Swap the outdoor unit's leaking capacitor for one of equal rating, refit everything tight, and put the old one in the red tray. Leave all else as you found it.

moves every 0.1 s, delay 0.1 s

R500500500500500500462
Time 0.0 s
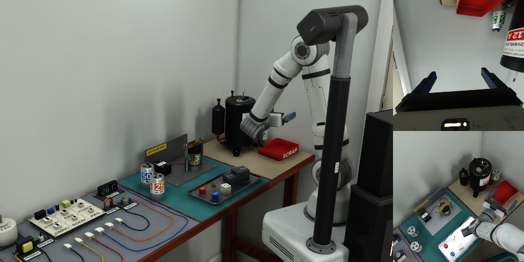C521 R586665725557507582418513556110e591582643

R491501500501501507500
R476503499502504519500
R465505498502508530500
R460507498502512539500
R461507498501515543500
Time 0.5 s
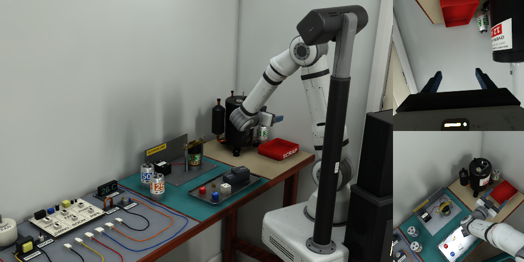C521 R575666724559524578423485562078e590582642

R464507498501516543500
R467506497500518541500
R468506497499520540500
R468506497498521540500
R467506497498522539500
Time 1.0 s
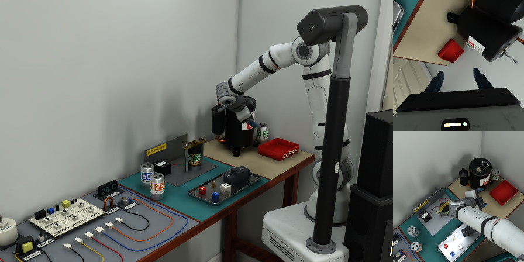C521 R554670723544569557487442580072e592582640

R466505497497524538500
R465505496495525537500
R463505496494527537500
R461504497493528537500
R456503497491529536500
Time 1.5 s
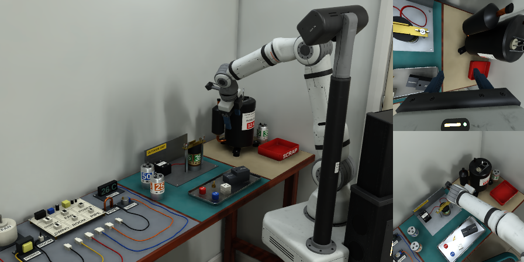C521 R537673721513591539554461574072e593582641

R453502497489529535500
R455502497490525529500
R461502498492519522500
R474502498495511513500
R489501499498504505500
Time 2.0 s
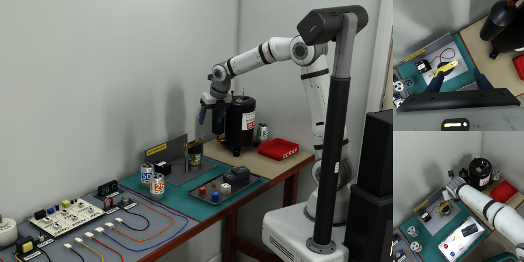C521 R514673720478594525590510543072e590583645

hold
hold
hold
hold
R495510504492514499460
R489520507484529497460
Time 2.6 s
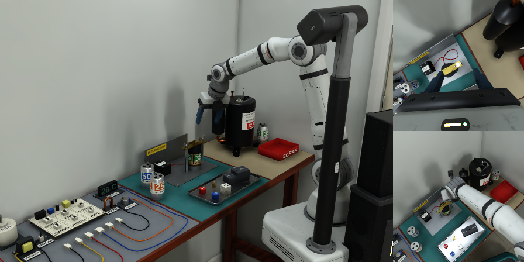C521 R513674720476594525590512541072e590583646

R487528508480539493460
R491527505481541491463
R496526502486533492500
R499526500492522494500
R500521499496511496500
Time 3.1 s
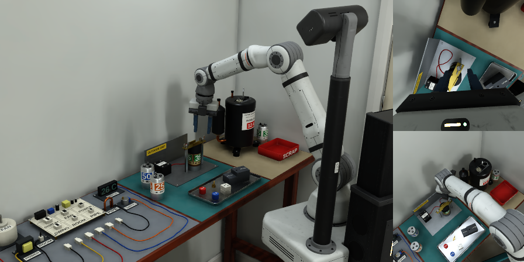C521 R508687723497600503597504477038e574595661

R500514499499503499471
R500507500
R501502500
R500500500500500500500
hold
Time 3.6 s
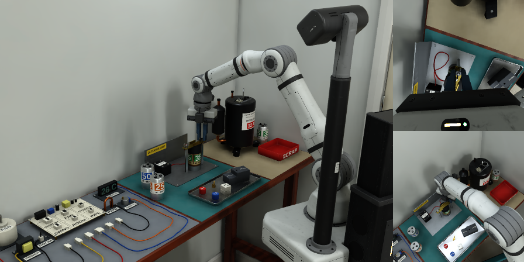C521 R508693723500600500595500468012e571598664

hold
R500500500500475500500
R500500500500450500500
R500500500500440500500
R500500500500440500500
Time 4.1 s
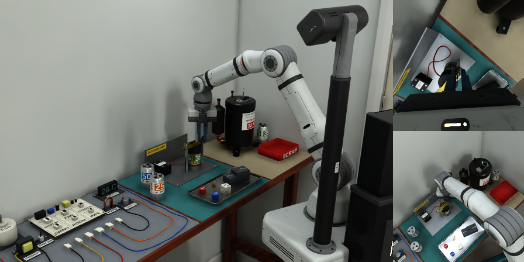C521 R508693723500600500599500514012e571598664

R500500500500439500500
R499500500500443500500
R499500500500464500500
hold
hold
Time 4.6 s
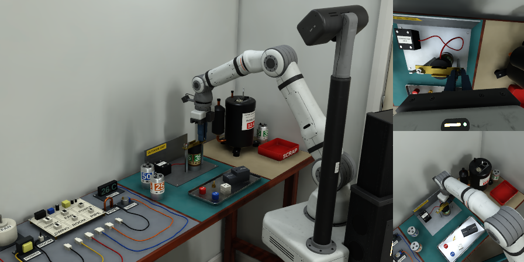C521 R509693723500600500553500585012e571597664

R499500499500500500500
R499500499500500500510
R499500499500500500507
hold
hold
R500498500
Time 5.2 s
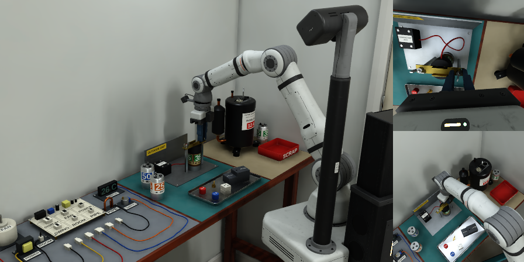C521 R508693723500600500552500585019e571597664

R500490501
R502482502
R508486506
R513494509500500500481
R510499507
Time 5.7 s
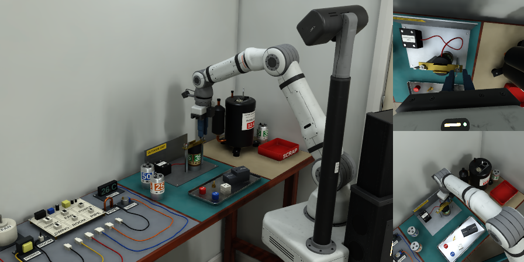C521 R510688724500600500552500585019e572596663

hold
hold
hold
hold
R500501500
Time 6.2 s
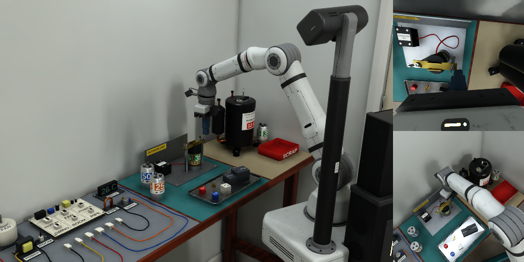C521 R512688726500600500552500585000e574596663

R500505500
R499509501500502500500
R491507506500511500500
R483502509500521500500
R479500500500525500500
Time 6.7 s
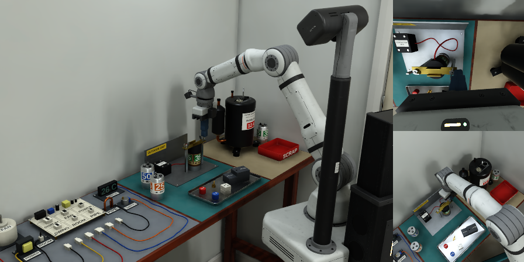C521 R510691727500600500561500579000e572598665

R481499487500526500500
R489499477500526500500
R501500475500526500500
R516499481500526501500
R524499491500526501500
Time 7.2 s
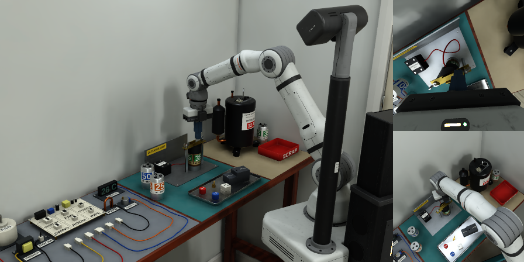C521 R505691719500600500591500542000e569598663

R524499506500526500500
R518500517499526499500
R505500523500526500500
R493500524500525500500
R481500516500525500500
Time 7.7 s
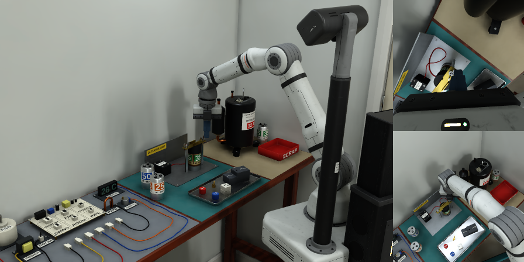C521 R513690725500600500600500494000e574596663

R475500504500526500500
R478499489501526500500
R487499479501526500500
R500499475500526500500
R512500478500526500500
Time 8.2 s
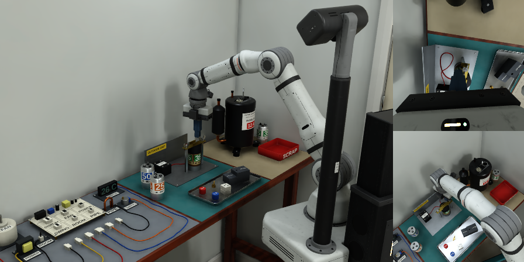C521 R504690722500600500586500449000e568599664

R522500490500526501500
R525499501500526500500
R519499515500526500500
R510500523500526500500
R495500523500526500500
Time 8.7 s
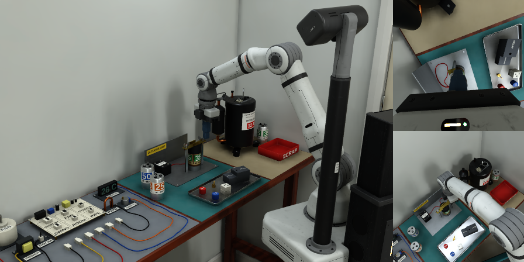C521 R513690723499600500548500412000e574595663

R483500519500525499500
R476500506500525499500
R476500493501526500500
R485499481501526501500
R497499476500524500500
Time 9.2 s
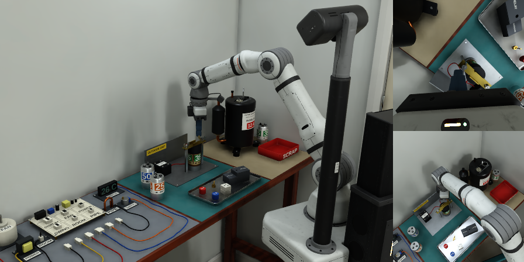C521 R504690725500600500507500400000e569600666

R510499478500515500500
R518499485
R516498494
R508496499499500500500
R500494504
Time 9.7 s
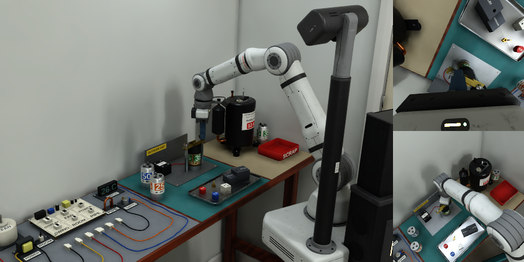C521 R509689718500600500489500401000e573595660

R499492508500500500528
R498494512
R498498512
R499500509
hold
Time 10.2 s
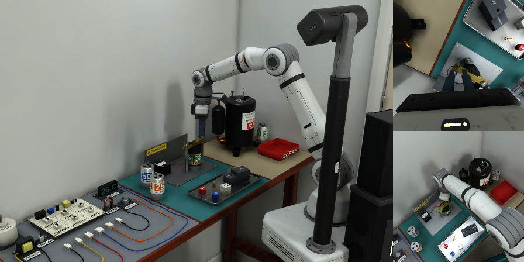C521 R508687723500600500488500401023e572596662

hold
hold
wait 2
R500506500
R500511500
R499512500
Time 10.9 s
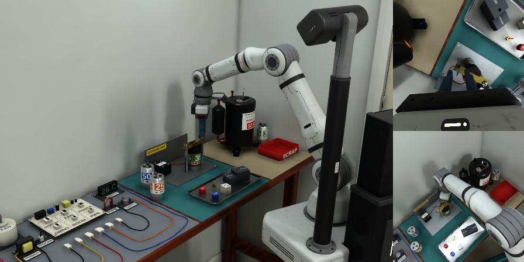C521 R509689723500600500489500401028e572597663

R500510499500500500472
R500506499
R500502500
R500500500
hold
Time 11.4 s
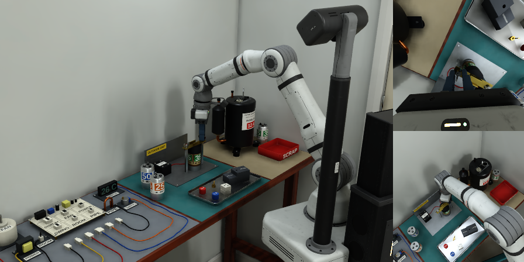C521 R508693723500600500489500401013e571598664

hold
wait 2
R500500500500476500500
R500499500500451500500
R500499500500441500500
R500499500500440500500
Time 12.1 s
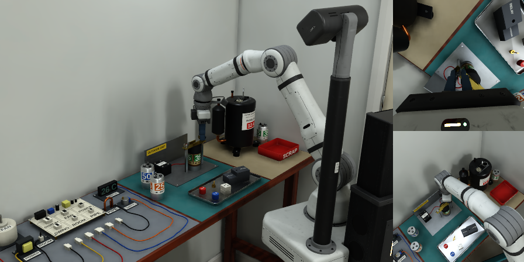C521 R508692723500600500523500403012e571598664

R500498500500439500500
R500498500500439500500
R500498500500440500500
R500497500500444500500
R501498500500464500500
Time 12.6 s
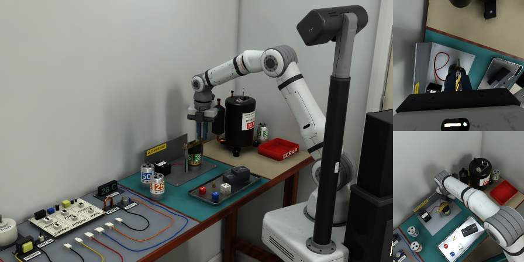C521 R508692723500600500597500478012e571597664

hold
hold
hold
R500485500500499500500
R502475498500496500500
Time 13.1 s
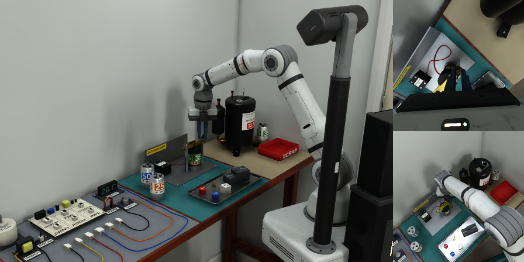C521 R508690723500600500600500510012e572597663

R512489489500488500500
R521514480500479500500
R525532476500471499500
R526538476500467499500
R525541476499466500500
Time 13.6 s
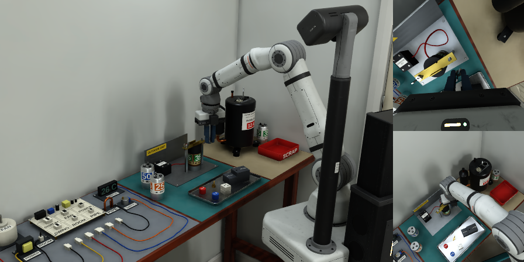C521 R517695715500600500590500543012e576592658

R524541478499468500500
R518539483500474500500
R512535489500481500500
R506527495500490500500
R502519499500496500500
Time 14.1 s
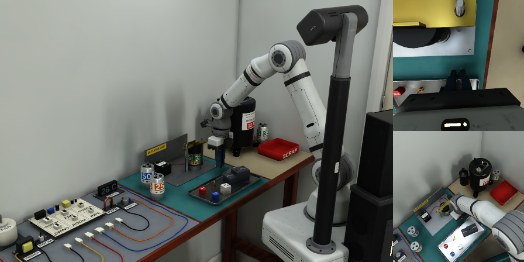C521 R527716706500600500560500580012e576592659

R500512500
R500507500
R500503500
hold
hold
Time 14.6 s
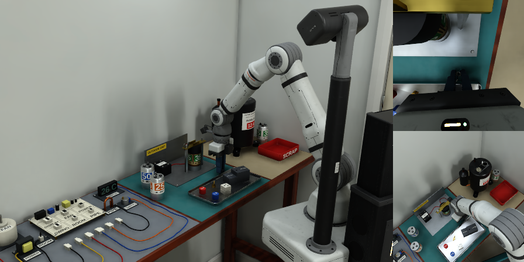C521 R527720706500600500559500581012e574595661

R499501500500500500516
hold
hold
R500500500
hold
hold
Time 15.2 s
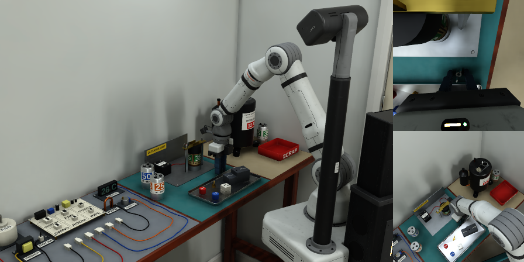C521 R527721706500600500559500581028e574595661

R500491500
R500475500
R498458500500507500500
R493447500500520500500
R483446499500532500500
R471450499500541500500
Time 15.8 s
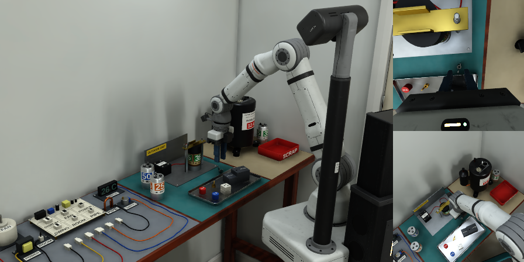C521 R525705706500600500569500572028e580589655

R459458499500546500500
R451466499500549500500
R448477499500547500500
R447488499500541500500
R459504499499530500500
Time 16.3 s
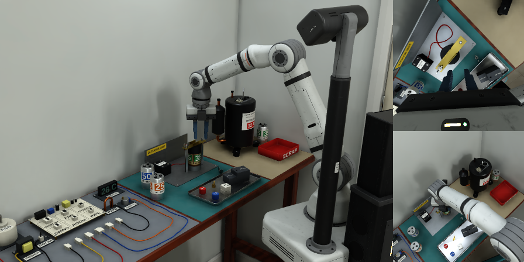C521 R504684705500600500600500498028e574591653

R479521499500518501500
R495527500500508501500
R500522500
R500514500500500500472
hold
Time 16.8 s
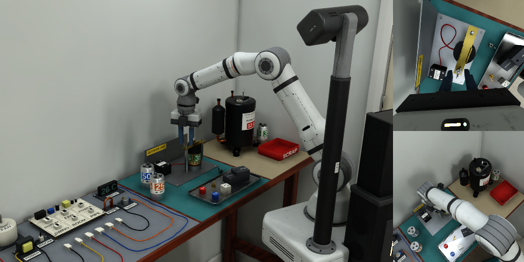C521 R493692705500600500595500468028e564598656

hold
hold
hold
hold
hold
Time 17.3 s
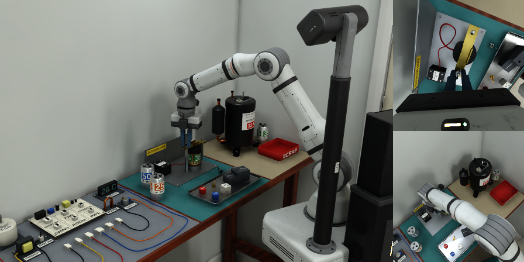C521 R493693705500600500595500468012e564598657

hold
R500500500500475500500
R500500500500450500500
R500500500500440500500
R500500500500440500500
R500500500500440500500
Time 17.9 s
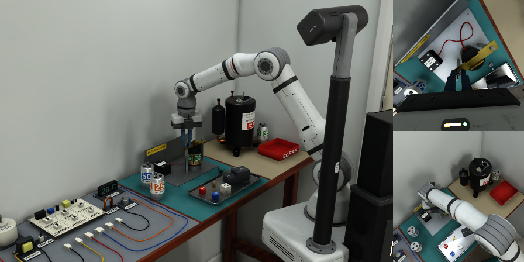C521 R493693705500600500593500535012e564598656

R500500500499443500500
R500500500499464500500
R499500500500487500500
hold
hold
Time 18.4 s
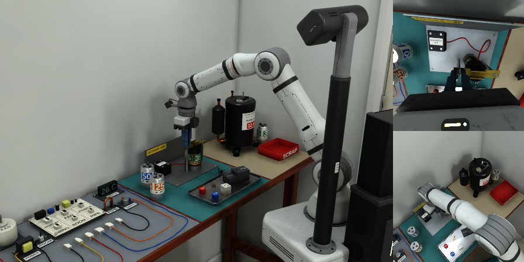C521 R493693705500600500553500585012e564598657

R499500500500500500510
R499500500500500500507
hold
hold
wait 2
R501494500
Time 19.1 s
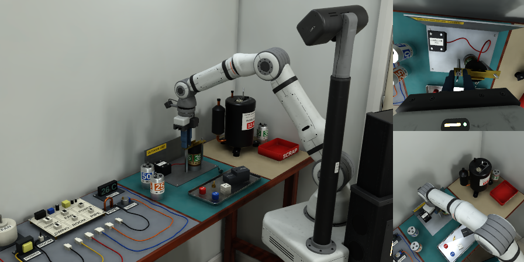C521 R493693705500600500552500585019e564598657

R501485500
R497483498
R489491493
R487498491500500500481
hold
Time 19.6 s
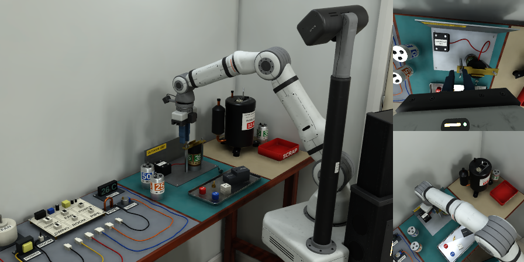C521 R489688703500600500553500585019e564598655

hold
hold
hold
hold
R500503500
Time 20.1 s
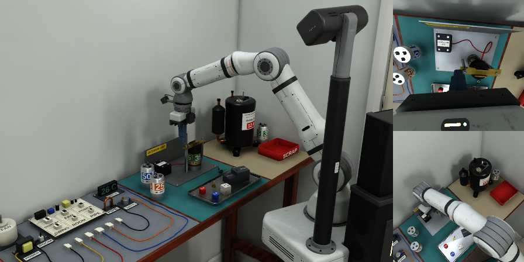C521 R489688702500600500553500585000e563598655

R500508500
R505508497500506500500
R513504491500516500500
R520500494500523500500
R522499506500526500500
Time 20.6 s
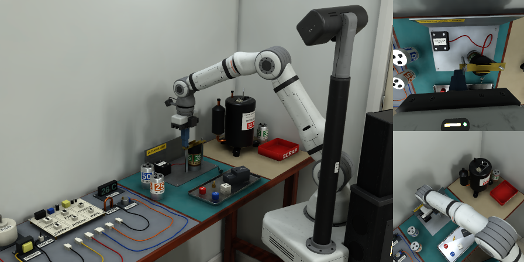C521 R493691700500600500565500576000e565597654

R515500518500526500500
R505500524500526500500
R491500522500526500500
R479500515500526500500
R476499502500526500500
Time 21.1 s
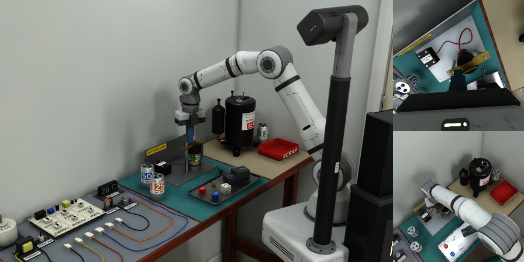C521 R495690709500600500593500537000e566597657

R478499488501526500500
R488500478501525500500
R501500475500525500500
R514499479499526500500
R523499490500526500500
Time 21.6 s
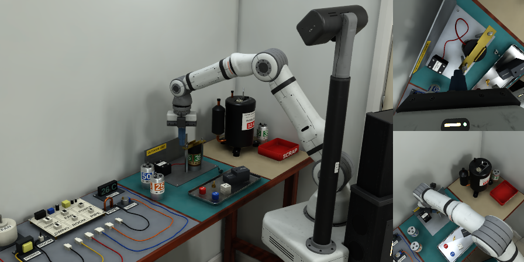C521 R489691702500600500600500490000e562599656

R525500503500526500500
R519499516500526500500
R507500523500526500500
R494500525500526500500
R482500516500526500500
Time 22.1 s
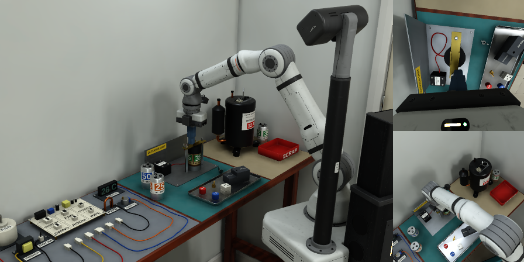C521 R497690707500600500583500445000e568596656

R475500505500526500500
R478500491500526500500
R486499479501526500500
R498499475501526501500
R512499478500525501500
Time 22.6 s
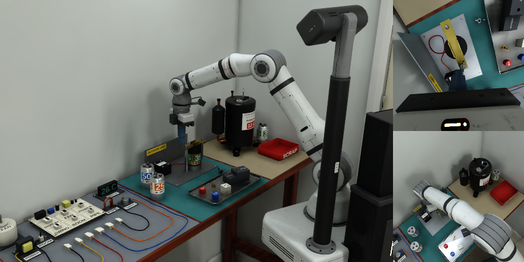C521 R488690705501600500548500412000e561600657

R521499487500525500500
R524499501500526500500
R520500514500526500500
R511500523500526500500
R497500523500520500500
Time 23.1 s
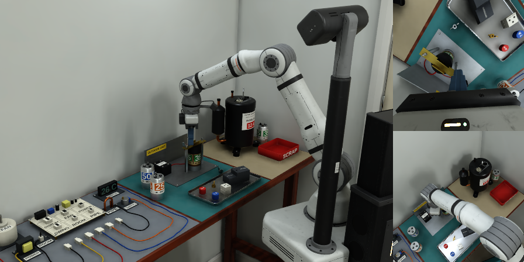C521 R498690705500600500497500400000e568595655

R484500518500510500500
R482499509
R489497503
R497494498
R501492494
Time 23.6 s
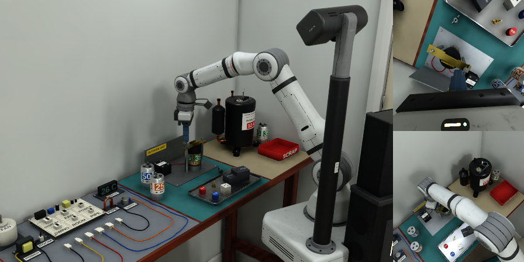C521 R492689710500600500488500401000e564599659

R501494490500500500528
R502497488
R502499489
hold
hold
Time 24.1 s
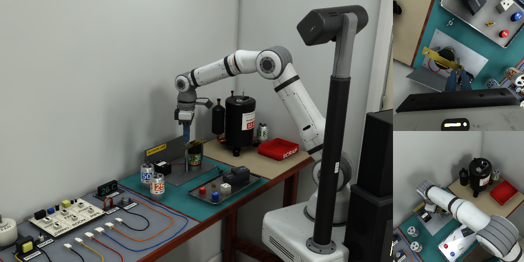C521 R493687705500600500488500401015e566597656

hold
hold
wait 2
R500505500
R500511500
R500513500
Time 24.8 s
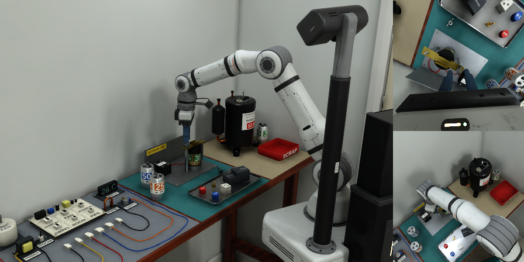C521 R493688705500600500488500401028e565597656

R500510500500500500472
R500506500
hold
hold
hold
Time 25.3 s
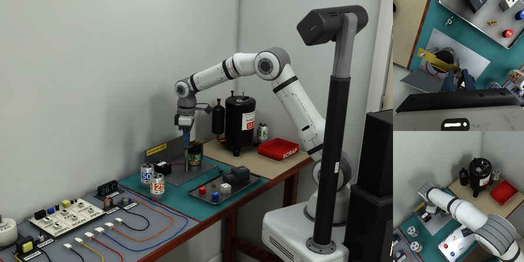C521 R493693705500600500488500401018e564598657

R500499500
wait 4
R500498500
hold
hold
R500498500500475500500
R500498500500451500500
R500497500500441500500
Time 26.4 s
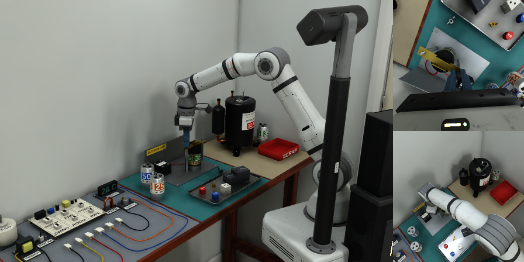C521 R493693705500600500502500400012e564598657

R500497500500440500500
R500497500500439500500
R500497499500439500500
R500496499499440500500
R500496499499444500500
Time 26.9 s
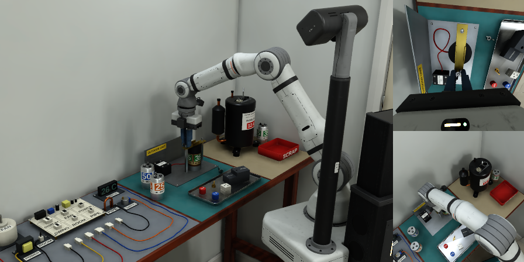C521 R493693705500600500590500457012e564598656

R501497499500465500500
R500501500500487500500
R500501500
hold
hold
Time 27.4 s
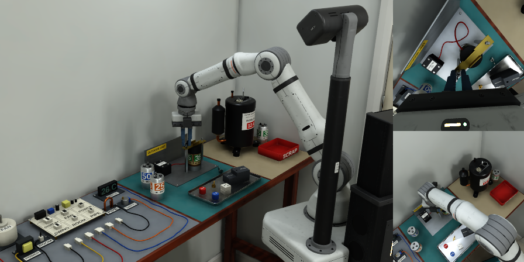C521 R493692705500600500600500509012e565598656

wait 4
R501486499500499500500
R503476498500498500500
R511489490500493500500
R520514483500487500500
R525532479500483499500
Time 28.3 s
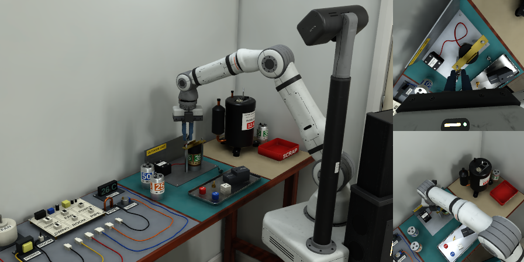C521 R495686703500600500599501514012e568595654

R526539478500480500500
R525542478500480500500
R523541480500481500500
R517539485500485500500
R511535491500489500500
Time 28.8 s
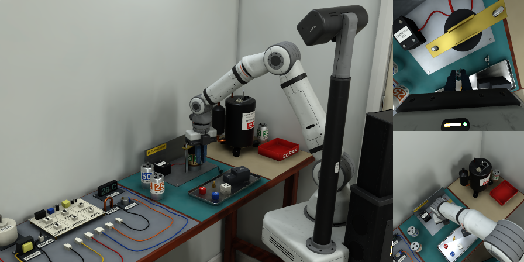C521 R508707692500600500588500547012e571592651

R505526496
R502518499500498500500
R500512500
R500507500
R500503499
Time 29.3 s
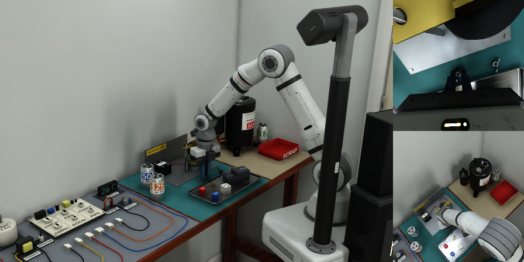C521 R511720690500600500583500556012e567595653

hold
hold
R500501500499500500516
hold
hold
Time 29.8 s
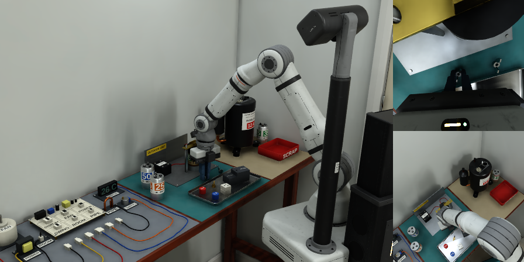C521 R511720690500600500583501556012e566596654

hold
hold
hold
R500492500
R500478500500501500500
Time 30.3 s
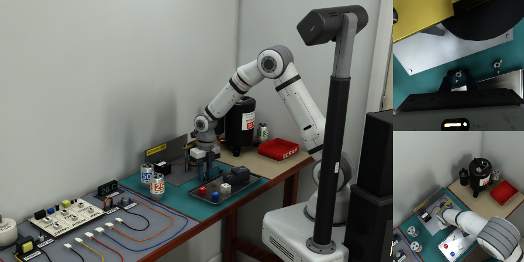C521 R511720690500600499583501556028e567595654

R500463501500509500506
R499453503501522500500
R497449507500534499500
R494449513500543500500
R490456523500547500500
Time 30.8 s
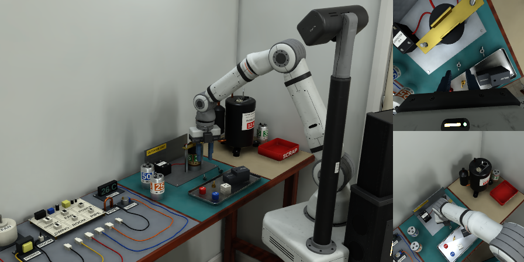C521 R510698692500600500598500521034e575590649

R486466534500549500500
R483479541500546500500
R482491543500540500500
R486503534500530500500
R492517519500518500500
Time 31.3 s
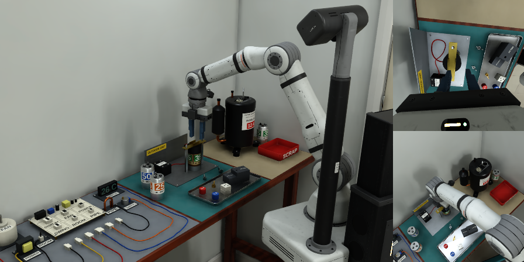C521 R502686711500600500583500444034e572593655

R497521506500508500500
R499518501
R500511500501500500481
hold
R500500499
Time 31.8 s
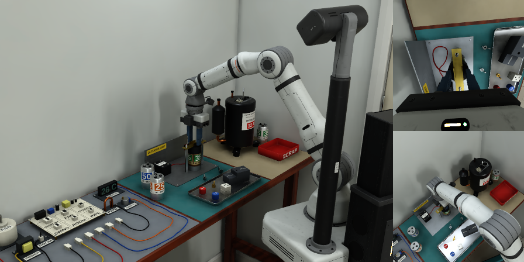C521 R501694714500600500576500435034e567598660

hold
hold
hold
hold
hold
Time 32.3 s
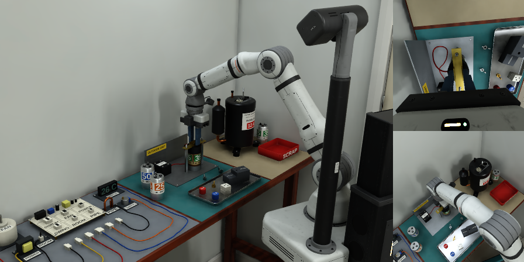C521 R501694714500600500576500435021e567598660

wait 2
R500484500500500500490
R502470501
R512467504500498500500
R523478509500496500500
R534501514500494500500
R541522517500493500500
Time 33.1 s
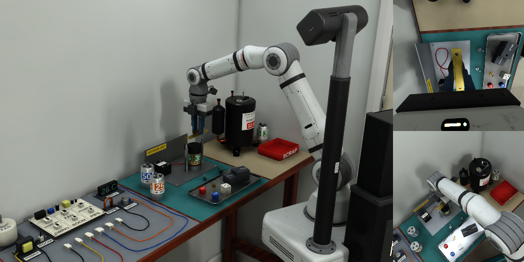C521 R507682717500600500578500438021e575593658

R543534518500492500500
R543535517500492500500
R539539515500492500500
R533542513500492499500
R522543509500493499500
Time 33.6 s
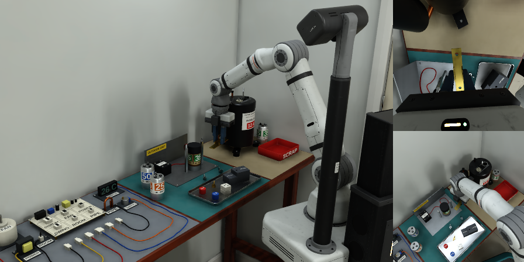C521 R529701726499600500587500450021e580594665

R513540505500495500500
R505532502
R502523500500499500500
R500514500
R500507500
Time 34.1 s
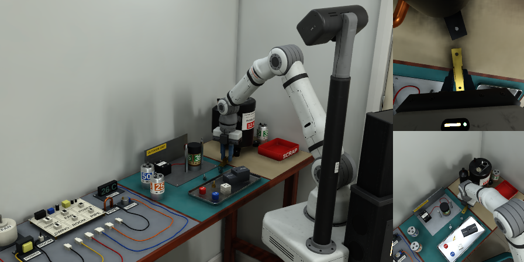C521 R534718727500600499590500456021e577599671

R500503500
hold
hold
R500501500500500500513
hold
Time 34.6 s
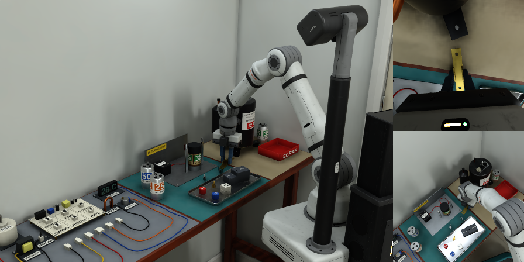C521 R534720728500600500590500456021e577599672

hold
hold
R500491499500500500534
R500477500501500500500
R498462500505499500500
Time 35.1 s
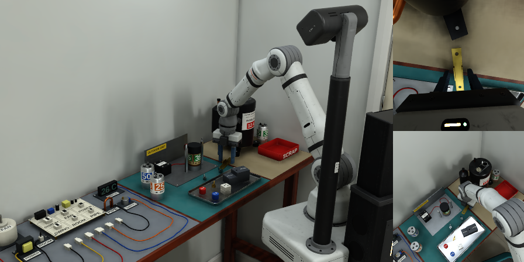C521 R534718728500600500590500456047e577599672

R496451500510498500500
R490447498513496499500
R483448496515494498500
R473456492516493497500
R463466486515492496500
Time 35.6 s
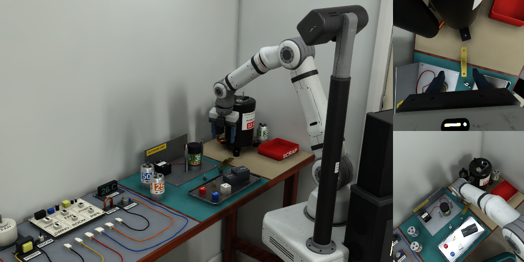C521 R528692727501598521593507463068e583589657

R454477482514490495500
R450487480513489495500
R455502481511491495500
R464519485508493494500
R476529491504495494500
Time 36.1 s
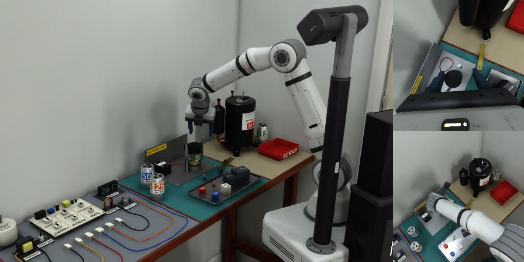C521 R504687716505589545598503482068e571591648

R490532496
R499526498500499499500
R501519499
R500512500500500500481
hold
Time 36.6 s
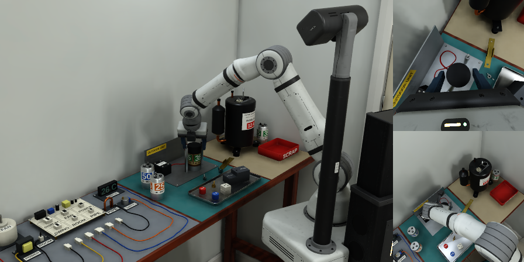C521 R501700715507588546599500484068e564596650

hold
hold
hold
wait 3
R500483500500500500490
R500466499501500500500
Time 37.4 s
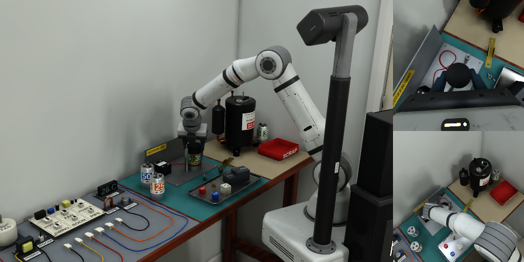C521 R501700715507588546599500484055e564596650

R498451496502499503500
R494450489503498506500
R485467473503494506500
R478493458503491504500
R477520456502491501500
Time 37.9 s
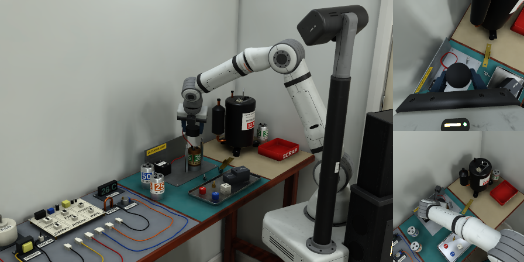C521 R498679710499587549599507488055e574588643

R482538464500492499500
R489551476498494497500
R494557485497497496500
R498554492497498496500
R500548495498499496500
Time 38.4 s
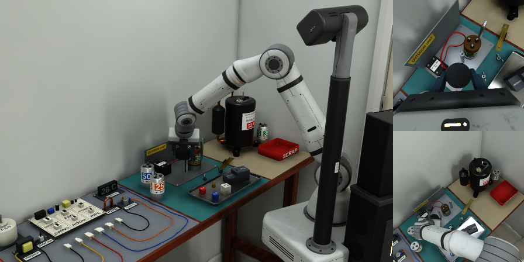C521 R490699693496587549600504501055e563593640

R500536498499500497500
R500525499
R500514500
R500508500
R500504500
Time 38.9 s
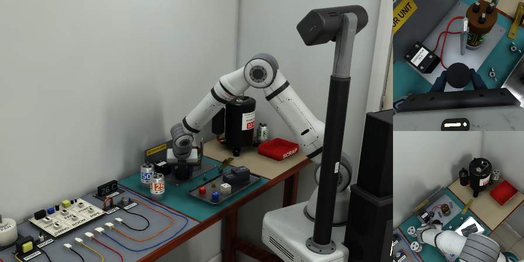C521 R489717692499588547600500501055e554601642

hold
hold
R500501500500500500513
hold
hold
hold
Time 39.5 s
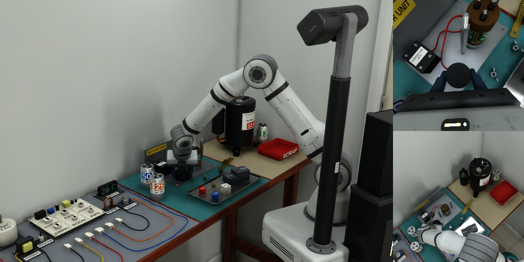C521 R489718692499588547600500501059e553601643

hold
R501499500
R501490500
R500473500
R501457502500501501494
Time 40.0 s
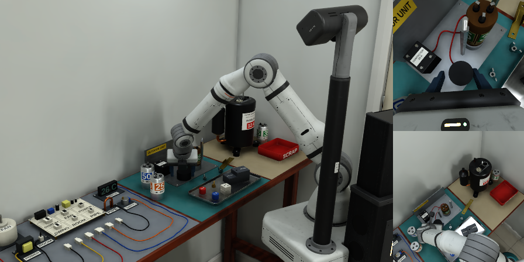C521 R489713692499588547600500501068e556599642

R502446505501502503500
R507445515501506503500
R513450528501511502500
R519461541500515501500
R523471548498517500500
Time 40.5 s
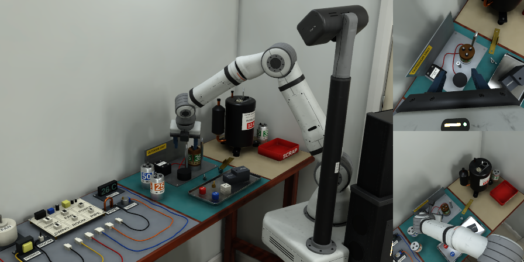C521 R493689700501588548599504490062e567591641

R521493541498514499500
R513526525498508497500
R506545511498504496500
R502544503
R501533500
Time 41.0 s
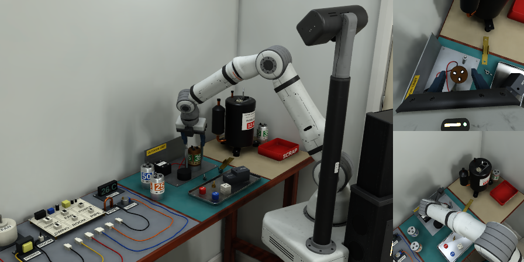C521 R501697715513589543596500472062e565595650

R500523499
R500514500500499500481
R500505500
hold
hold
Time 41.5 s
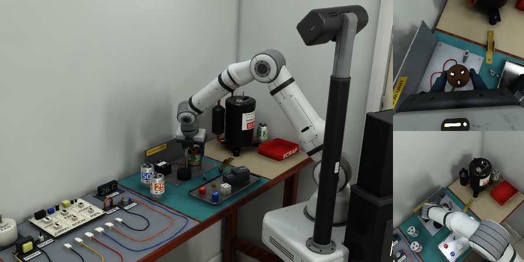C521 R501705715513589543596500473050e560599652

hold
hold
hold
R500500500500500500490
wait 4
R500483500
R500465500
R500449499
R501443500501500501500
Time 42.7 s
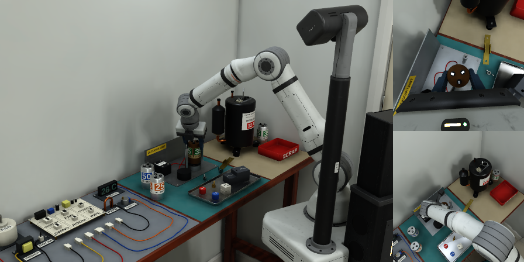C521 R501693715512589543596500473049e565595650

R505441503502499504500
R514446507503497506500
R531465514503497505500
R546487519501497501500
R554505521499497498500
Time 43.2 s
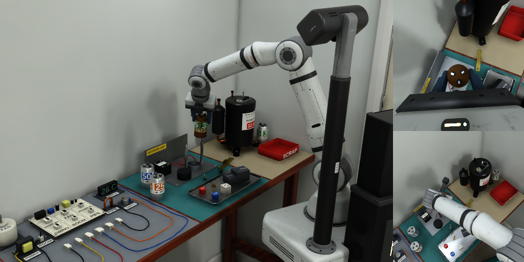C521 R510671719505588547597508476049e579587644

R555513521499497497500
R555515521499498498500
R554515521499497498500
R554515521499497498500
R554516521499498498500
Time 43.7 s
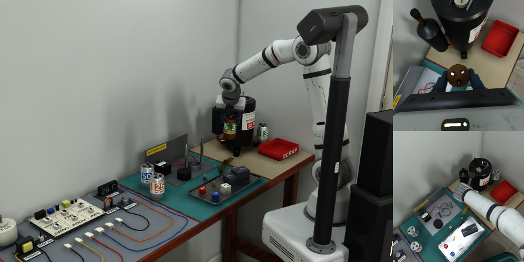C521 R543679732505589545598503483049e594582645

R555515521
R555515521500499499500
R554515521500500499500
R554515521500501498500
R553515521500503498500
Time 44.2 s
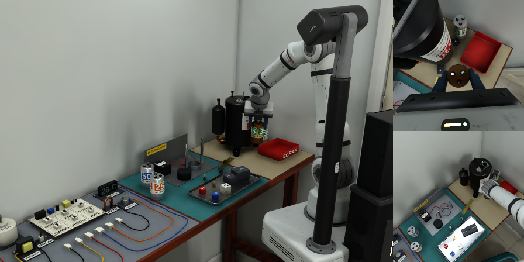C521 R569687743506589544599502484049e601582647

R551514520500504499500
R542512517500504499500
R532508512501503499500
R517504507501502499500
R506501502
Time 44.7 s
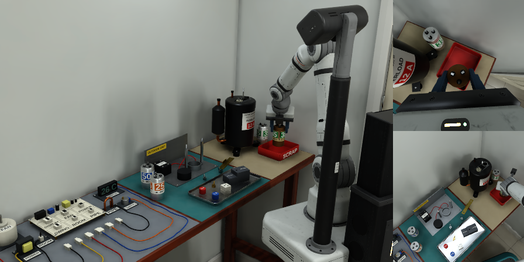C521 R592694751510589544598500478049e606583655

hold
hold
hold
R499509500
R499520500
R500523500
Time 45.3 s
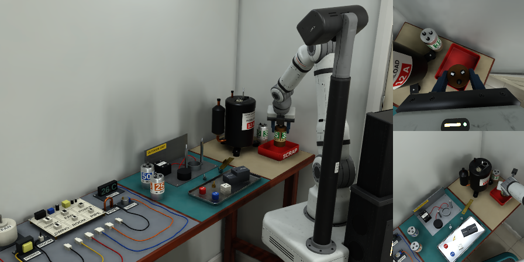C521 R592695751510589545598500478049e605584656

R500520499
R500515499
R500511500
hold
R500501499
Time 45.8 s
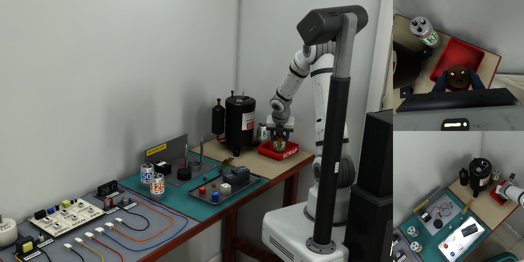C521 R592705752510589545597500478049e604586662

R500501499499500500500
hold
hold
R500502499499500500513
hold
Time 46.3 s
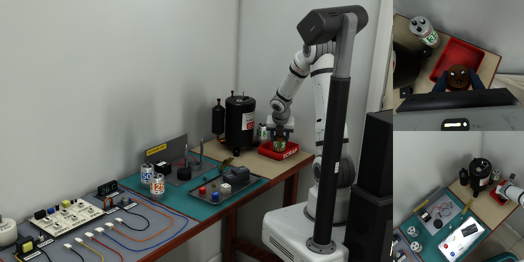C521 R592705752510589545598500478049e604586662

hold
hold
R500496500
R500483500
R500468500501502502500
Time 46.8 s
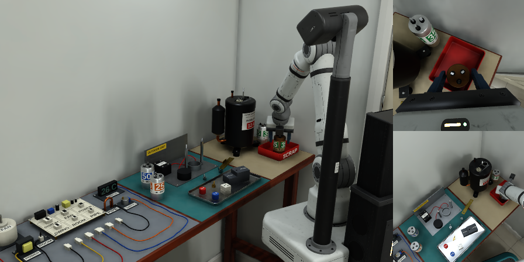C521 R592705751510589544598500478062e604586662

R499463500501512511500
R498467500501523521503
R497474503500530528500
R497480506500533531500
R497487510499534533500
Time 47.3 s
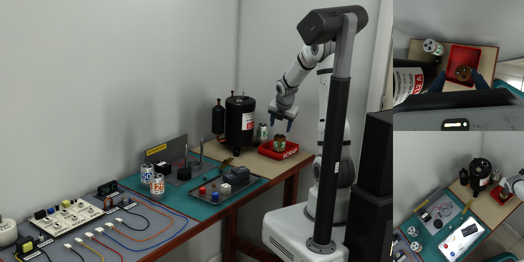C521 R591689752499590544584525451065e608582652

R496492513498534533500
R495496515496534533500
R495498515496533532500
R495500515495533531500
R494501514495532531500
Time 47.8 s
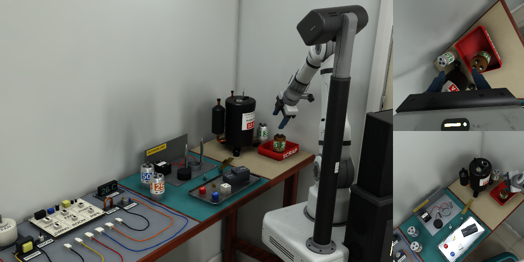C521 R589685759475584548514553416065e612582653

R494503515495532530500
R494503515494532530500
R494504516494532529500
R494505517494531528500
R493506518494530527500
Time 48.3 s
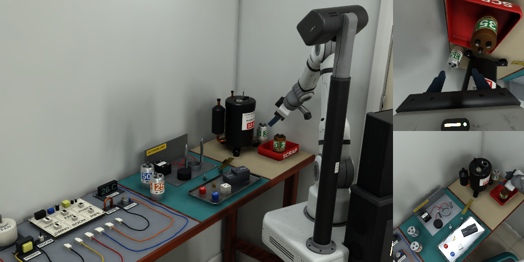C521 R586687768463570561434526430065e612585661

R494506518494527524500
R496504512497516515500
R498501505499506505500
hold
R500499500500500500500
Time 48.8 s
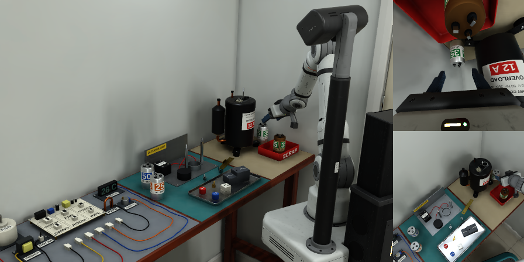C521 R584689774464565568411500454065e611587666

hold
R500501501
R497511508500499500500
R493521516
R490527522500499500500
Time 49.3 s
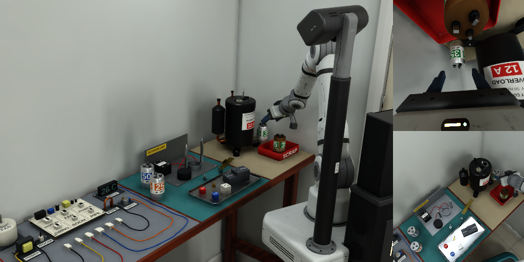C521 R583692776464565567412500453065e611589668

R489526523501499500500
R490521520
R492515515
R494510511
R496508508500500500478
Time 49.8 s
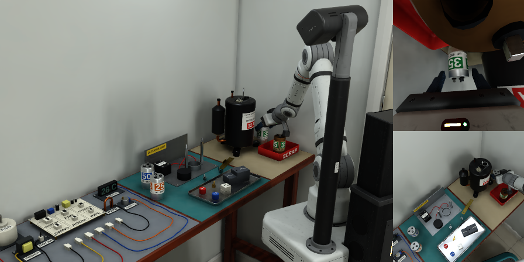C521 R578703786463564567412500452065e608598682

R498504505
hold
R500499500
hold
hold
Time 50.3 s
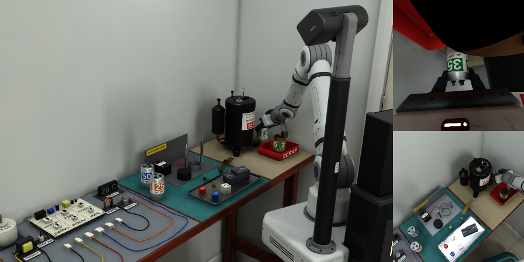C521 R577705788463564567412500452049e607600684

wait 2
R500492500500500500490
R500483499
R504470493
R508462486
R513457476
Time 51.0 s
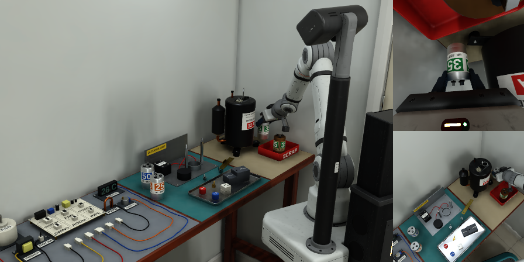C521 R578696786463564567412500452049e608596680

R516458467500499500500
R513462458500498500500
R506467453500496500500
R494474448500490500500
R483481446500484500500
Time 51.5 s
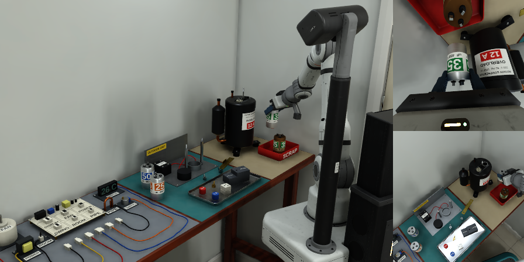C521 R583676766460564566415500448049e612583656

R473489446500478500500
R465495447499473500500
R459501450499468500500
R456504453500466500500
R455507457500465501500
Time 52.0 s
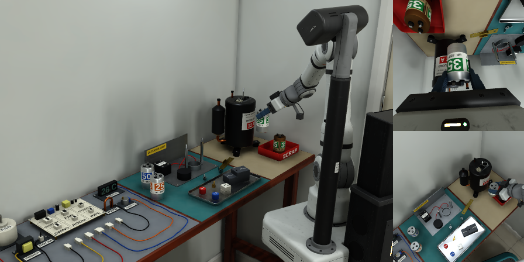C521 R567672738436565541447500415049e613579639

R455508459499464501500
R454509462500464501500
R453510464500465501500
R451511467500466500500
R450513470500467500500
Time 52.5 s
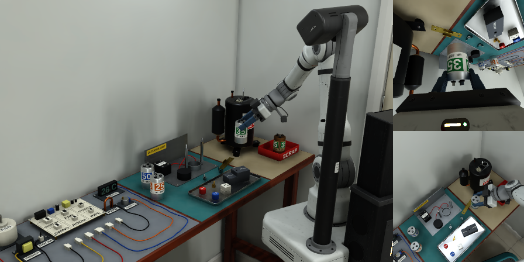C521 R540678716425565490513500401049e606582652

R448515475500470501500
R446515481499474501500
R445515488500479501500
R445515496500485501500
R448513508500492501500
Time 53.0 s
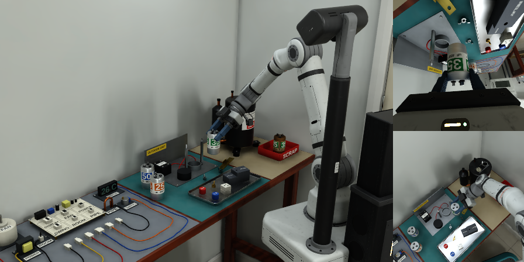C521 R515685708435565460552500414049e592590664

R455513518
R472520515
R488525506
R497518501
hold
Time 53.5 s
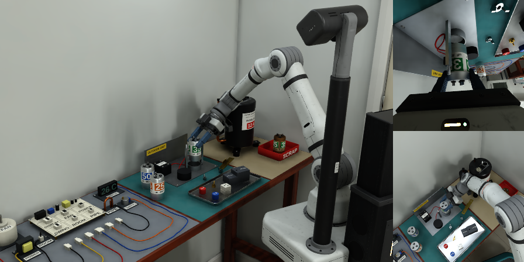C521 R499695713437564457556500417049e579601675

hold
hold
R499503500
R499507500
R499509500
R500509500
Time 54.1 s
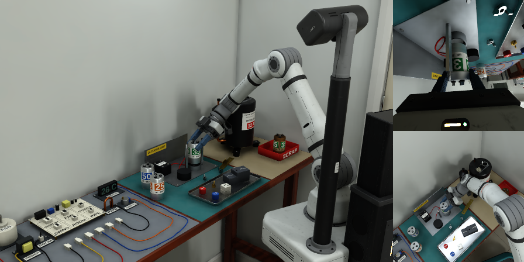C521 R499698713436564458555500417049e577603677

R500509500
R500509500
R500509500
R500508500
R500505500
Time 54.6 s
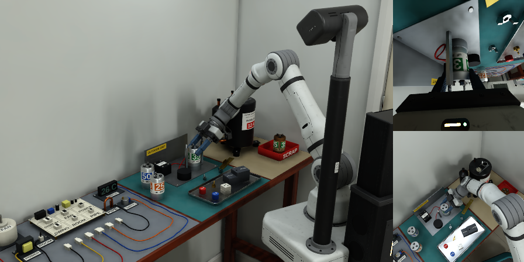C521 R499703713436564458555500417049e576605679

hold
hold
R500500499500500500513
hold
hold
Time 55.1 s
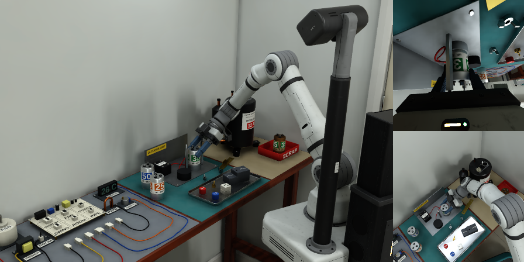C521 R498704713436564458555500417059e576605679

hold
R501491500
R501476500
R500461500502499499506
R500451499504498498500
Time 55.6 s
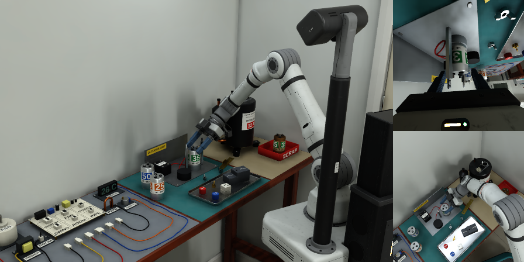C521 R499698713436564458555500417062e577603678

R498459493508494493500
R496480484513490487500
R493499479517487483500
R494508480518487482500
R495511482519487482500
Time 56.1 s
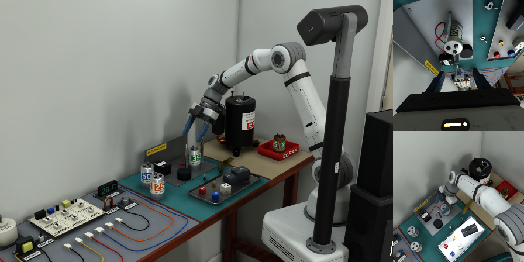C521 R497685706458584465569505427068e578595665

R495511484521488483500
R495511485522488484500
R496511486523487485500
R495514488524486485500
R495516489524486486500
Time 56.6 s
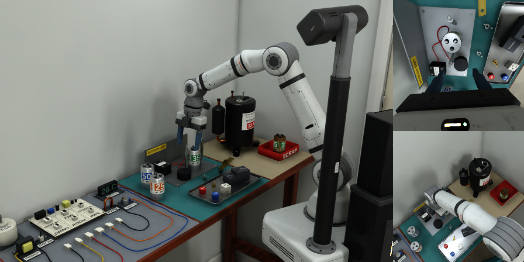C521 R494692698491600497585506448068e570593654

R496520491525485488500
R496525493525483489500
R496528495522483489500
R497529498518485490500
R499523500512489494500
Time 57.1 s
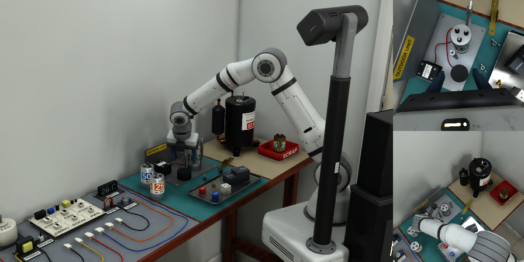C521 R491705693507592539597502477068e560596644

R500511500
hold
R500499501500500500500
hold
R500506499
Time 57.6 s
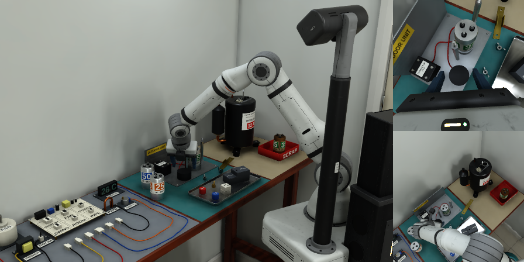C521 R491709694507588546599500484068e556599642

R500517498
R500522497
R500519498
R500512499501500500481
hold
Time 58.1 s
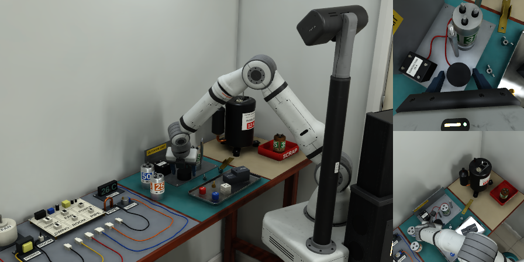C521 R491718693507588547599500484065e552602643

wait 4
R501500500500500500491
hold
hold
hold
R500499500
hold
hold
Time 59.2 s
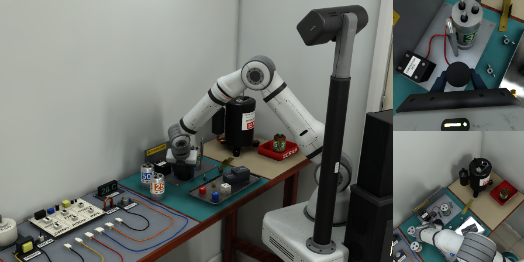C521 R492718693507588547599500484055e552602643

hold
R500484500
R500466500
R500451500500499502500
R500444502501498503500
R501441506502497505500
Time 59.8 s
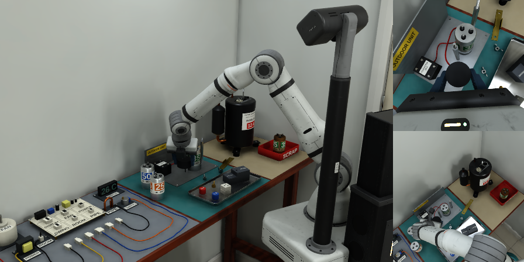C521 R491699693504588547599503485055e561594640

R504444513502497506500
R510457527502499504500
R516474540501502501500
R519499544500503497500
R518518540498503494500
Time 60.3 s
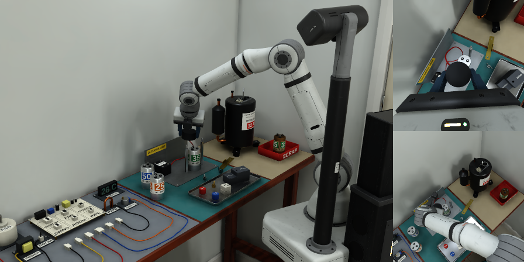C521 R496681706499587549599508486055e573588641

R512529525498502494500
R505530510499501495500
R501518501
R500506499
hold
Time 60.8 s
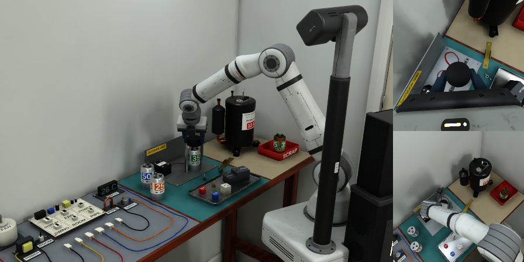C521 R501693715508588547599500484055e567594649

hold
R500500500499500500500
R500501500
R500504499
R499508498
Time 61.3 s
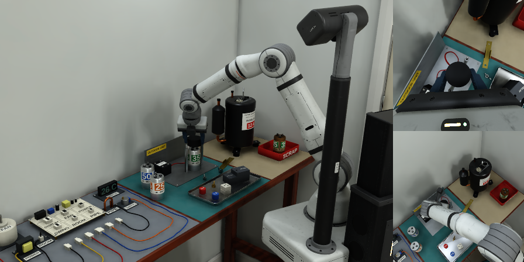C521 R501693715508588546599500484055e567594649

R499511498
R500511499
R501511500
R501510500
R500506500
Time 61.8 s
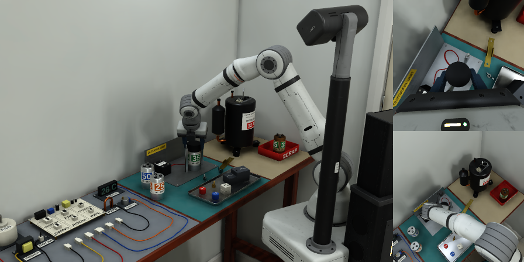C521 R501699714508588546599500484055e565595650

hold
hold
R500500500500500500513
hold
hold
hold
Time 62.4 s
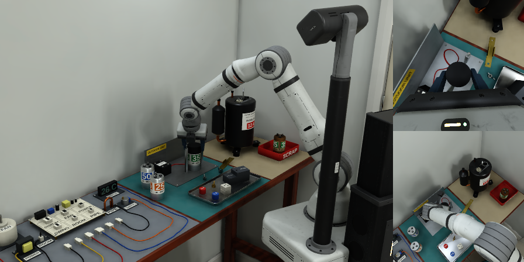C521 R501700715508588546599500484063e564596650

R500497500
R500484500
R501469500500500500466
R503457501500500502500
R508456504499502504500
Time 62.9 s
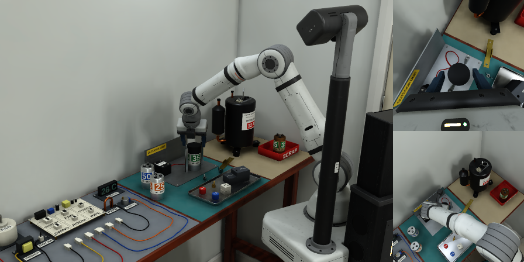C521 R501693715508588546599500484068e567594648

R524477511494505503500
R540504517489507502500
R547520520486509503500
R547524518486510505500
R542529516485511506500
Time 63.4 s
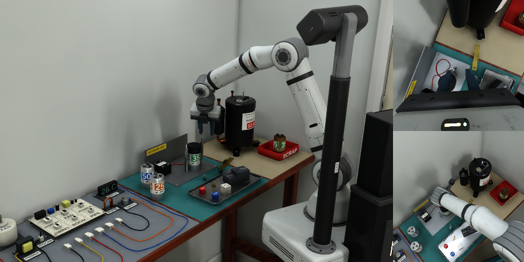C521 R515686721506594533597503474034e578589650

R537536515485510505500
R528543511486508504500
R519545506487506503500
R511540502490504502500
R505531501493503501500
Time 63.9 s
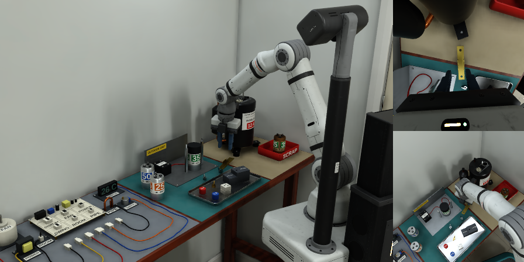C521 R533706727501600507591502458034e580593664

R501517499
R500505500499500500500
hold
hold
R500507500
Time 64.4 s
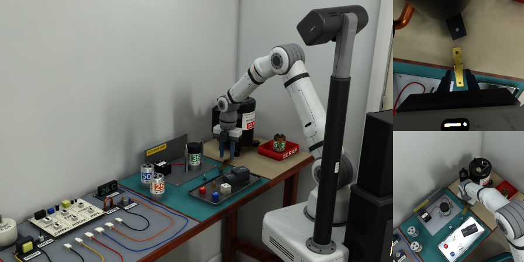C521 R534715728500600500590500456034e578597670

R500513499
R500514499
R500509500500500500481
R500505500
hold
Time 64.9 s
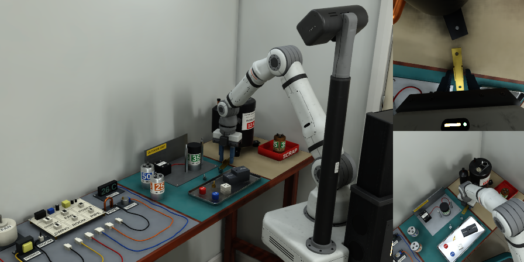C521 R534720728500600500590500456034e577599672

hold
hold
hold
hold
R500499500500500500490
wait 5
R500485500
R499469499500501500500
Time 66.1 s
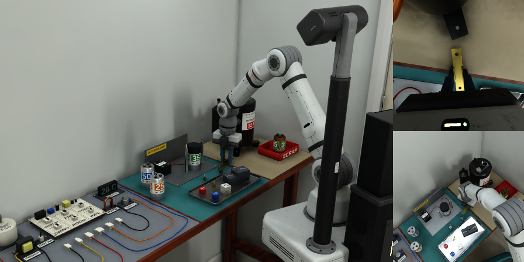C521 R534720728500600500590500456021e577599672

R495456497500503500500
R489451495500505500500
R479452492500507500500
R470457488500508500500
R462465485500509500500
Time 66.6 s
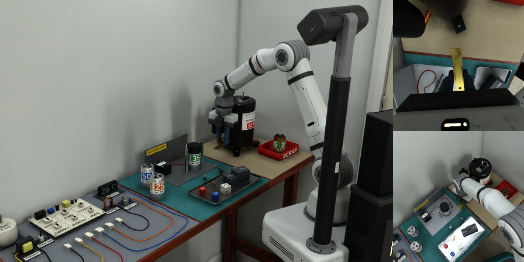C521 R527696725500600500586500448021e581593663

R457470483500509500500
R455473482500508500500
R457478482500507500500
R466492486500505500500
R477508490500503501500
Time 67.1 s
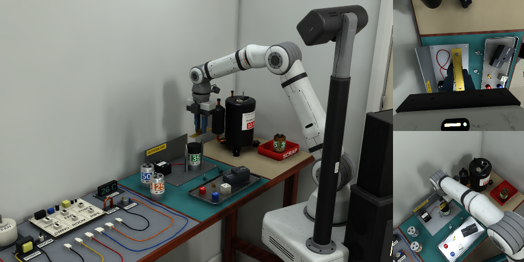C521 R505682716500600500577500436021e573594658

R488516495
R496515498
R500509500
hold
hold
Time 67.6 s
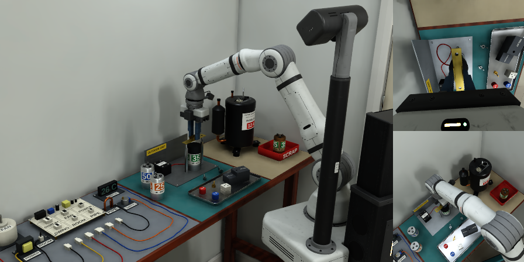C521 R501688714500600500576500435021e569596659

hold
R500503500
R500506500500501500500
R500506500
R500504500
hold
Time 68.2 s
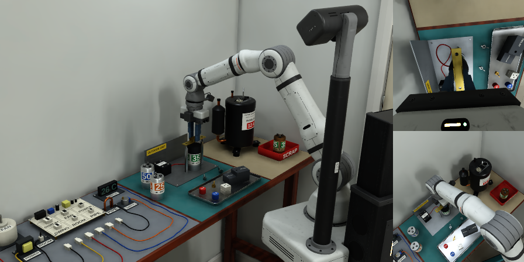C521 R500690714500600500575500434021e568597659

hold
hold
R500504499
R500508499
R500509500
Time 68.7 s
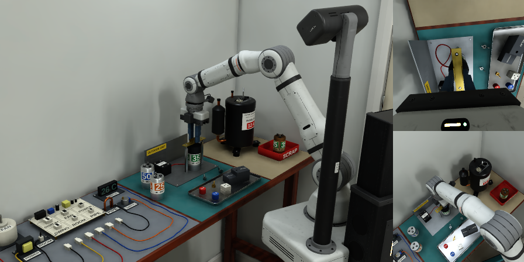C521 R500692714500600500575500434021e568597660

R501506500
hold
R500500500
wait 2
R500500500500500500513
hold
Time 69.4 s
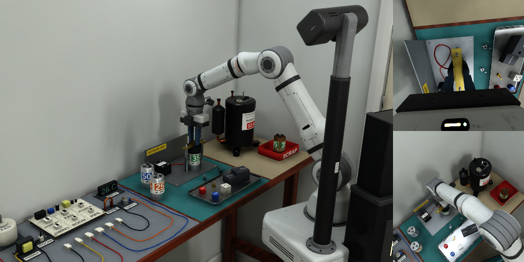C521 R501694714500600500575500434021e567598660

hold
hold
hold
hold
R500497500500500500494
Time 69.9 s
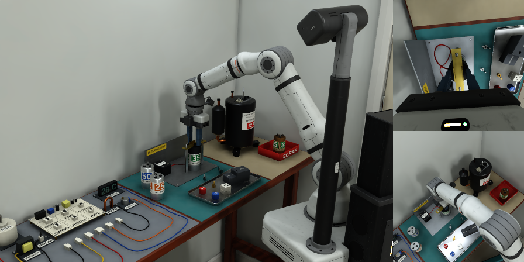C521 R501694714500600500575500434034e567598660

R500486500
R501474498500498500500
R505470490500488500500
R508477481500475500500
R511501473500464500500
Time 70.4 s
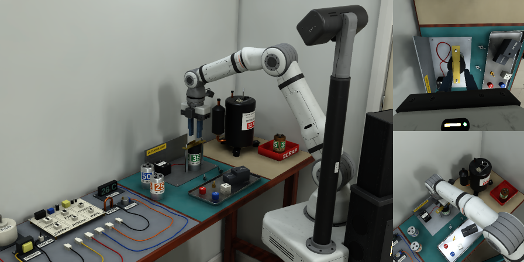C521 R502684711500600500583500444028e570595657

R513526469500457499500
R514539468499453499500
R514540468499452500500
R513540472500457500500
R510540477500463500500
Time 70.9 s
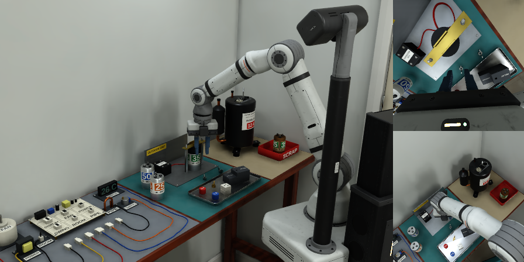C521 R509699695500600500598500522028e574591651

R506536486500472500500
R503528494500482500500
R501515498500491500500
hold
hold
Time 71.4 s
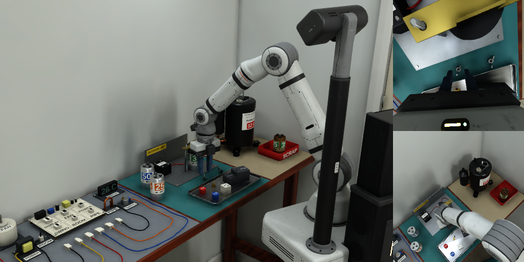C521 R511714690500600500583500556028e570593651

hold
R500500500
hold
R500504500
R500512500
R500517500
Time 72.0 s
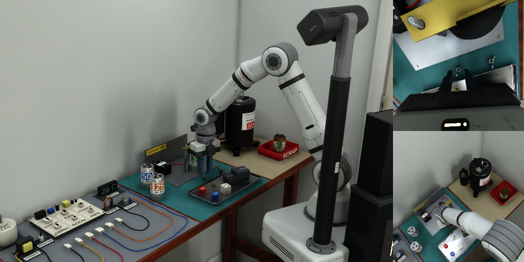C521 R511716690500600500583500556028e569594652

R500515500
R500509500500500500472
hold
hold
hold
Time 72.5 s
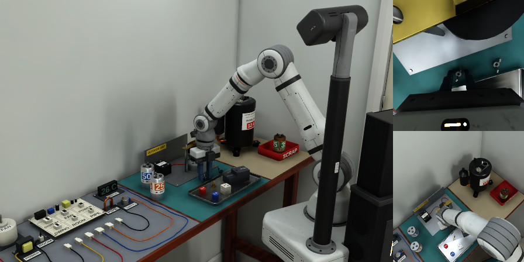C521 R511720690500600500583500556022e566595654

hold
hold
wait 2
R500485500500501500500
R498468501500502500500
R491456507500505500500
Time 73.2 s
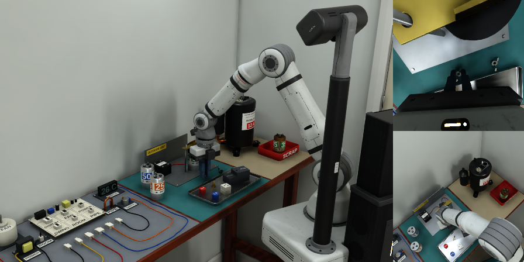C521 R511716690500600500584500555012e568595653

R484453514500508500500
R478453520500511500500
R475453521500512500500
R474454522500512500500
R475459521500511500500
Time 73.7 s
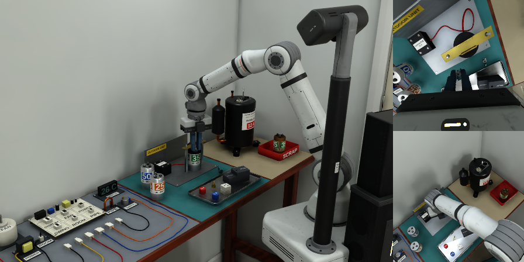C521 R501691698500600500592500540012e571592651

R480479517500508500500
R486501512500505500500
R493515506
R498516502
R500510500
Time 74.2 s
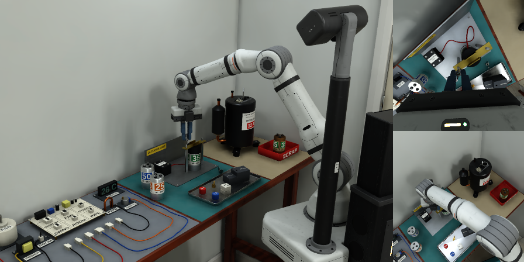C521 R493687705500600500596500530012e565597656

hold
hold
hold
R500503499
R500506499
R500506500
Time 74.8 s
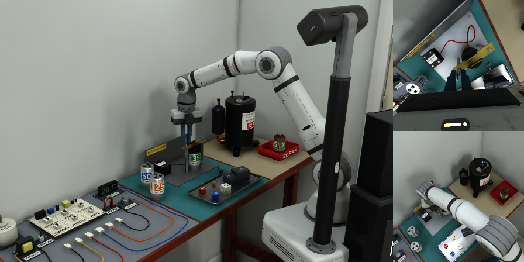C521 R493690705500600500595500530012e565597656

R500504500
hold
hold
R500500500
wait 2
R501502500
R501504500
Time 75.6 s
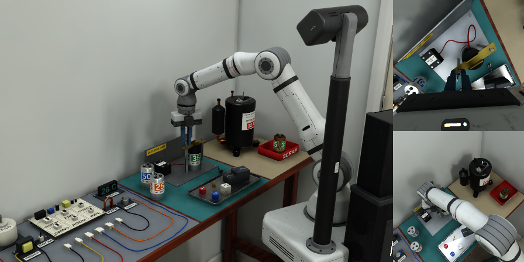C521 R493691705500600500595500530012e565598656

R500505500
R500504500500504500500
R500502500500525500500
R500501500500547500500
R500501500500558500500
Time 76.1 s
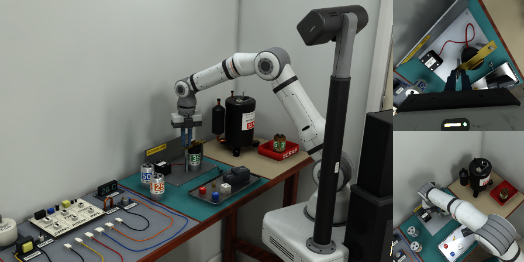C521 R493692705500600500599500515012e564598657

R500501500500561500500
R500501500501561500500
R500501500501561500500
R500501500500561500500
R500501500500557500500
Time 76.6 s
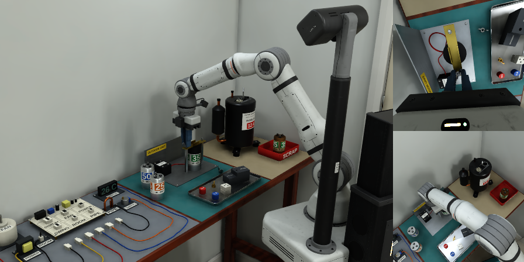C521 R493692705500600500550500413012e564598657

R500501500500536500500
R500501500500514500500
hold
hold
R500501500500500500510
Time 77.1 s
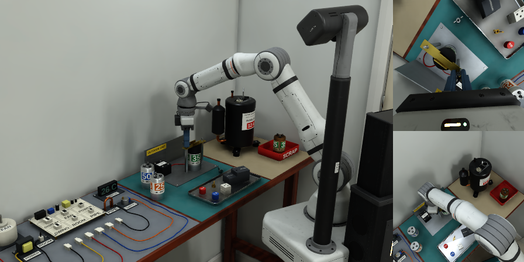C521 R493692705500600499509499400012e564598657

R500501500500500500507
hold
hold
R500498500
R500489500
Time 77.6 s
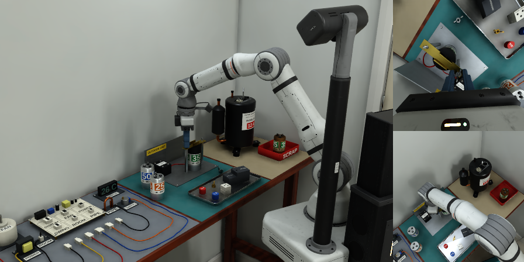C521 R493693705500600499509499400019e564598657

R500481498
R498485491
R495495485500500500481
R496500489
R499500496
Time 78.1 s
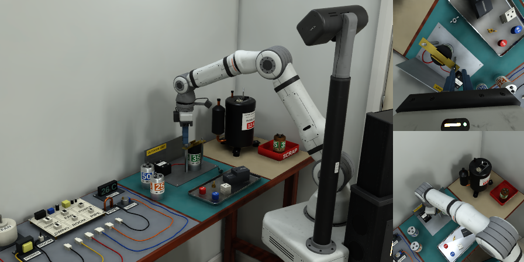C521 R491688701500600500509500400011e565596654

hold
hold
R500504500
R499509501500499500500
R492508506500491500500
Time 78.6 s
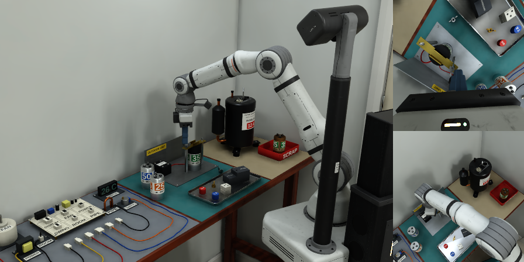C521 R492689701500600499509499400000e565596654

R486503513500482500500
R493500519500478500500
R505500523500478500500
R517500516500478501500
R523500507501477501500
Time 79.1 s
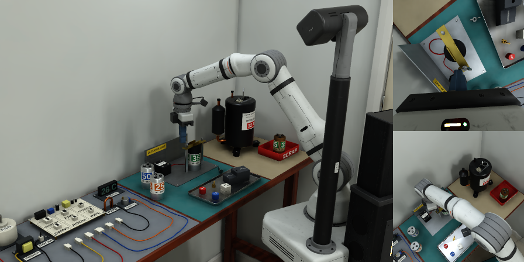C521 R491690709500600499545499411000e563600659

R523499493501477500500
R517499482500478499500
R505500476500478499500
R492499477500477500500
R481500485499477500500
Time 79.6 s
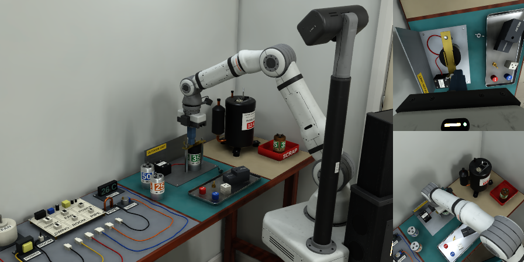C521 R496690702500600500578500437000e568595654

R476500495499478500500
R479500510500478500500
R485500520500478500500
R499501524500478500500
R512500522500478500500
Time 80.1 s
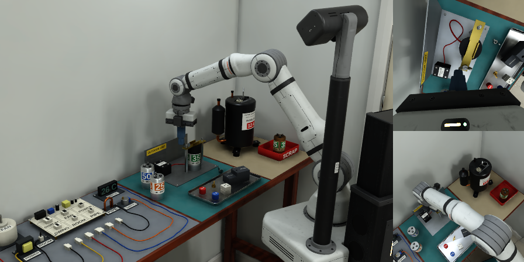C521 R488690707500600500597500474000e561600658

R521499512500478500500
R524500500500478500500
R521500487500478500500
R512500478500477500500
R498500476500477500500
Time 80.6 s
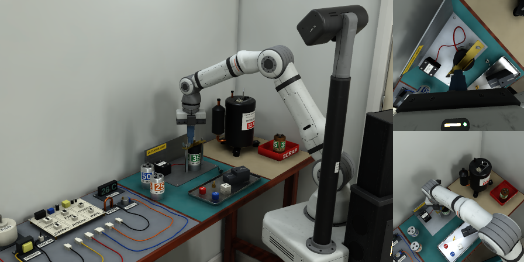C521 R497690707499600500599501511000e567597657

R486500479500478500500
R478500491500478499500
R475500502500478499500
R482500515500478500500
R492500523500478501500
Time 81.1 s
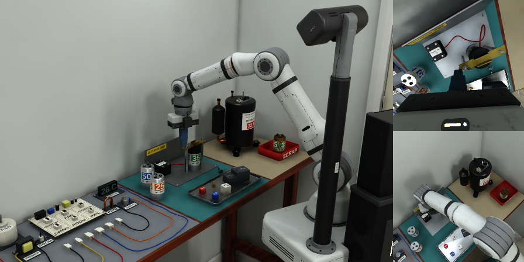C521 R489691702501600500586499551000e563598655

R505500524500478501500
R517500518500479500500
R523500506500487500500
R522499494500495500500
R514498492
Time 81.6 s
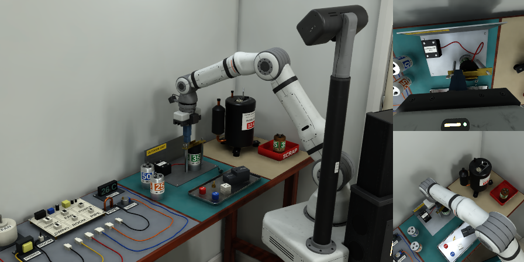C521 R494691709499600500565501576000e564599659

R507496495
R498494497
R493493495500500500528
R490494493500500500500
R490498493
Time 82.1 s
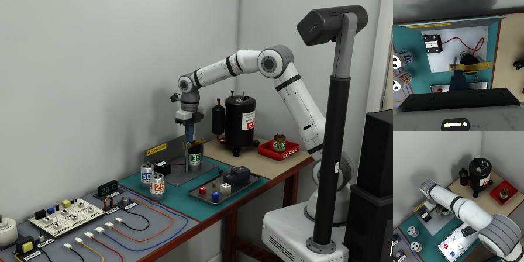C521 R495688707500600500565500576000e567596656

R493500496
hold
R500499500
hold
hold
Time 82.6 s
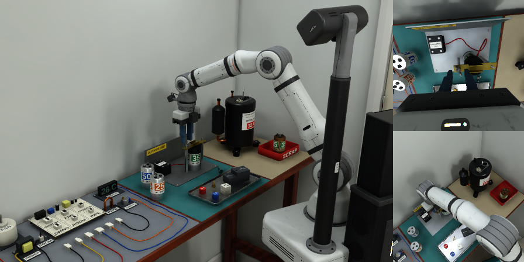C521 R493688705500600500565500576028e565597656

hold
R500506500
R500512500
R500513500
R500510500500500500472
R500506500
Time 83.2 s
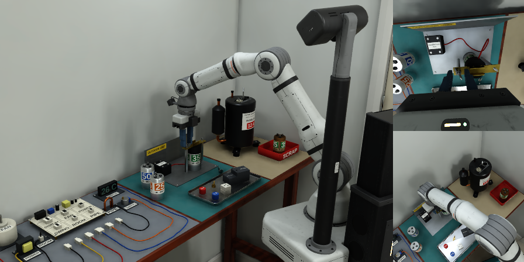C521 R493692705500600500565500576028e564598656

hold
hold
hold
hold
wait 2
R500499499500524500500
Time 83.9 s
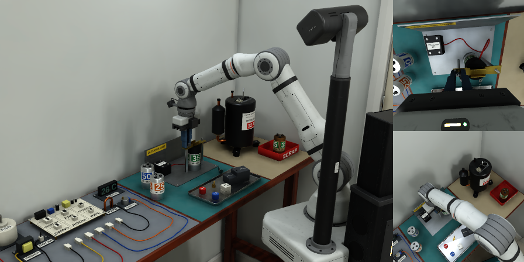C521 R493693705500600500565500576012e564598657

R500499499500547500500
R500499499500557500500
R500499499500558500500
R500499499500558500500
R500499499500558500500
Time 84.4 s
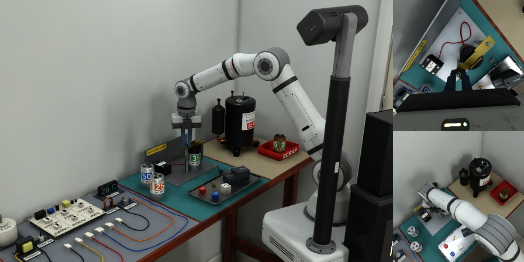C521 R493693705500600500600500499012e564598657

R500499499500558500500
R500499499500558500500
R500499499501558500500
R500499499501555500500
R500499499500536500500
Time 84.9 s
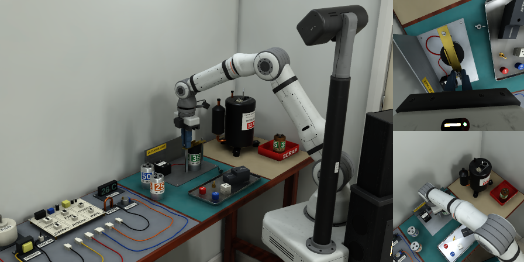C521 R493693705500600500542500409012e564598657

R500499499500515500500
hold
hold
R500499500500503500515
hold
hold
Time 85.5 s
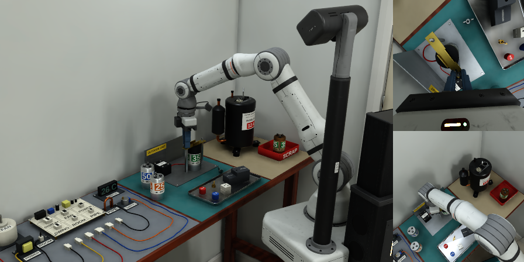C521 R493693705500600500532500405013e564598657

hold
hold
hold
R500498500
R500485500
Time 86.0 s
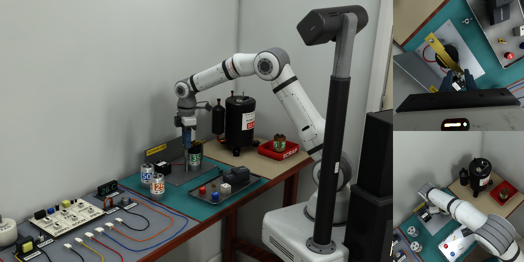C521 R493693705500600500529500404028e564598657

R501472500500497500500
R510466499500485500500
R520471500500471500500
R527490501500461500500
R530512500500455500500
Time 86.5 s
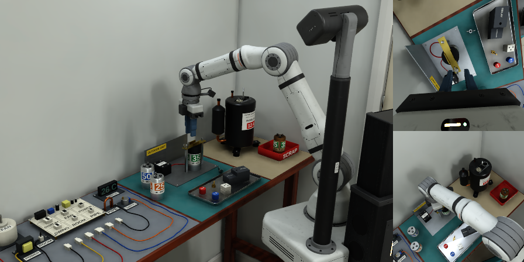C521 R498680705500600500556500417028e570594654

R530523500500452500500
R529523500500451500500
R528522501500451499500
R527522501500452499500
R527523500500452500500
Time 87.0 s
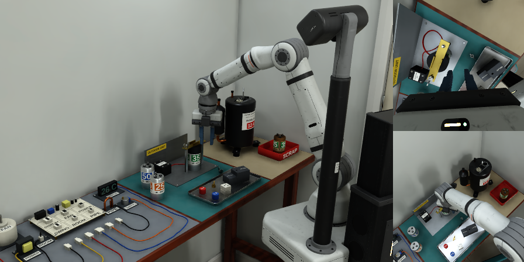C521 R514692706500600500600500491028e577590653

R526525500500451500500
R522531500500452499500
R518535501500455499500
R512534500500463500500
R506528500500474500500
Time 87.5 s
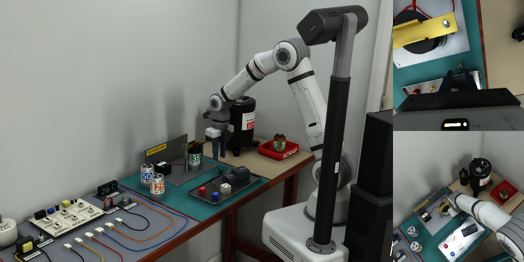C521 R526708706500600500572500569028e579590655

R502517500500486500500
R501506500
hold
hold
R500508500
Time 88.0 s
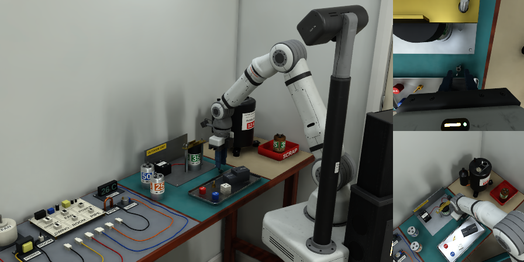C521 R527714706500600500559500581028e577592658

R500515500
R500516500
R499512500500500500472
hold
R500502500
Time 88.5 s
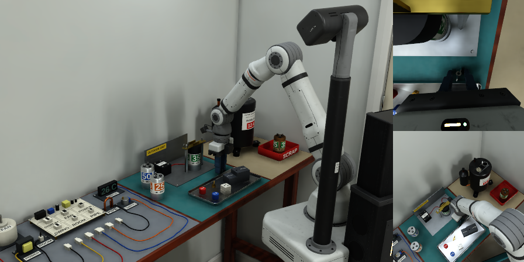C521 R527720706500600500559500581023e574594661

hold
hold
hold
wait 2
R500485500500502500500
R498469502500504500500
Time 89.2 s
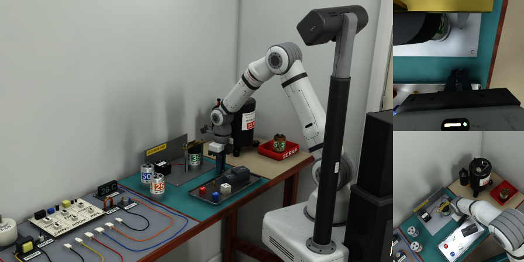C521 R527720706500600500559500581012e574594661

R492458508500510500500
R484456515500517499500
R478455521500523499500
R475456523500526500500
R474457524500526501500
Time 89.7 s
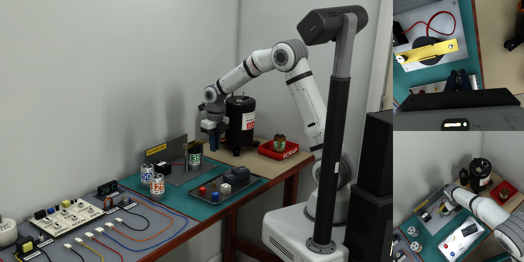C521 R519697713500600500580500560012e578591657

R475461523500524500500
R479477519500518500500
R484496514500512500500
R492509508500506500500
R497513503
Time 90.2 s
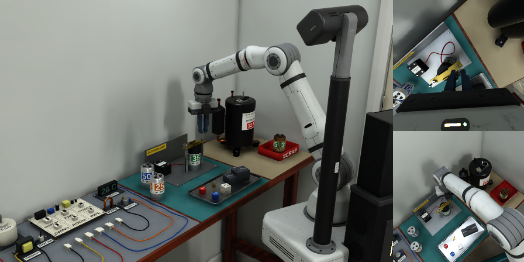C521 R508685723500600499595500530012e573595662

R500510500
hold
hold
hold
R500503500
R501505500
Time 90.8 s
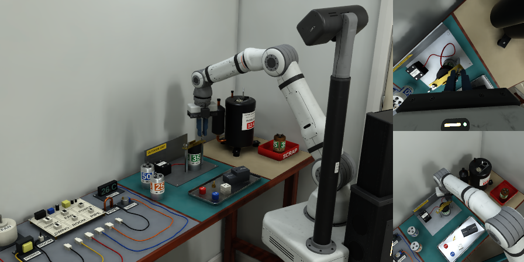C521 R508688723500600500595500530012e572597663

R501506500
R500504500
hold
R500501499500501500500
hold
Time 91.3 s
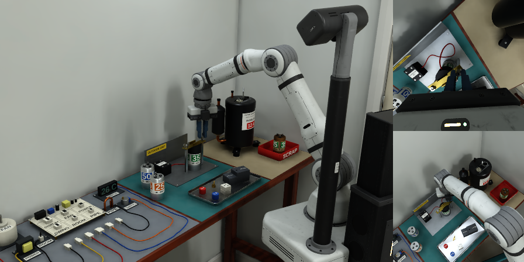C521 R508691723500600500595500530012e571597663

hold
R500502500
R500505500
R500505500
R500504500500504500500
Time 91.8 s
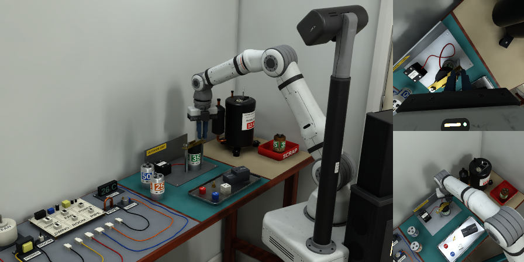C521 R508692723500600500596500529012e571598664

R500502500501524500500
R500501499500546500500
R500501499500558500500
R500501499500561500500
R500501499500561500500
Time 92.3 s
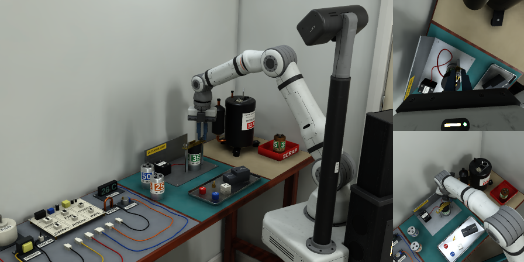C521 R508693723500600500596500474012e571598664

R500501499500561500500
R500501500501561500500
R500501500501557500500
R500501500500536500500
R500501500500514500500
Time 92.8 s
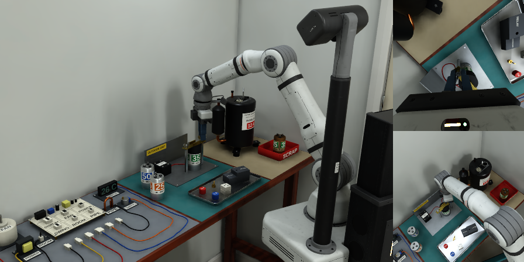C521 R508693723500600500521500402012e571598664

hold
hold
R500501500500500500510
R500501500500500500507
hold
hold
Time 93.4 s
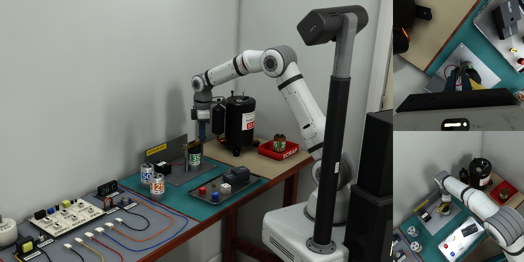C521 R508693723500600500509500400019e571598664

R500498500
R500489500
R500481501
R503485508
R505495515500500500481
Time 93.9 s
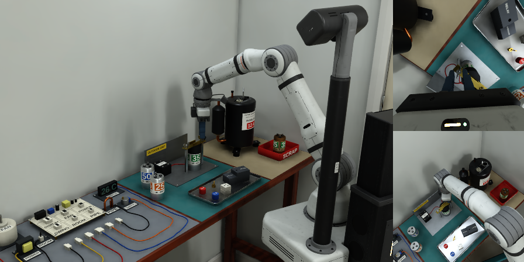C521 R508689723500600500509500400019e572597663

R504500512500500500500
hold
hold
hold
hold
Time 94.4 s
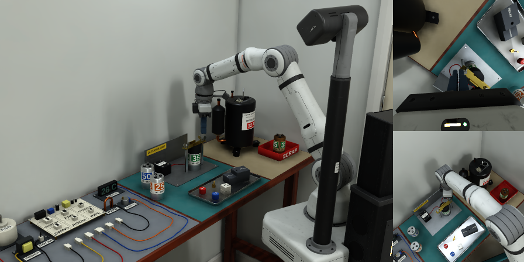C521 R510687727500600500509500400000e572598665

R500501500
R500505500
R501509499500499500500
R508507493500491500500
R514502487500482500500
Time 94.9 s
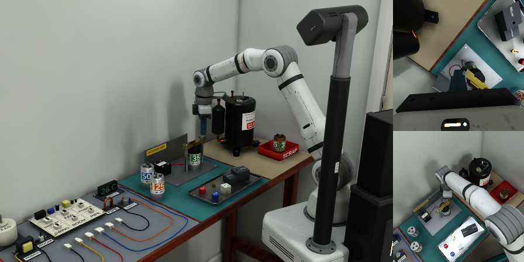C521 R510690727500600500509500400000e572598665

R508499480500478500500
R496499477500477500500
R483500483500477500500
R476500493499478500500
R477500507499478500500
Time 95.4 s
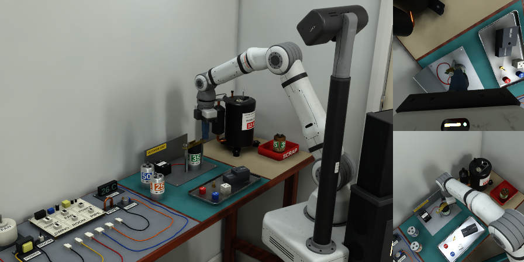C521 R510690719500600501546500411000e573595660

R483500518500478500500
R496500524500478501500
R508501523500478500500
R519500515500478500500
R525500504500477500500
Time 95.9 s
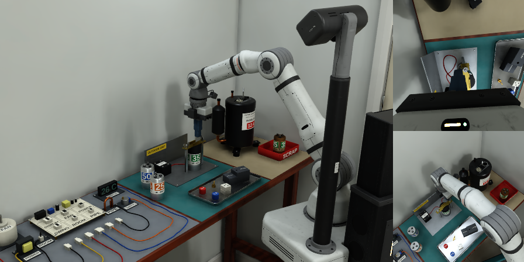C521 R505690726500600500578500437000e569600666

R522499490500477500500
R515499480500478500500
R501500476500478500500
R489500478500478500500
R480500487500478500500
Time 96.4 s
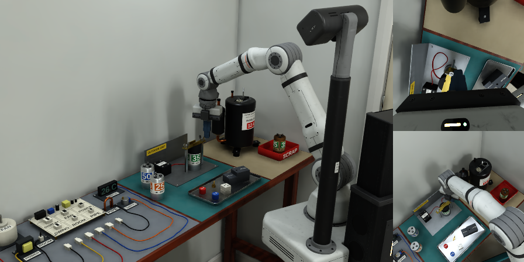C521 R513690721500600500597500474000e574595661

R476500500500478500500
R479500512499477500500
R488500521499477500500
R503500525500478500500
R514500521501478500500
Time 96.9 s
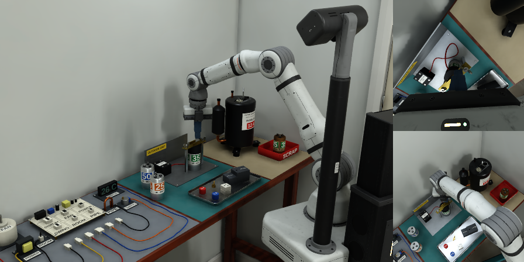C521 R503690722500600499599500516000e568599664

R522500508500478500500
R525500497500478500500
R518500485500478500500
R509499477500478500500
R495499477500477500500
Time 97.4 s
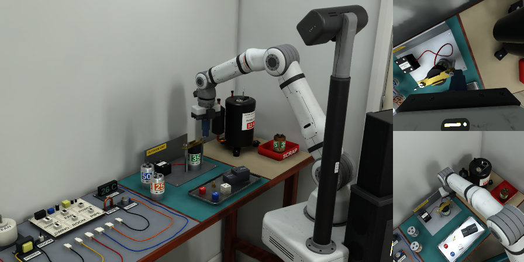C521 R512691725500600500584500554000e573596664

R484500482500479500500
R477501494500487500500
R478500505
R486498508
R494496504500500500500
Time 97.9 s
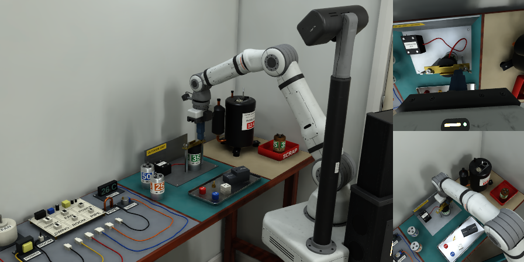C521 R506691719500600500565500576000e570597662

R503493503
R507493505500500500528
R510495507
R511498506
hold
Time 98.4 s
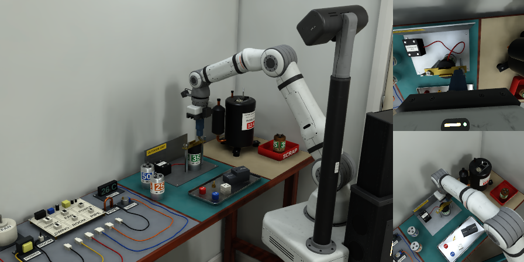C521 R507688722500600500565500576003e571597663

R502500501
hold
hold
hold
hold
R501505500
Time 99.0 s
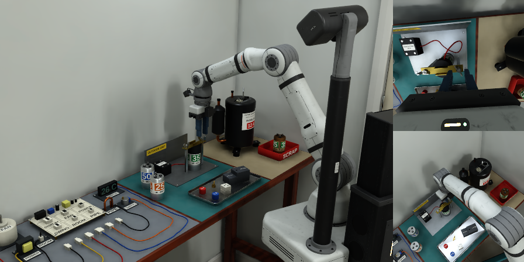C521 R508688723500600500565500576028e572597663

R501511500
R500513500
R500511500500500500472
R500506500
hold
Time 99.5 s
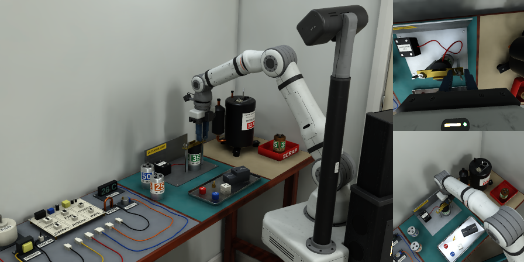C521 R508693723500600500565500576019e571598664

hold
hold
hold
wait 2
R500500500500524500500
R500500500500547500500
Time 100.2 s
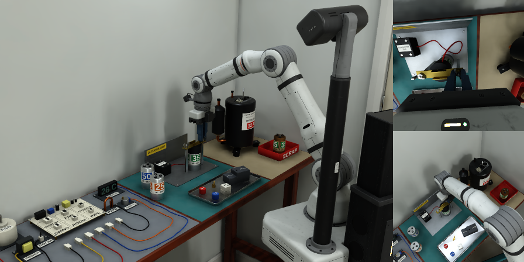C521 R508693723500600500568500573012e571598664

R500500500500557500500
R500500500501557500500
R500500500501558500500
R500500500500558500500
R500500500500558500500
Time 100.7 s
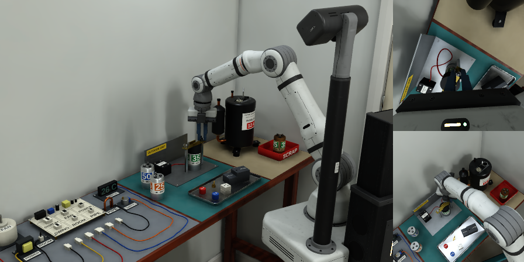C521 R508693723500600500597500478012e571598664

R500500500500558500500
R500500500501558500500
R500500500501554500500
R500500500500535500500
hold
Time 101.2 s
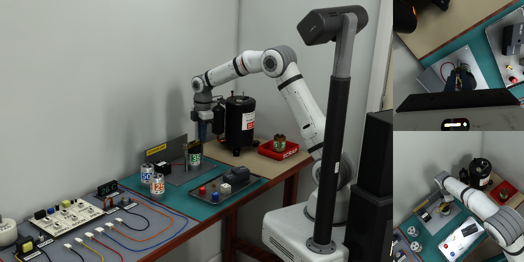C521 R508693723500600500535500407012e571598664

R500500500500504500500
hold
R500500500500502500516
hold
hold
hold
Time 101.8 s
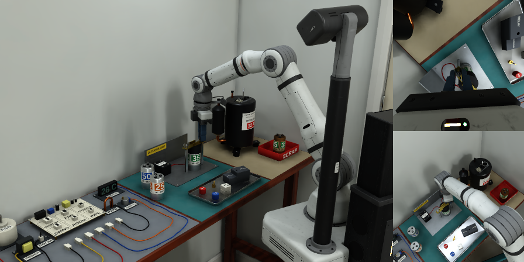C521 R508693723500600500530500405024e571598664

R500497500500501500532
R500484500500500501500
R501470499502496501500
R505464493507479502500
R508465486511461502500
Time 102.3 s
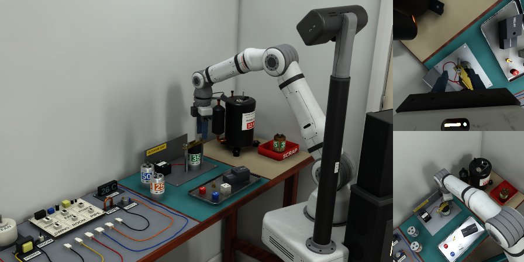C521 R508687723499600501532501405055e572596662

R512472480513451500500
R513480478513449498500
R512484479513449496500
R512484479514449495500
R513484477515450494500
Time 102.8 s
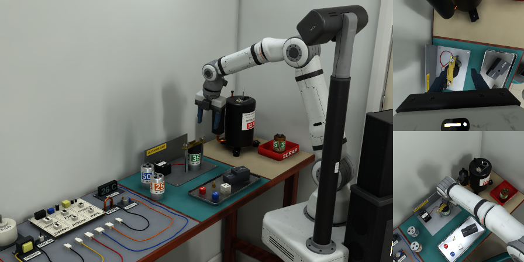C521 R514673713491598520592516463060e587584645

R513483476515452493500
R512484477514459494500
R511486479512468495500
R507491487507482497500
R503497495502494499500
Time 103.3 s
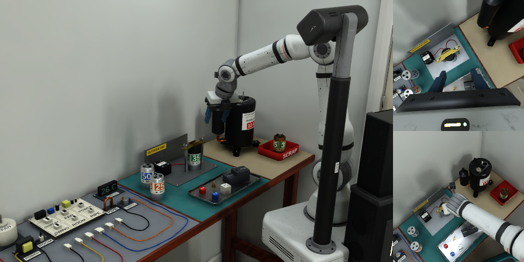C521 R520665701479592534590505544060e604578630

hold
hold
hold
hold
hold
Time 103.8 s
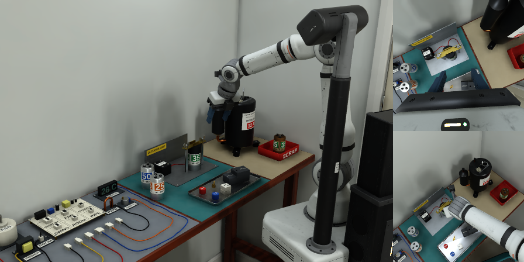C521 R521664700478591534587503548060e605578629

hold
hold
hold
hold
hold
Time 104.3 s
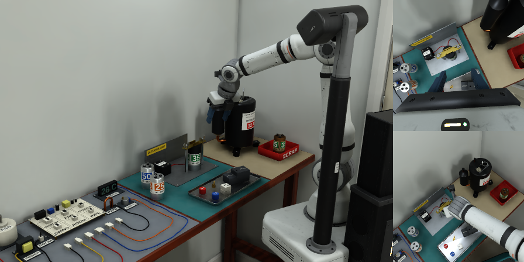C521 R521664700478591534588503548060e605578629

hold
hold
hold
hold
hold
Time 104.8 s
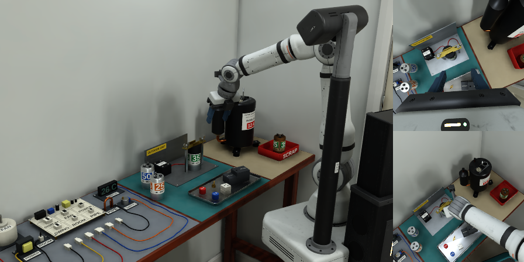C521 R521664700478591534588503548060e605578629

done
